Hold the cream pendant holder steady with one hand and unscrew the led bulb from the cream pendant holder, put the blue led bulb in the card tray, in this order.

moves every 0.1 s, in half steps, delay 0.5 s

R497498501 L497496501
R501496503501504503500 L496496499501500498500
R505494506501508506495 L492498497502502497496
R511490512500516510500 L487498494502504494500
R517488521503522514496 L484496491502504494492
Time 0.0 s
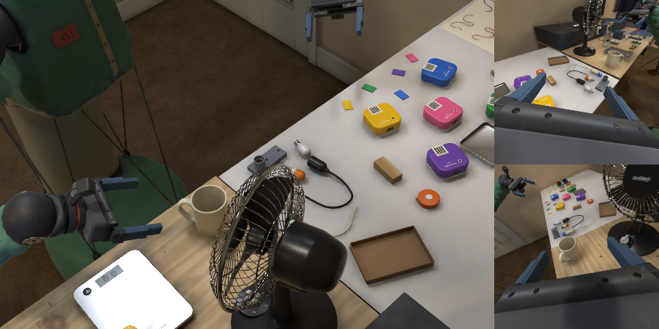C547 R440732433579544543546505411110e298783427 L538738560488526404403519517110e492760722

R521484526504528519500 L480496486503506492500
R524484529504530522496 L479496485505508489495
R525484527503532524500 L474498482506508487500
R524484529504532522496 L470496480506510487495
R522482528502534521500 L467496477507510486500
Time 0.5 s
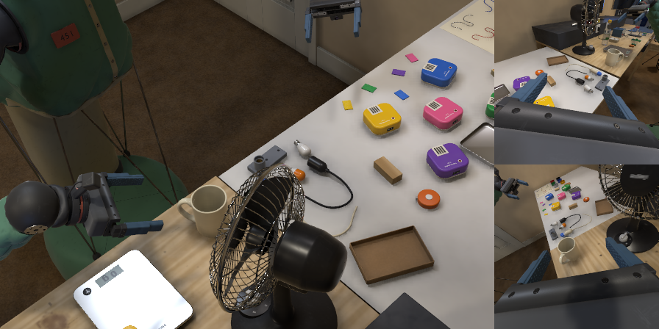C547 R442731434579549537538508408101e298780425 L537738559487527405404522519102e493759721

R523482530502534521496 L468498476507510483495
R523484530503532524500 L467498477506510485500
R523486530504532522496e596478484 L467498477507512486494
R525490531504532522500e604480489 L467500477507512486500
R529498535503532524494 L467500475509510484495
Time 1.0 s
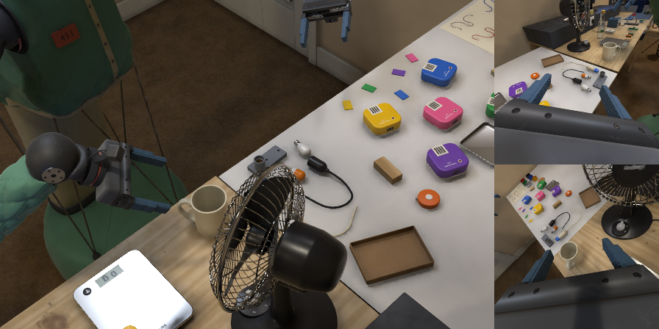C547 R449728441576563518509517402093e307770417 L531737554483533407408530527092e497756719

R536510539503532524500e601466491 L467502475507510486500
R543522544504532522495e586444488 L467500477506510485495
R549538546504532522500e573432485 L467504477506512485500
R555556550504530522495e572424487 L465504476507512483495
R561568552504528519500e577444497 L467506475509510484500
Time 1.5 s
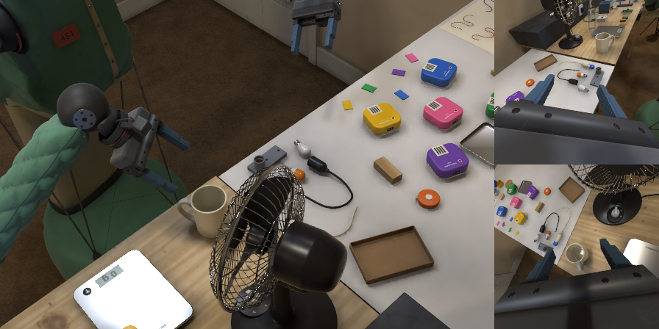C547 R456725449563577499476518405079e329763412 L523738548480542411416540538076e503756713

R561574549503524517495e579458506 L468508476509510484495
R560578551503522514500e580464511 L468508476507510486500
R558576547503520514495e581476517 L470508477507510486496
R559576548503520514500e588494527 L470506480506510487500
R559578548503520514497e588496531 L475506483505508489500
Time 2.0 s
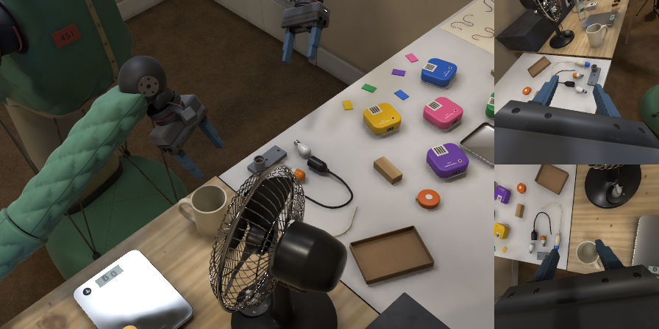C547 R470736461544589486447513416069e351748408 L515740542478550416427548548066e508758704

R558574547503520514500e585502535 L479504485504506491500
R549562541502518511500e575506535 L482502488504506491497
R539552534503514509500e562508530 L484502489503506492500
R529534525503510507500e545506523 L488500492502504494500
R515520513e528508516 L491500496
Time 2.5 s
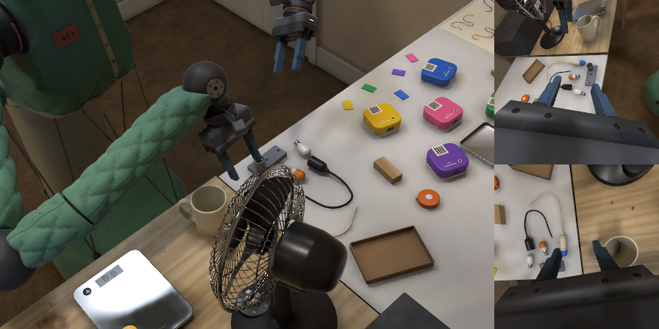C547 R486757474528594481430506429056e372739411 L508743536478558422438553557057e513761694

R504506505500502500497e513508509
R497498501500500500497e505504503
hold
hold
hold
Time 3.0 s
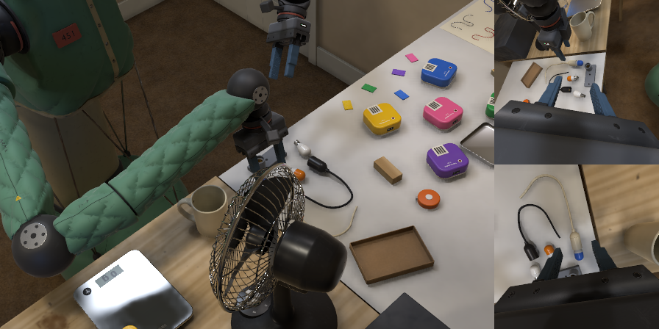C547 R498771482516597480421500439056e389739418 L505744533478562424444556561054e516762689

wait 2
R496496499 L496494499
R496494499 L494494498
R496494499
hold
L497496501
hold
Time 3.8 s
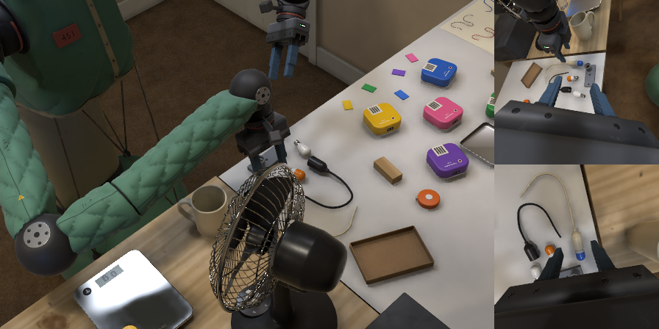C547 R498772483516597480421500439053e390740419 L505744533478561424444556561054e516762689

R498504499 L497496501496512485500
R501520498 L497496501487536455500
R503540495500498500495 L497498501482556431500
R506558495 L498498499478564422500
R506564495 L497496498478564422500
R503556495 L496496499478564422500
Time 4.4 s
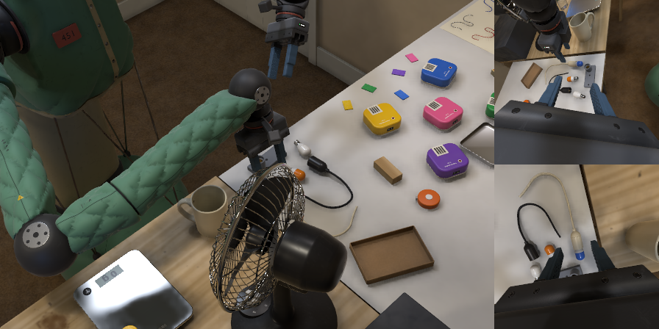C547 R498771483516597480421500439053e390739419 L504744533478561424444556561054e516762688

R501544496 L497496501477564421500
R499532497499500497500 L497498501477564421500
R501518498 L497498501481552436500
R498508499 L497498501490530462500
hold
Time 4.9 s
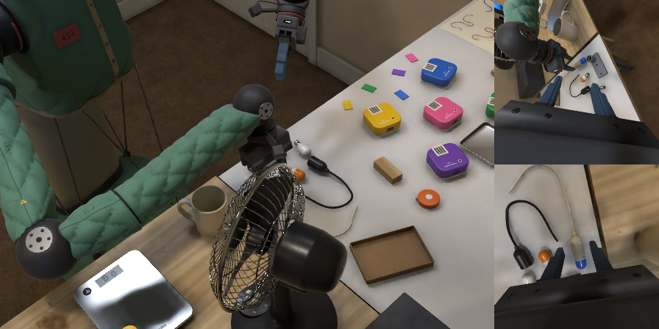C547 R499783481515597480421500438048e389745420 L504744533478562424512579560054e516762688

hold
R498496499500500500460
R498496499500500500460
R497496501500500500460
R497498501500500500460
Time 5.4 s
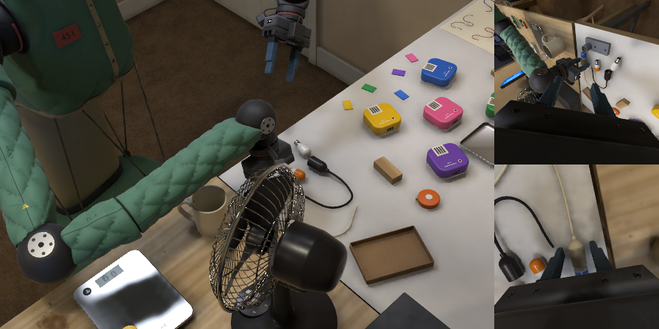C547 R500791481516596480421500438048e387749421 L504744533478561424576559526054e516762689

R497498501500500500490
R497496501500500500490
R497496501500500500490
hold
hold
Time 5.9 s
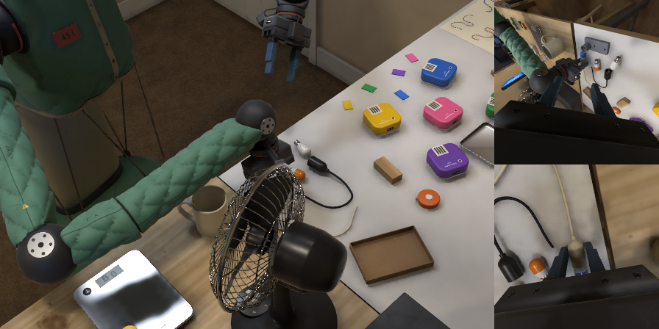C547 R500791481516597479421500438027e387749420 L504744533478562424577559526054e516762689

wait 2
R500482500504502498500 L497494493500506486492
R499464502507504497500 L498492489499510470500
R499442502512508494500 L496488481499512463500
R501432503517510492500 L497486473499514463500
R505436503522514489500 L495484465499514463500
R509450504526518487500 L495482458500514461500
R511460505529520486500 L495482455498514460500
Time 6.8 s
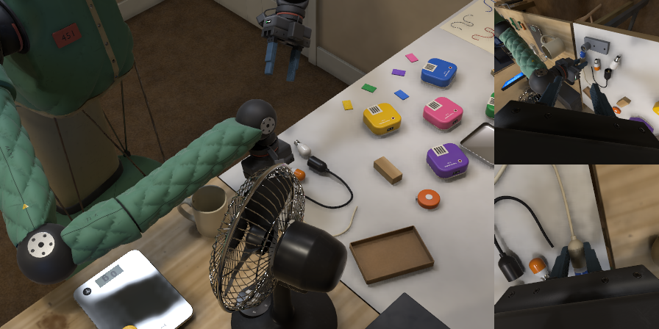C547 R500790481516597480421501439027e387749420 L504744532479562425579556525054e516762688

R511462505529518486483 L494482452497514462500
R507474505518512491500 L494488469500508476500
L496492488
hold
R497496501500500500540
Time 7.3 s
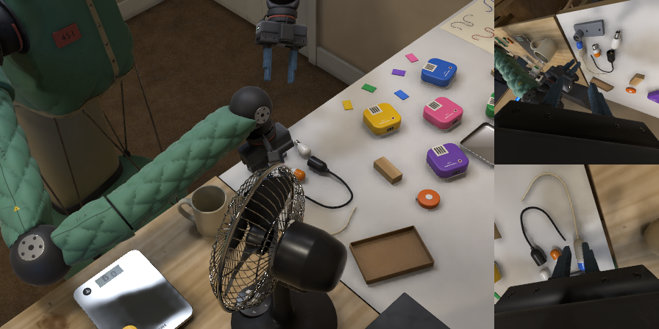C547 R501776482523597494416516449017e385748419 L504741525492566426595527514046e522762676

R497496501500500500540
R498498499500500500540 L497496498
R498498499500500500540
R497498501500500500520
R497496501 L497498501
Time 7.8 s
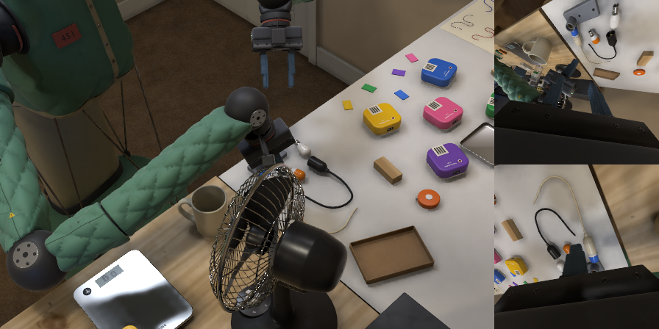C547 R503771483529596505413528460000e382751419 L504739518499567425599509507046e525761668

hold
hold
R496498499 L496496499501502498500
R494504501496498502500 L496496499499504494500
R492510504491496503500 L497496501500508490500
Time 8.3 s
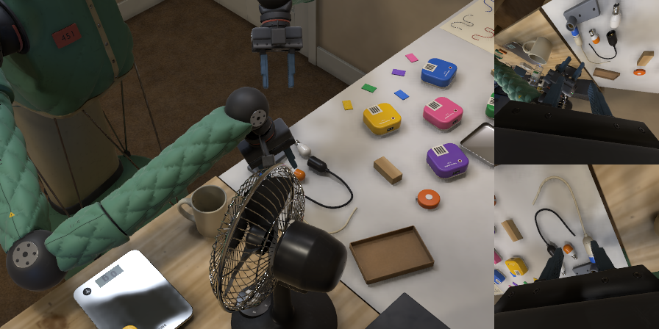C547 R503771482529596505413528460052e382751419 L503739518499567425599509507046e525761667

R492516509485494507500 L497498501501510488500
R489522512480492511497 L498496499501510488500
R485528514475490512500 L498498499501510488500
R484532513471490514500 L497496501499510487500
R485538511474492513500 L497496501499510487500
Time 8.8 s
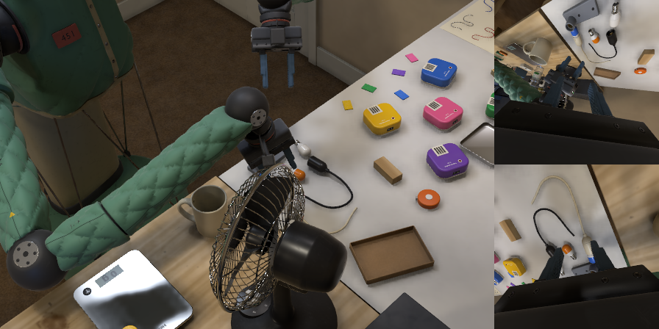C547 R503772483527596503413526458052e382751419 L503739518499566425600507505046e525761668

R488542511479492512500 L497496501501510488500
R493544503488494506500 L497498498501512488500
R498538499 L497496498500512490500
R499532497 L496496499498510489500
R499522497 L497496501501508488500
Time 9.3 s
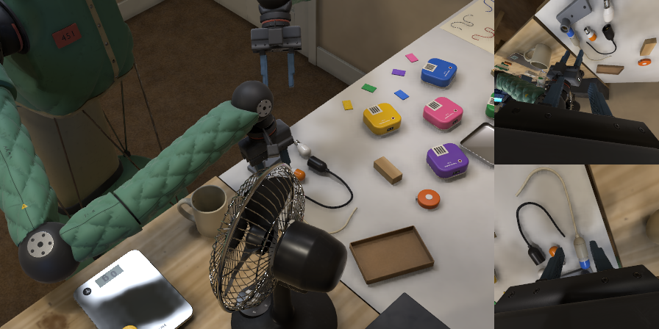C547 R500779486518597485415508448049e389748421 L503739518500567425600496496046e525760668

R498512499 L497498501500506493500
hold
hold
R497496501498500499460 L497496501
R497496501498500499460
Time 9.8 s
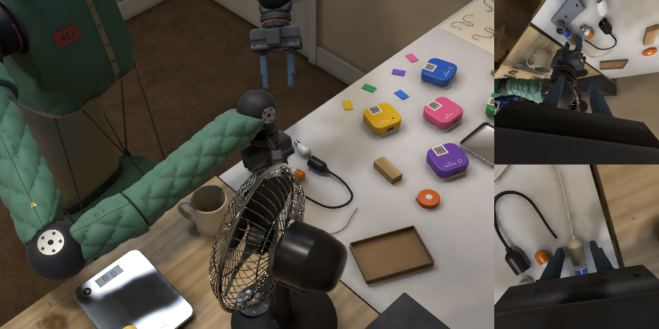C547 R499790486514597479416500445049e391750423 L503739518499566425598486486046e526759669

R497496501500500500460
R498496499500500500472
hold
R499498502500500500500
hold
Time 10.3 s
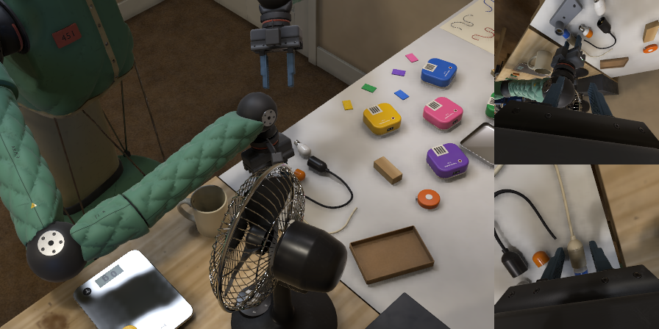C547 R499791486515596478416500445036e391751423 L503739518499566425598484484046e526759669

R497498501
hold
hold
hold
R497480501503502499500 L499494497498502492500
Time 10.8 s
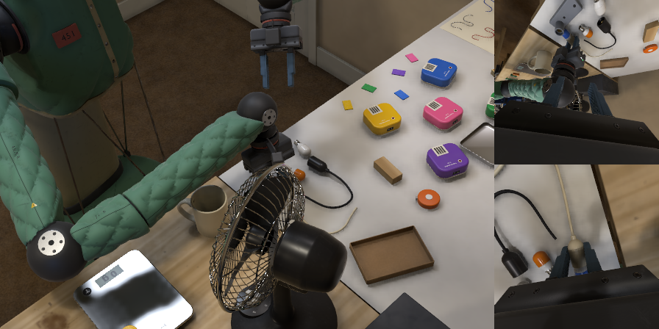C547 R500791486514596478416500445027e391750423 L503739518499566425598484485046e526758669

R499460502507506497500 L501492496497506486500
R502436501513510492500 L503488492497508483500
R504426501520514489500 L505484489497506483500
R510428500525518488500 L509482484497506483500
R513442499528520488500 L510482482497508483500
R514450497529522486500 L510482478495508482500
R517452497529522483500 L509484477495506482500
R517450497529522483500 L505488475497506483500
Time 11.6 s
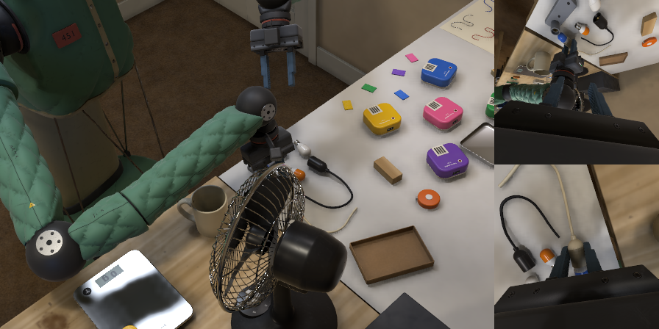C547 R500784487516597482414505449027e391749422 L504738517501565424595477481046e526758669

R516452499527522485500 L504490473497506483500
R517450497529522486500 L502494472495508482500
R517450497529522486500 L499498473494508484500
R517450497529522483500 L498502474496506485500
R515450496529522483500e488522504 L497502476497506483500
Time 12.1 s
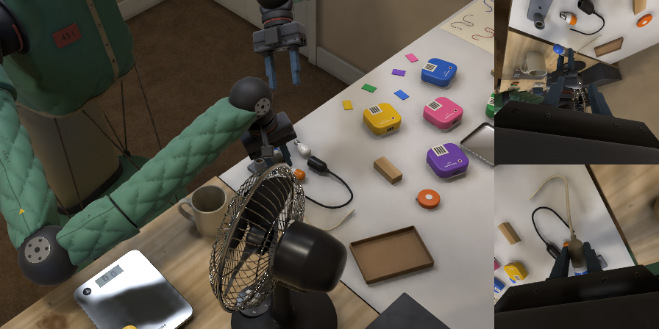C547 R504769486526596502409526469027e387752421 L507734513506562422589462477046e528757664

R512454496527520485500e491518503 L496502478497506483500
R512460496522518489500 L495504482497508483500
R509468497517514490500 L497504486495508482500
R506476499512508494500 L497500491496506485500
R500488500507504497500 L496498495497504491500
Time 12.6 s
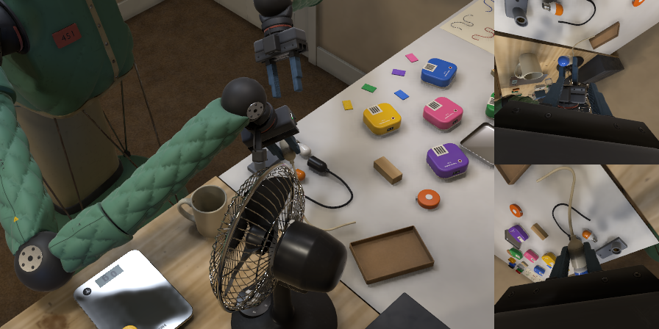C547 R509757485541589519409542496027e383757421 L508734506510558419581449473046e528758659

hold
hold
hold
hold
hold
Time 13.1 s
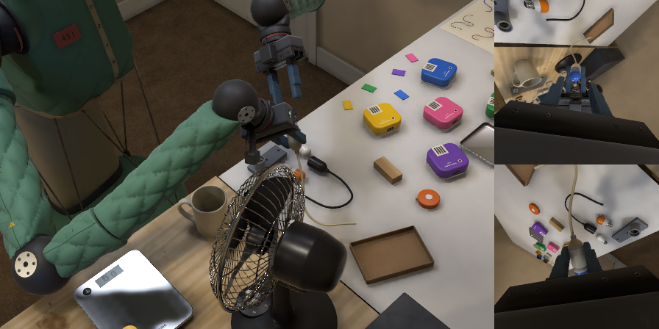C547 R512749485552580528415550517027e381760422 L508735501513554417571436470046e528760657

R499496502
hold
hold
hold
hold
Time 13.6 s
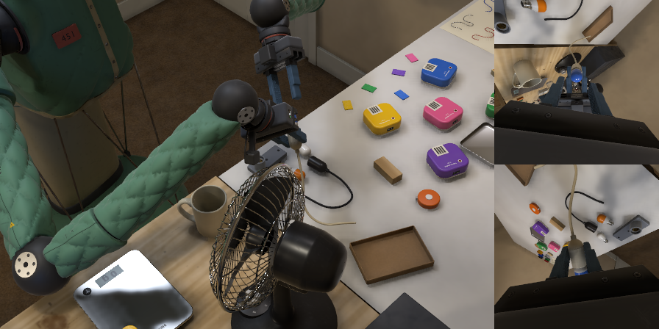C547 R512748485553580528415550518027e381760422 L508735501513553416570435470046e528760657

L497498498502502494500
L498500496502506489496
L497500493505510482500
L498502492506514477494
L498502489506518470500
L499504487507520468500
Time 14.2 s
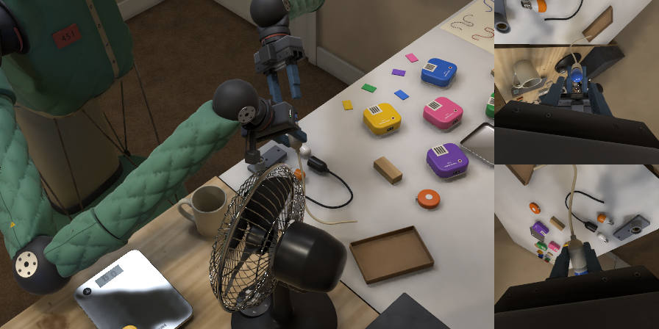C547 R512748485553580528415550518027e381760422 L508735501513553416570435470046e528760657

L500504490506518470500
L500506490505516475497
L500508483504512481500
L501512474504506488500
L502516472502502494500
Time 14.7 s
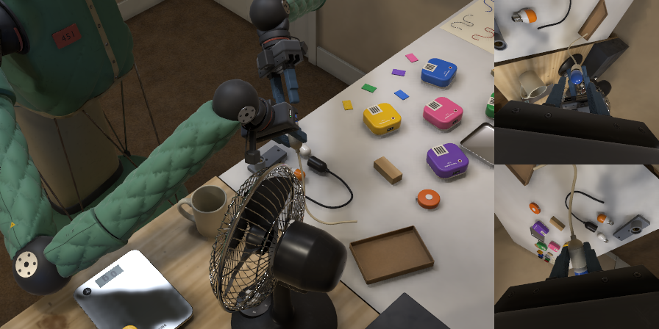C547 R512748485553580528415550518027e381760422 L508736499514554417551424460040e530757656

L501512477
L499506487
hold
hold
L497496501500500500463
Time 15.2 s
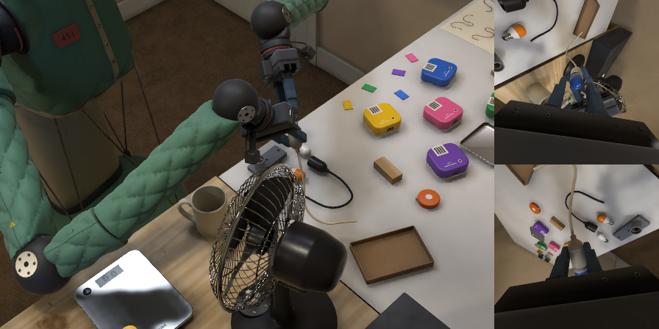C547 R512748485553580528415550518027e381760422 L509740494515555418532419452037e531755653

hold
hold
R497498501
hold
hold
hold
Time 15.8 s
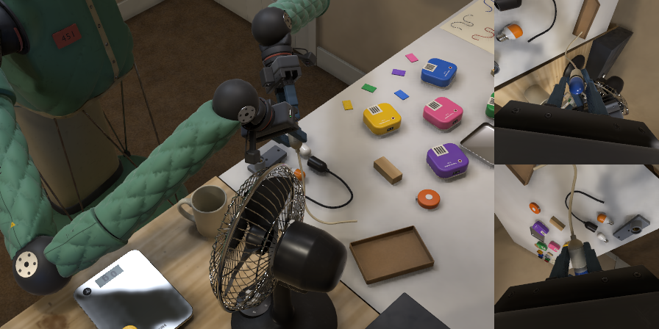C547 R512748485553580528415550518027e381760422 L510741492515554417532418452037e531756650

L498496499493476539500
L498496499487450576500
L498498499481436594500
R498498499499500497500 L498496499481436594500
L497496501481434598500
L496496499481434598500
L496496499481436594500
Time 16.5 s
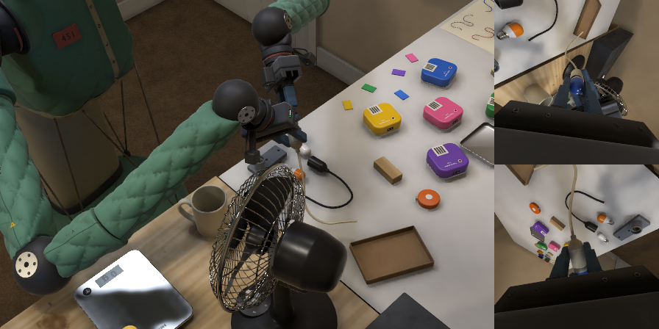C547 R512748485553580528415549518027e381760422 L510741492515555418542421455024e530758650

L497496501481438594500
L497496501481438594500
L497496501483436595500
R497496501 L497496501483436595500
L498496499481436594500e420582418
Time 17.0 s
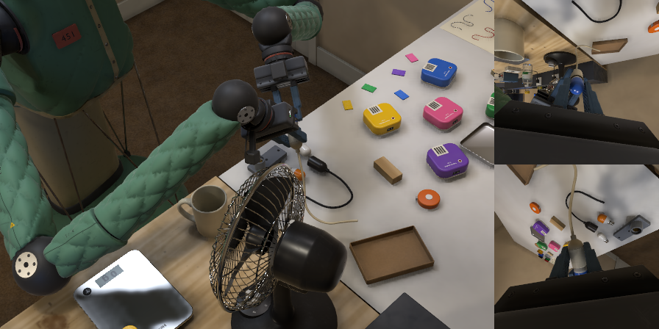C547 R512748485553580528415550517027e381760422 L509741492514555418599485508024e522778641

L497496501481434594500
L497496501483436595500
L497498501483436595500
L497496501481436594500
L497496501481436594500
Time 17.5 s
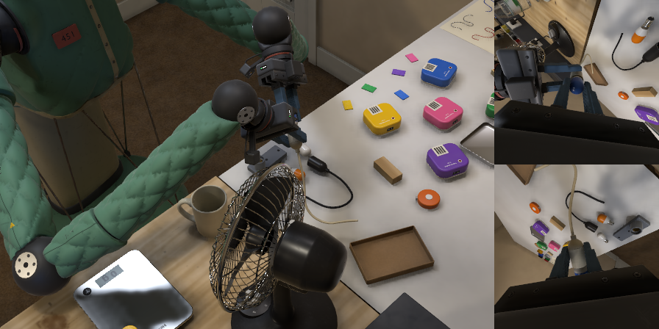C547 R512748485553580529415550517027e381760422 L509741492514555418557563552024e507798626

L497496501481438594500
L497494501481438594500
L499494502483438592500
L498494503481438594500
L498494503483440588500
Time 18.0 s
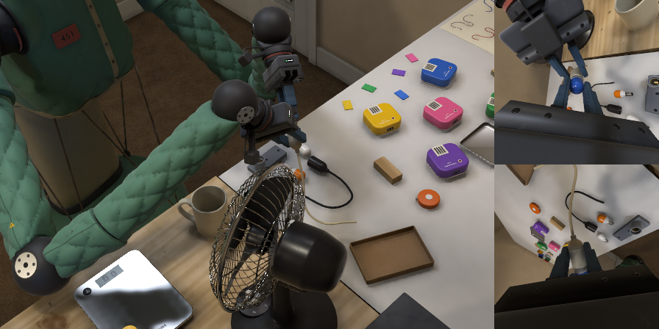C547 R512748485553580528415550518027e381760422 L509741492515555418458579545024e484816603

L499494502489460555500
L499494502494484520500
Le501502503
L502494504
L501494503
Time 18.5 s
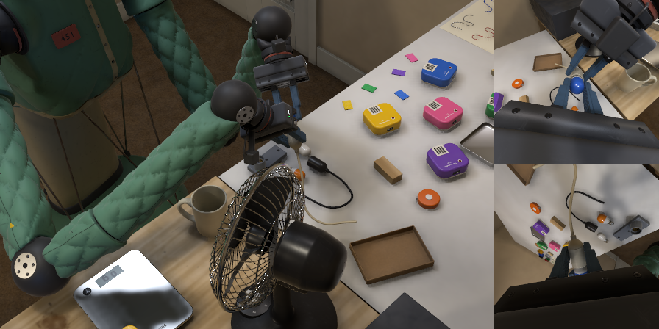C547 R512748485553580528415550518027e381760422 L509741492514555418401516494024e455821573

hold
hold
L498494503498500499511
hold
R501500503
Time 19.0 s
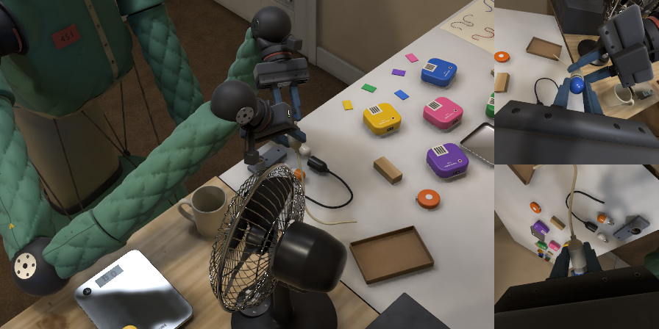C547 R512748485554579529416551517027e381760422 L509741492514555418403490476024e446820564

L501496503
L501498503504512481500
L501498503510536444500
L501498503515554418500
L502498504516560409500e613500619
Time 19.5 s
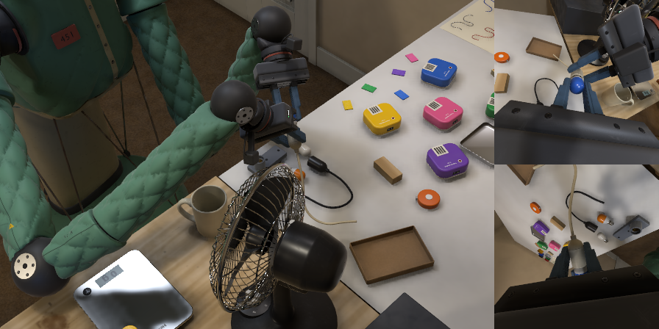C547 R512748484553580529415550518027e381760422 L509741492514555418403490477033e446820564

R501496503 L499498502516564406500
L499498502516564409500
L499498502517564405500
L499496502517562408500
L499496502517562408500
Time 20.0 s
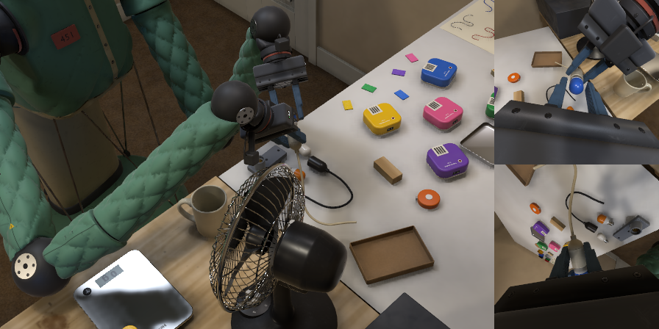C547 R512748484553580528415550518027e381760422 L509741492515555418403524498035e458822575

L499498502517564408500
L499498502516564409500
L499496502517564408500
L499496502516564406500
L499496502517564405500
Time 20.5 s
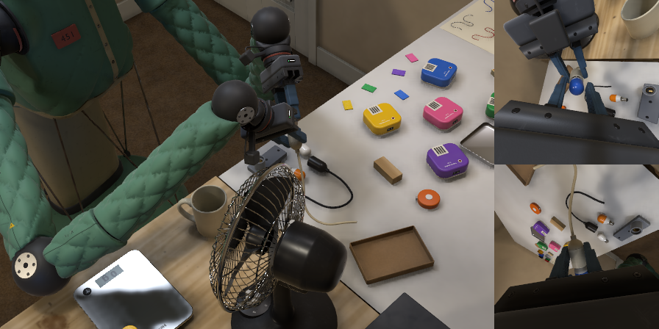C547 R512748485553580528415550518027e381760422 L509741492516555418465581547035e486815604

L497496501517562408500
L497496501517564408500
L497496501517564408500
L499496502519562406500
L497496501517562408500
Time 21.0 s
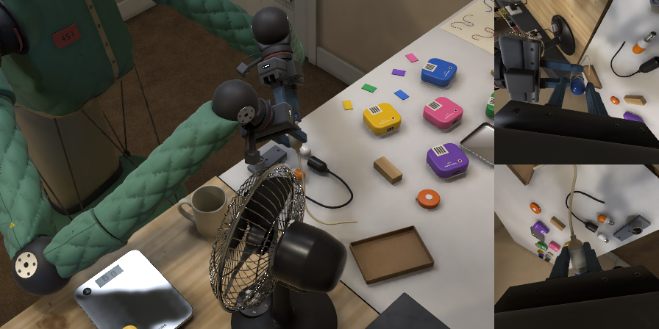C547 R512748485553580528415550518027e381760422 L509741492515555418560561552035e508798627

L497496501517562408500
L497496501517562408500
L497496501517562408500
L497496501519564406500
L496496499517562408500
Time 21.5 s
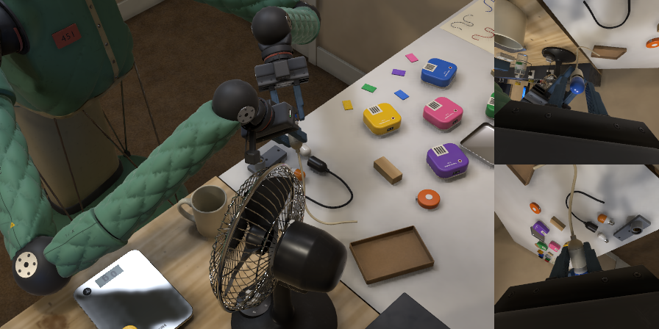C547 R512748485553580528415550518027e381760422 L510741492515555418598483507035e522777642

L497496501516560409500
L497496501517562408500
L497496501517562408500
L497496501517562408500
L497498501519562406500
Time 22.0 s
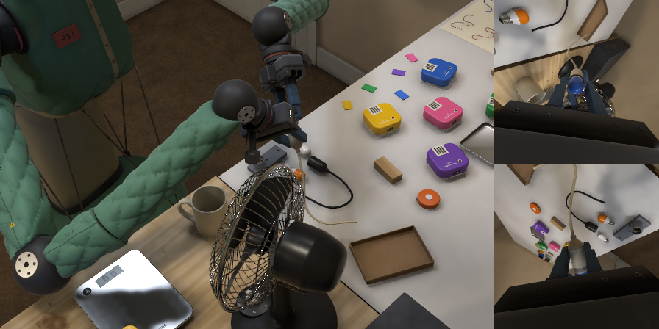C547 R512748485553580528415550518027e381760422 L510741492515555418542421455035e530757650

L496498499517560408500
L496496499519562406500
L497496501517562408500
L497496501517562408500
L497498501519564406500
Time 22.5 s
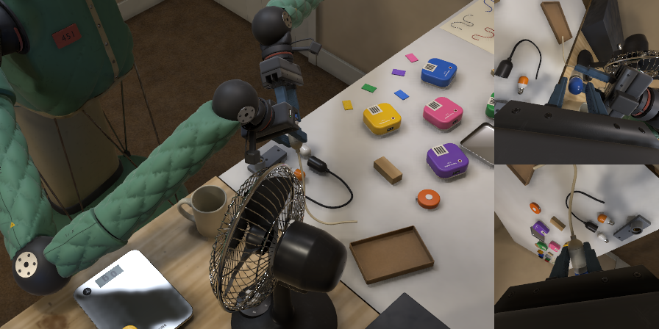C547 R512748485553580528415550518027e381760422 L510741492515554417455429445035e535741655

L497496501514548430500
L497496501508524464500
hold
hold
L497496498500500500465
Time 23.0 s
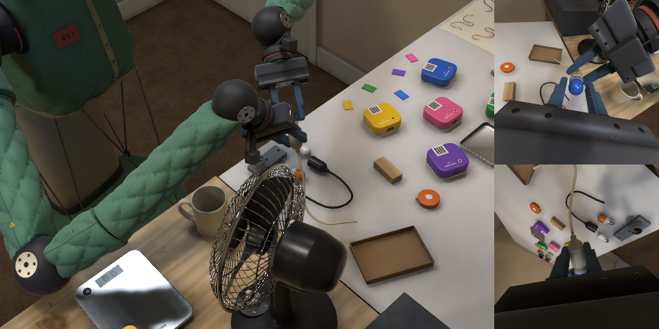C547 R512748485553580528415550518027e381760422 L510741492515554417401510489035e537726657

hold
hold
L497498501
hold
hold
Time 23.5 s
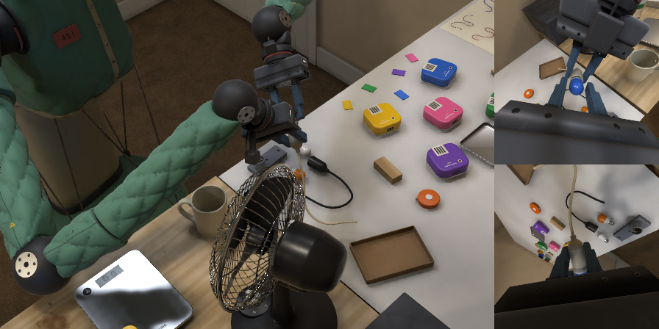C547 R512748485553580528415550518027e381760422 L510741492515555418410541511035e537720658

hold
L497496501494476537500
L497496501485452575500
L497498501482440590500
L497498501483438592500
L496496499484438591500
L496498499483436592500
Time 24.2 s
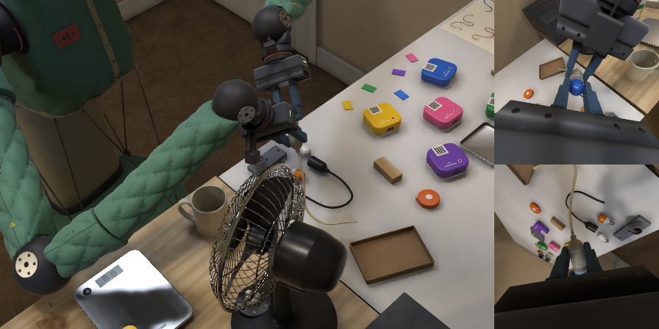C547 R512748485553580528415550518027e381760422 L510741492515555418410542511024e538720658

L496498499484438591500
L496498499483438592500
L496496499484438591500
L496498499484438591500
L496498499483438592500
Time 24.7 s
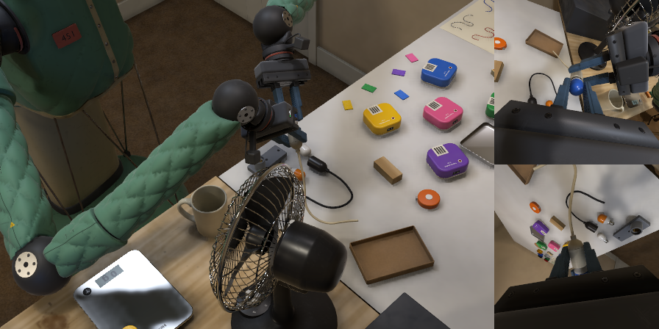C547 R512748485553580528415551517027e381760422 L510741492514555417413467463024e536733656

L496498499483438592500
L496496499483438592500
L496496499484440591500
R497498501 L496496499484440591500
L496496499484440591500
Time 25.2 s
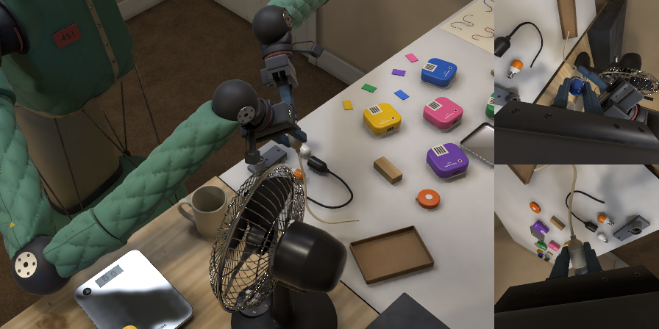C547 R512748485553580529415550517027e381760422 L510741492515555418493418444024e533748653

L496496499483438592500
L496496499482440590500
L498496499482440590500
L498496499481440594500
L498496499481440594500
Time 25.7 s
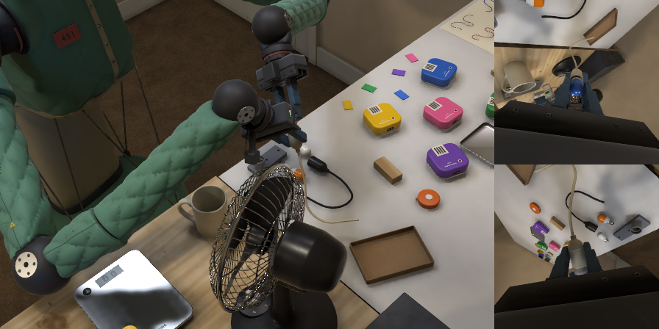C547 R512748485553580529415550518027e381760422 L510741493515555418580444477024e527766647

L498496499483440592500
L498494499484440591500
L498496499483438592500
L498496499483438592500
L498496499483438592500
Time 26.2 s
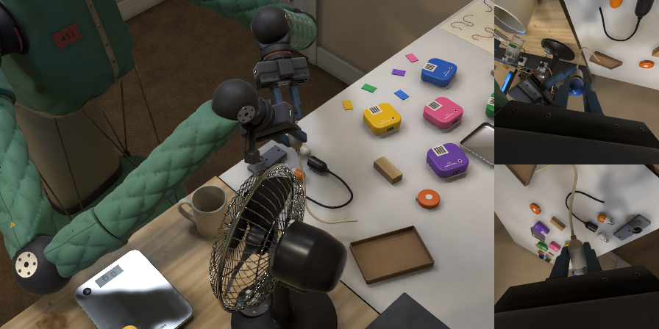C547 R512748485553580528415550519027e381760422 L509741493515555418595514527024e517786637

L497496501482440590500
L499496502483438592500
L499496502483438592500
L499494502483438592500
L499496502482440590500
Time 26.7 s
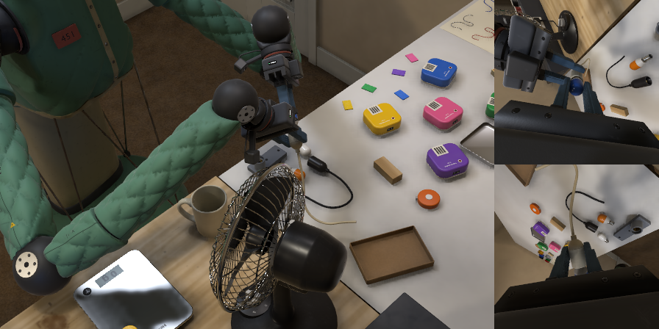C547 R512748485553580528415550518027e381760422 L509741493515555418518580557024e500806619

L498494503482440590500
L498494503483438592500
L498494503483440585500
L498496503488462553500
L498496503494484520500
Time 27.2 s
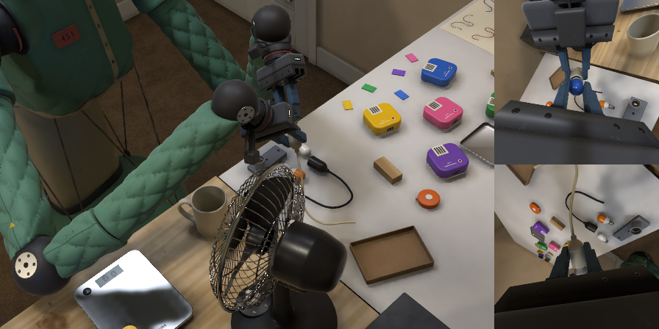C547 R512748485553580528415550518027e381760422 L509741493514555418427562529024e476819594

hold
R502498504 L499494504
L498494503499500497511
hold
hold
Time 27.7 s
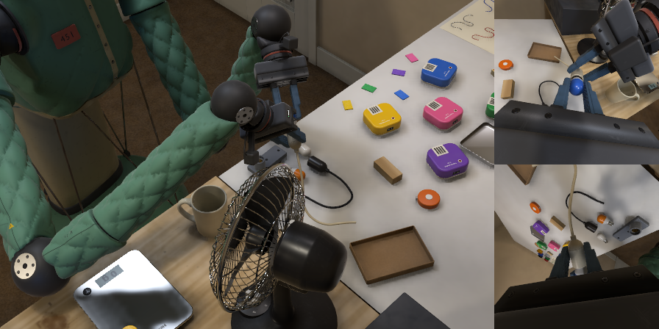C547 R512748484553580529415551517027e381760422 L509741493514555418402496480024e450821568

L501494503
L501496503500506493500
R501496503 L502496501507526461500
L502496501514548427500
L501498503517562408500
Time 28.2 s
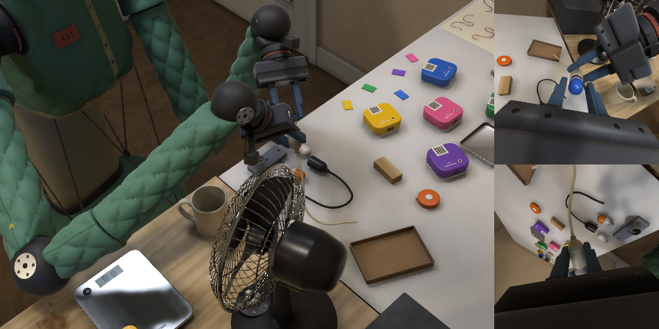C547 R512748484553580528415550518027e381760422 L509741493515555418402495479035e450821567

L499498504516566402500e617488627
L499498502516566402500
L499498502518566403500
L497496501517564405500
L499496502517564405500
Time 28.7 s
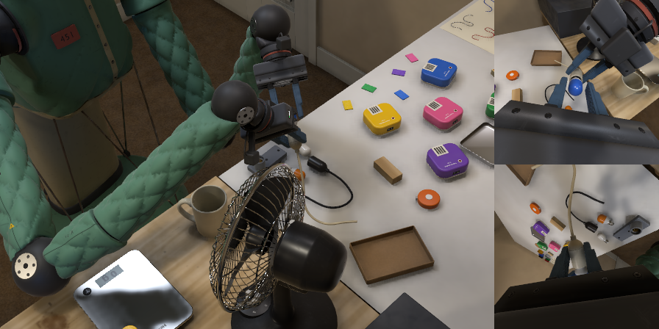C547 R512748484553580528415550518027e381760422 L509740493515555418402521496035e459821576

L499498502519566406500
L499498502518566403500
L498498503517566405500
L498496503517566405500
L499494502518566403500
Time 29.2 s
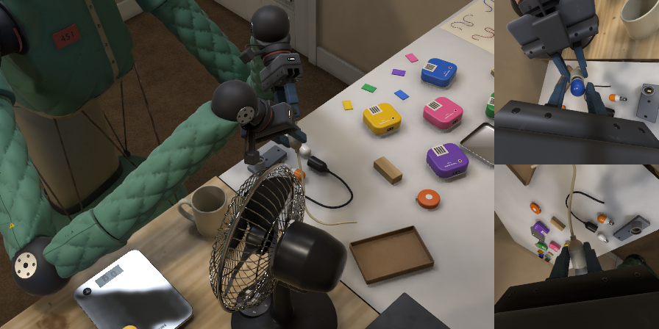C547 R512748485553580528415550518027e381760422 L509740493516555418465581547035e487814606

L499496502518564403500
L497498501518564403500
L497496501517564405500
L497496501518566403500
L497496501518560410500
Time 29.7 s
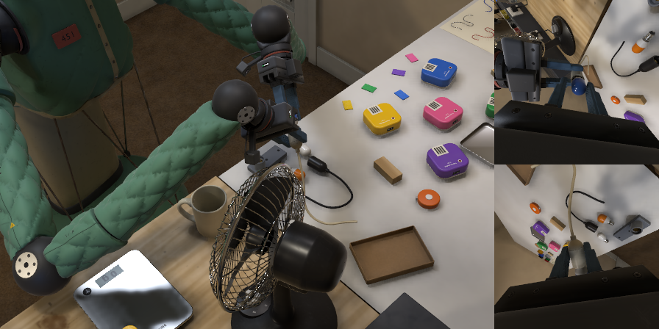C547 R512748485553580528415550518027e381760422 L509741493515554417562560551035e509797628

L497496501512538443500
L497498501505516479500
hold
L497496501500500500464
hold
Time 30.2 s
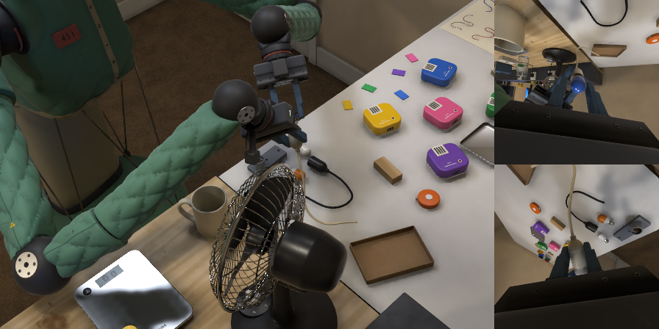C547 R512748485553580528415550518027e381760422 L509740493515554417598479504035e523775643

hold
hold
hold
hold
L496496499493474539500
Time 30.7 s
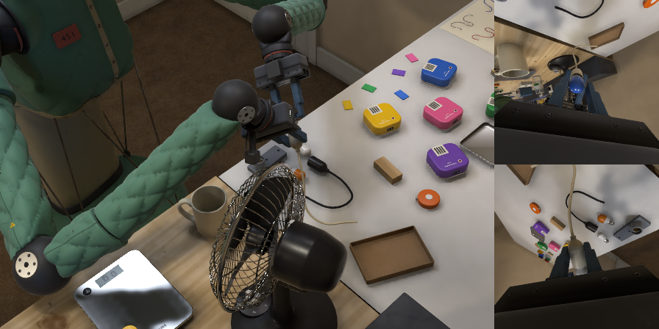C547 R512748485553580528415550518027e381760422 L510741493515555418588455486032e526769646

L496496499486448577500
L497498498483438592500
L498498499481436594500
L497498501480434596500
L496498499480434596500
L496498499481436594500
L496498499482434597500
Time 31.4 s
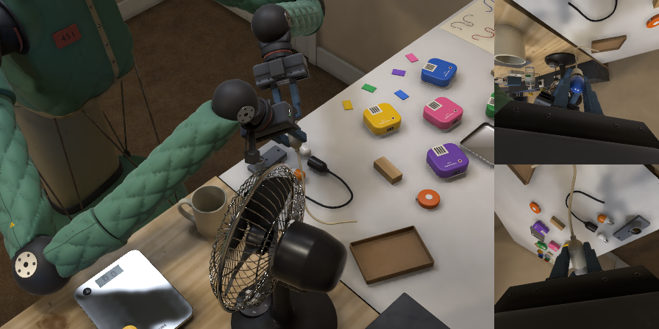C547 R512748485553580528415550517027e381760422 L509740493514555418598480504024e523775643

L496498499481434598500
L496498499480436596500
L496498499480436596500
L496496499480436596500
L496496499480436596500
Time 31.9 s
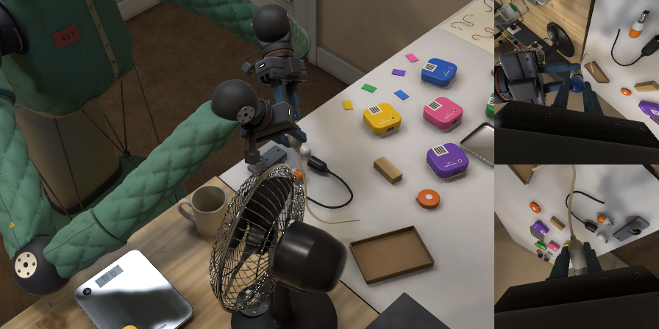C547 R512748485553580528415550516027e381760422 L509740493515555418563559551024e510795630

L497496501480436596500
L497496501481438594500
L496494502480438596500
L498494503480438596500
L498496503481440591500
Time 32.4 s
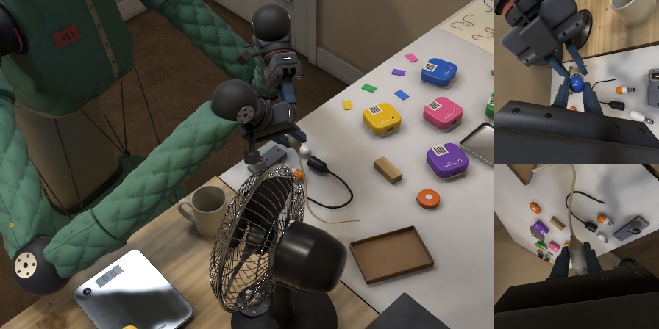C547 R512748485553580528415550517027e381760422 L509740493515555418464581547024e489814607

L499496502488462560500
hold
hold
hold
hold
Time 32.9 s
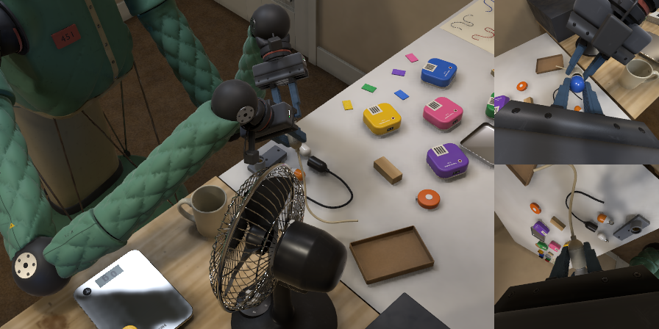C547 R512748484553580529415550518027e381760422 L509740494515555418402522496024e461822578

L499494502500500500511
hold
hold
hold
L499498504499504494500
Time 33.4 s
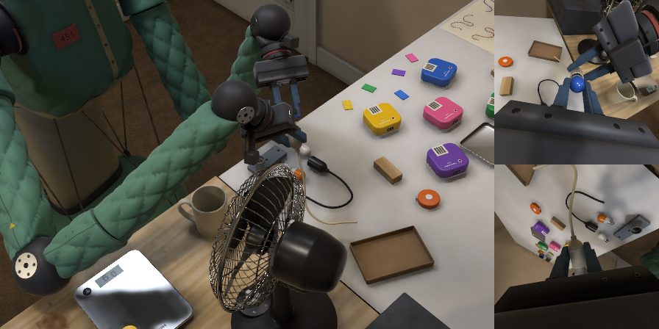C547 R512748484553580528415550519027e381760422 L509740494515555418402496479024e451821569

L499498502506526463500
L499498502514548427500
L501498503517562408500
L501498503517566405500e615486625
L501498503517566405500
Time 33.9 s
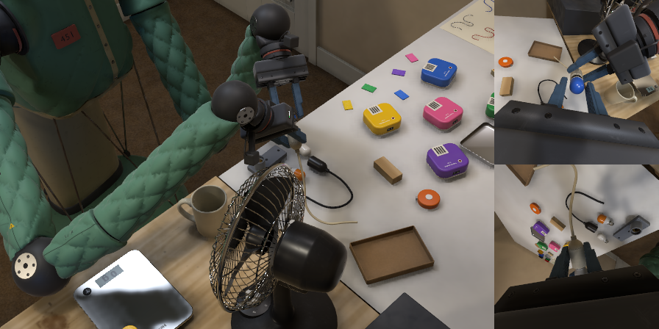C547 R512748484553580528415550518027e381760422 L509740493515555418402496479035e452821568

L499498502518566403500
L498498503517564405500
L499498502517564405500
L499498502518566403500
L499496502518566403500
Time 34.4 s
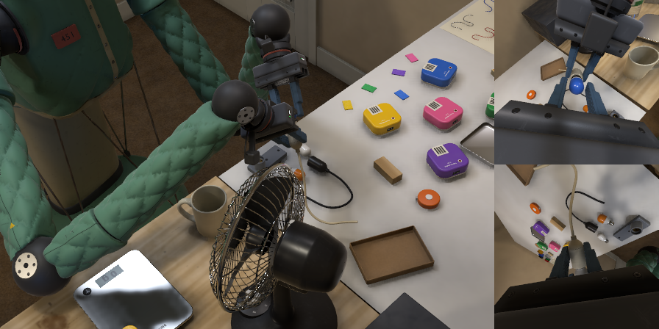C547 R512748485553580528415550518027e381760422 L509740493515555418417552519035e472820589

L498496503518566403500
L496498502517566405500
L497498501517566405500
L497496501518566403500
L497496501519564406500
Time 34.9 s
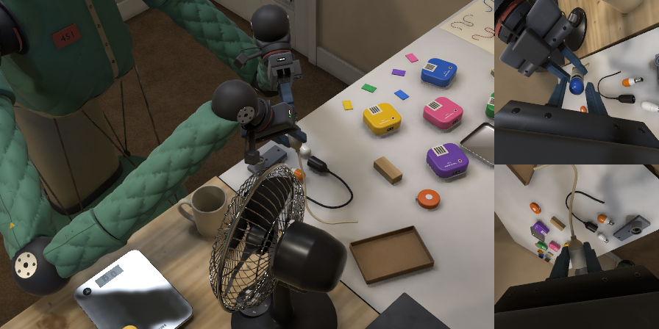C547 R512748485553580528415550518027e381760422 L509740493516555418504583556035e498807616

L497496501518564403500
L497498501518564403500
L497496501516560409500
L499496502511538445500
L497496501505514479500
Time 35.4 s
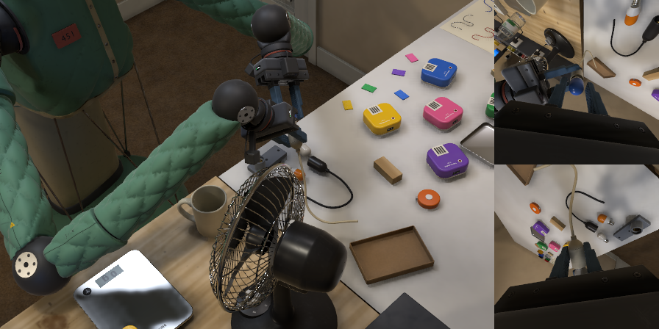C547 R512748485553580528415550518027e381760422 L509740493515554417588531536035e516787636

L496498499
L496496499500500500465
hold
L497496501
hold
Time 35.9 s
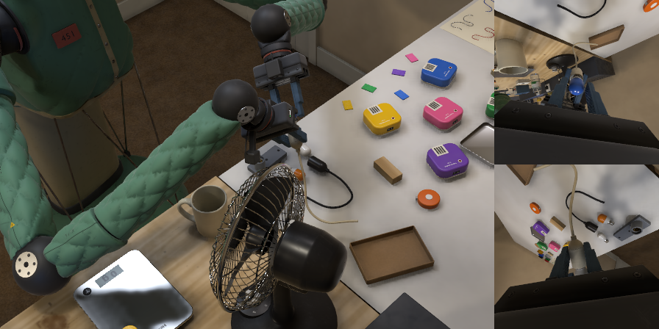C547 R512748485553580528415550518027e381760422 L510740493515554417589456488035e526768647

hold
hold
L497498501492478536500
L497496501487454571500
L496498499483442588500
L497496498484442586500
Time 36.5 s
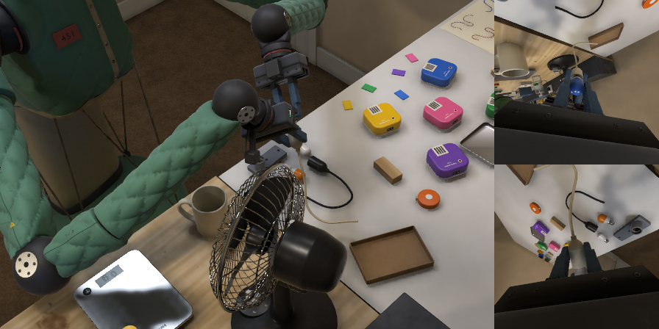C547 R512748485553580528415550518027e381760422 L509740493515555418588455486024e526768647

L497498501483442588500
L497496501483444588500
L497498501483444588500
L496496499484442591500
L496498499484442591500
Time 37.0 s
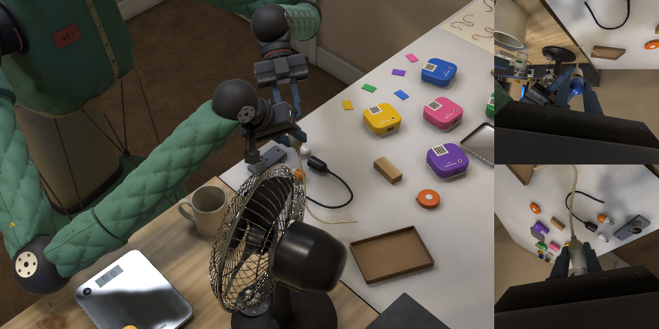C547 R512748485553580528415550518027e381760422 L509740493515554417598502519024e522777642

L496496499482442590500
L497496501483442588500
L497496501482442590500
L497496501482442590500
L497496501483442588500
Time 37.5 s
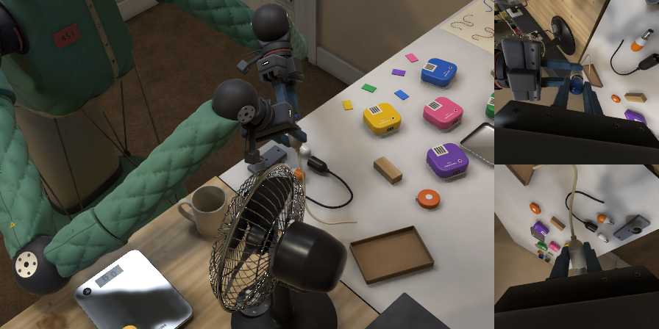C547 R512748485553580528415550518027e381760422 L509740494515555418546570555024e509797629

L497496501483442588500
L496496502482440590500
R499498502 L496494502482440590500
L496494502483442588500
L498494503483442588500
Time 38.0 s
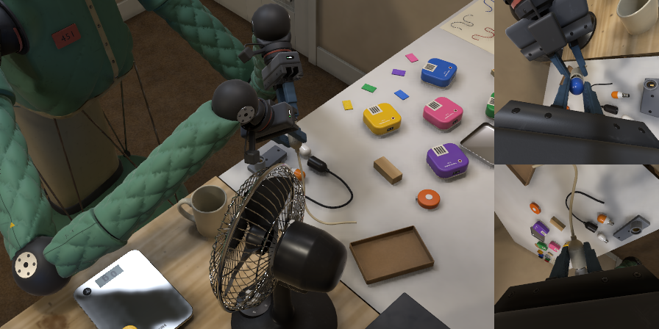C547 R512748485553580528415550518027e381760422 L509740494515555417454578543024e489814608

L498494503484446579500
L498494503488464553500
L499494502
hold
L501496503500500500500
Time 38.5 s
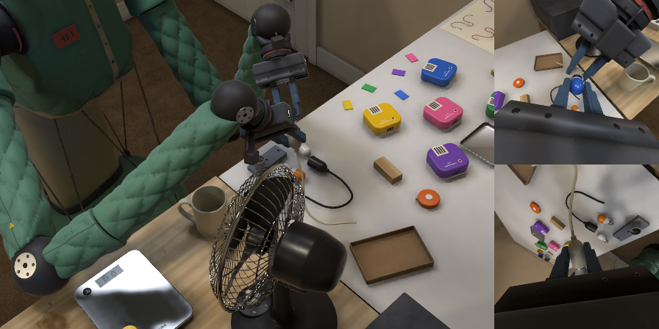C547 R512748485553580528415550517027e381760422 L509740494515555418402517494024e463821581

hold
L497496501
hold
hold
L498490513
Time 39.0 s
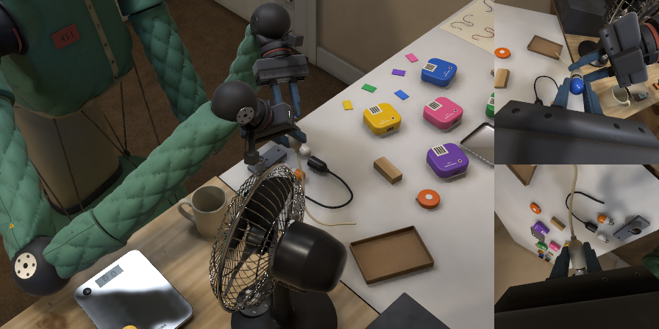C547 R512748484553580528415550518027e381760422 L509740494515555418405486473024e449820566

L497482522
L500474529501502498500
L508470530504506498500
L525466527507514497500
L542460519511522495500e604462525
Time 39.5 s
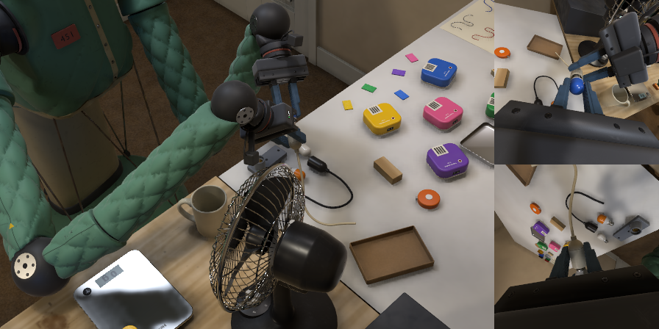C547 R512748484553580528415550518027e381760422 L509740494515555418405485473024e449820566

R496504502496496502500 L560458512513528495500e648450563
R494512501489492505500 L571462505515530493500e662442585
R490522500485488507500 L573478485515532493500e634440570
R486528500480484508500 L572496459515532493500e608438558
R482536498476480510500 L566516439513528492500e585444546
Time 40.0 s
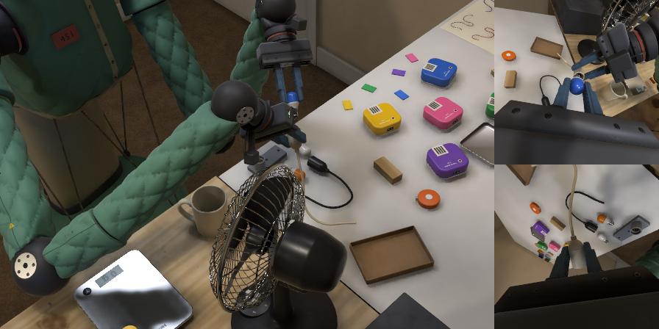C547 R512748485553580528415550518027e381760422 L512733500510557418403488480024e456816565

R481538496472476512500 L563528429512526494500e562450526
R481540496471476514500 L558534426509524494500e559448524
R481540496471476514500 L556536422509522494500e553444512
R482542498472476512500 L558540423510522492500
R482540498474476513500 L553540423510522492500
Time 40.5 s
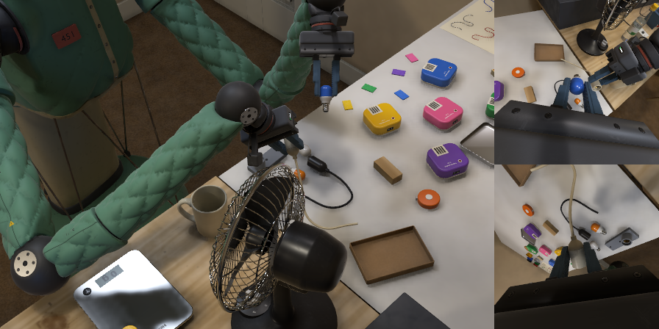C547 R510754484546585523412547503027e381758421 L530728495493568427400495506024e491801580

R481538496472476512500 L549544422512522494500
R482538495472476512500 L543552423511520495500
R482540495472478512500 L537558426509518494500
R482540495472478512500 L531564427507518493500
R483544496472478512500 L524570429507518493500
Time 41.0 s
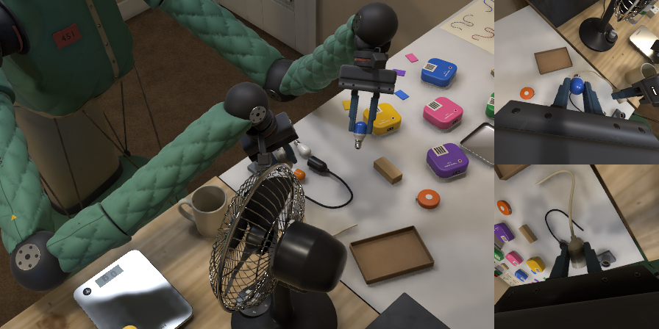C547 R506766483532594509410534473027e383753420 L545738475482576437404499527024e506787584

R486552495475478512500 L519576430509518494500
R491556499482484509500 L514572437509516494500
R496550499489490505500 L511560445506512495500
R497538501493494503500 L508546460503508495500
R499526502494496501500 L503532471502506497500
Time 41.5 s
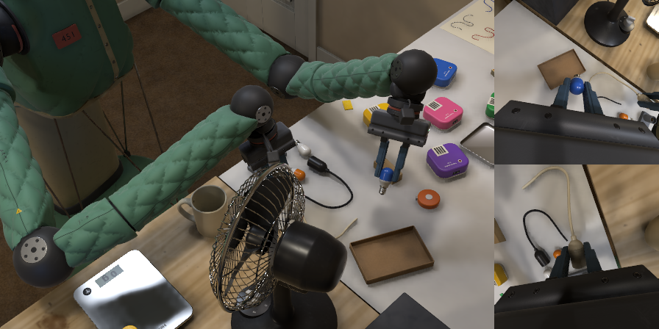C547 R501777481521597491415513449027e386748420 L556753456474582448410500544024e509775574

R498512503 L502516487501504498500
hold
hold
hold
hold
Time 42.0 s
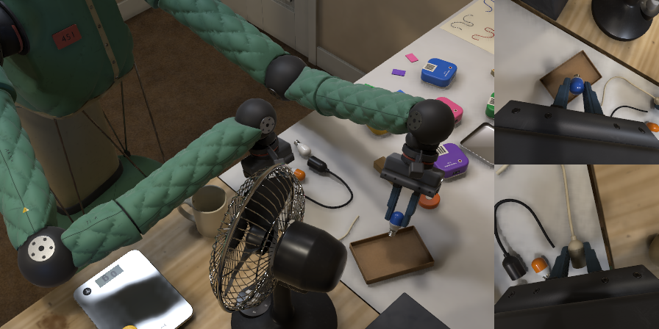C547 R500790480516597480421501439027e387749421 L560769442472586457416500554024e508767563

hold
hold
hold
L499496504
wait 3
Le508482498
Le522472510
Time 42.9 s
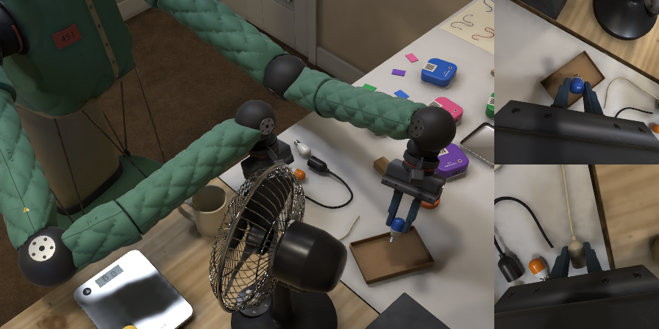C547 R500791481517596480421501438027e387750421 L560771440471586457417500555024e507766562

Le531466522
Le532462520
Le531460519
Le529456518
L499494502e528456516
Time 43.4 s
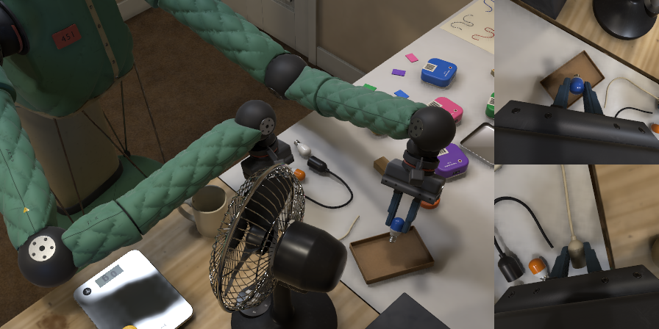C547 R500791481517596480421500438027e387750421 L560771441472586458417500555024e508765562

Le519464508
hold
hold
hold
L493510493
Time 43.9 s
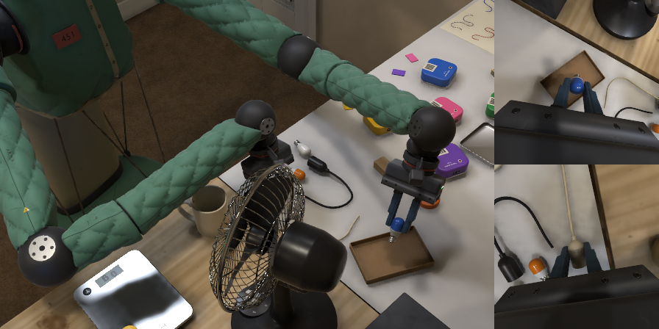C547 R500791481517596480421500438027e387750421 L560771441472586458417500555024e517758571

L489528485
L485548480
L486558481
L495554494
L503536509
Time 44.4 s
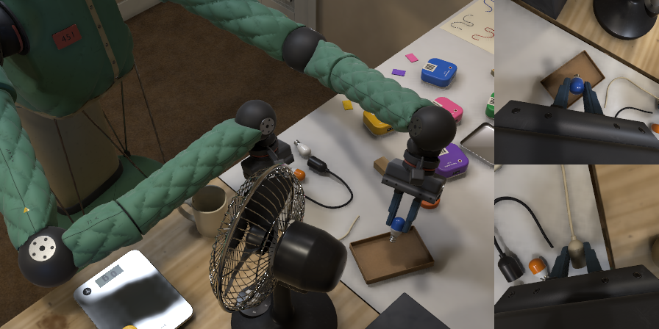C547 R500791481517596480421500438027e387750421 L560771441472586457417500555024e520754574

L508524517
L506520516
L505522513
R500500500500498500515 L505522511503500499513
L503520507
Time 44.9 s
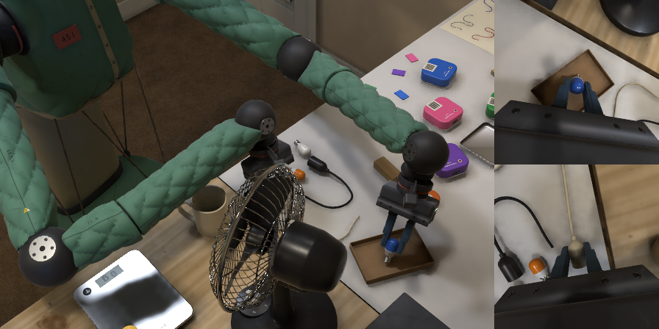C547 R500791481517597480421500438027e388750421 L558784437471586457417500555024e516759571

R500500500500500500500
R500498500
hold
hold
hold
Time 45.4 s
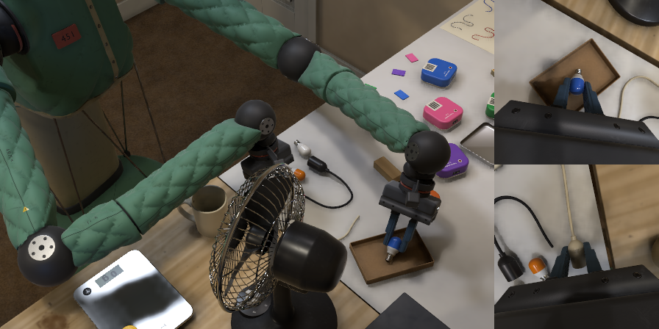C547 R500791481517596480422501438027e387750421 L560787440471585456417500555025e517761574

hold
hold
hold
hold
hold
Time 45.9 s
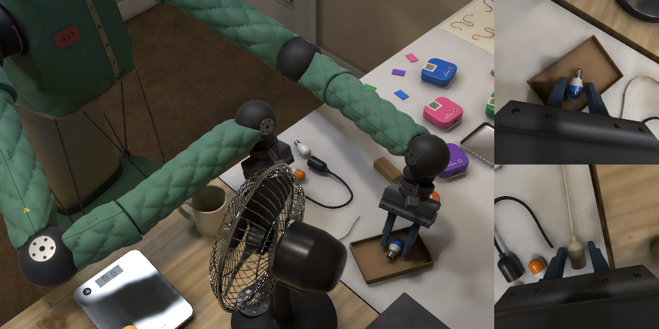C547 R500791481517596480422500438042e387750421 L560789440471586457417500555038e516762574

R501496503
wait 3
R498482503 L499482504
R495466504500500500503 L501466506
R493442507498498499500 L503444509e507470490
R488430506498496496515 L501432516500500500517e512466494
R479426502494488491500 L497424529e514474507
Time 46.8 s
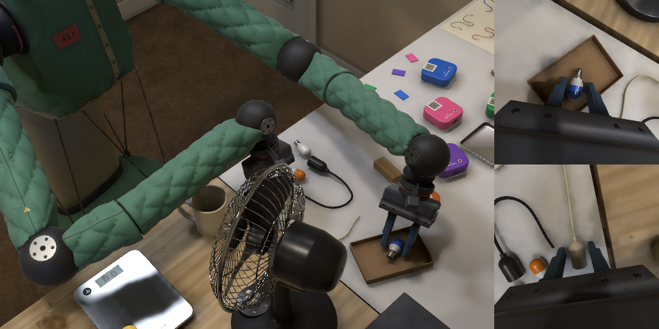C547 R500791481517597480422500438042e388750421 L560789440471586457417500555038e516762574

R468434497491480484513 L489422541500500500540
R463444494491476482500 L483426556500500500528
R463452494489474480513 L477434562500500500526
R466454493490472479500 L479446563
R466456493490474479513 L481456552500502500508
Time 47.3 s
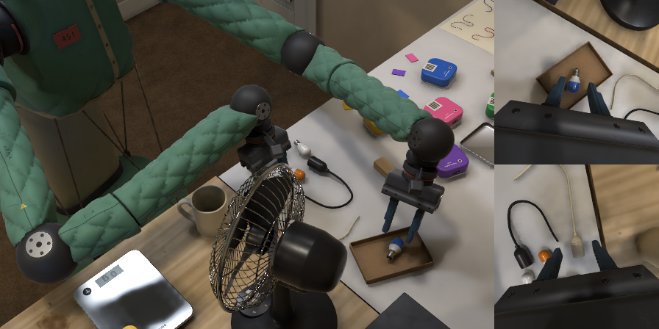C547 R498779482519596479423501436057e388745420 L561778442472586457417500555052e519758576

R466456493489474480500 L486468539
R465456495489474480510e437482476 L489478526
R467460495491476482500 L494488513
R471464497491480484504 L497494505
R480474498495486489500
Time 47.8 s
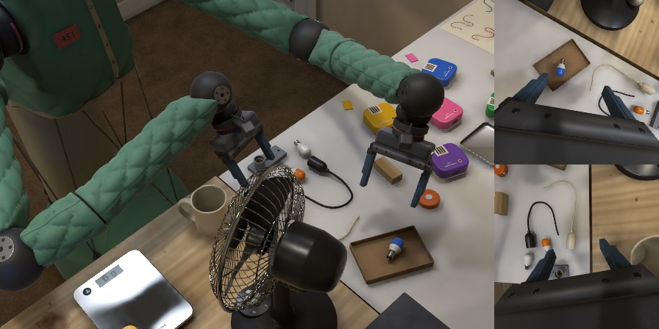C547 R489766480541589477441507420093e375739412 L557761457472586457416501555109e524758588

R487482501496490492500
R494490501 L501498503
hold
hold
hold
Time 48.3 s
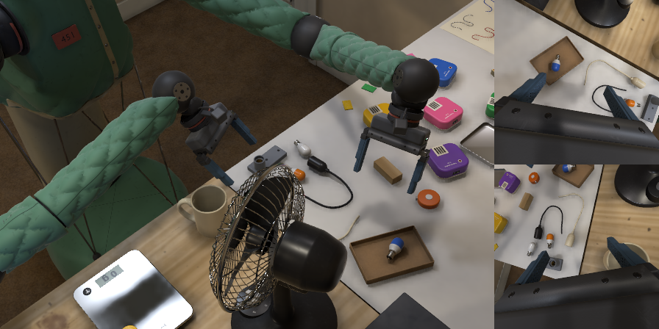C547 R481756478558579480459507409110e359735407 L555758461472586457417500555110e526759593

hold
L499496502
R498498503
hold
hold
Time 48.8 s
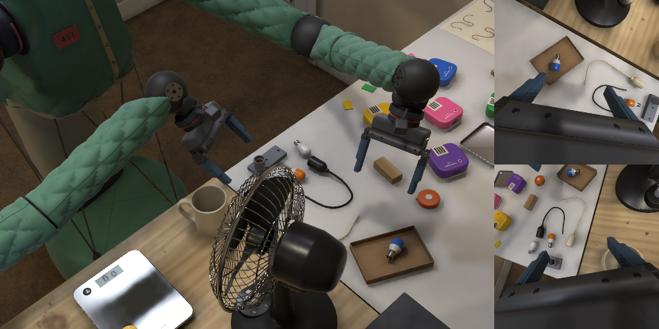C547 R480755478561577481462507408110e356734406 L555758461472586458417500556110e526759593

hold
hold
hold
hold
hold
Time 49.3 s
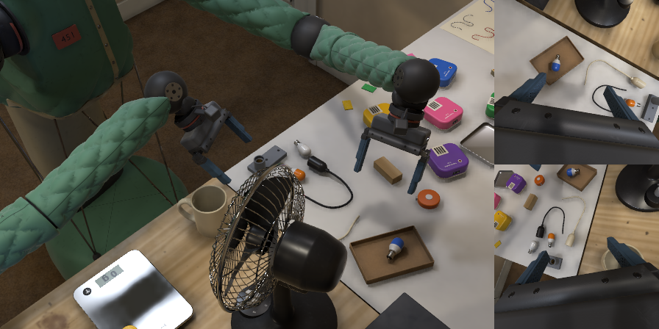C547 R480755478561577481462507408110e356734406 L555758461472586458417500556110e526758592

done
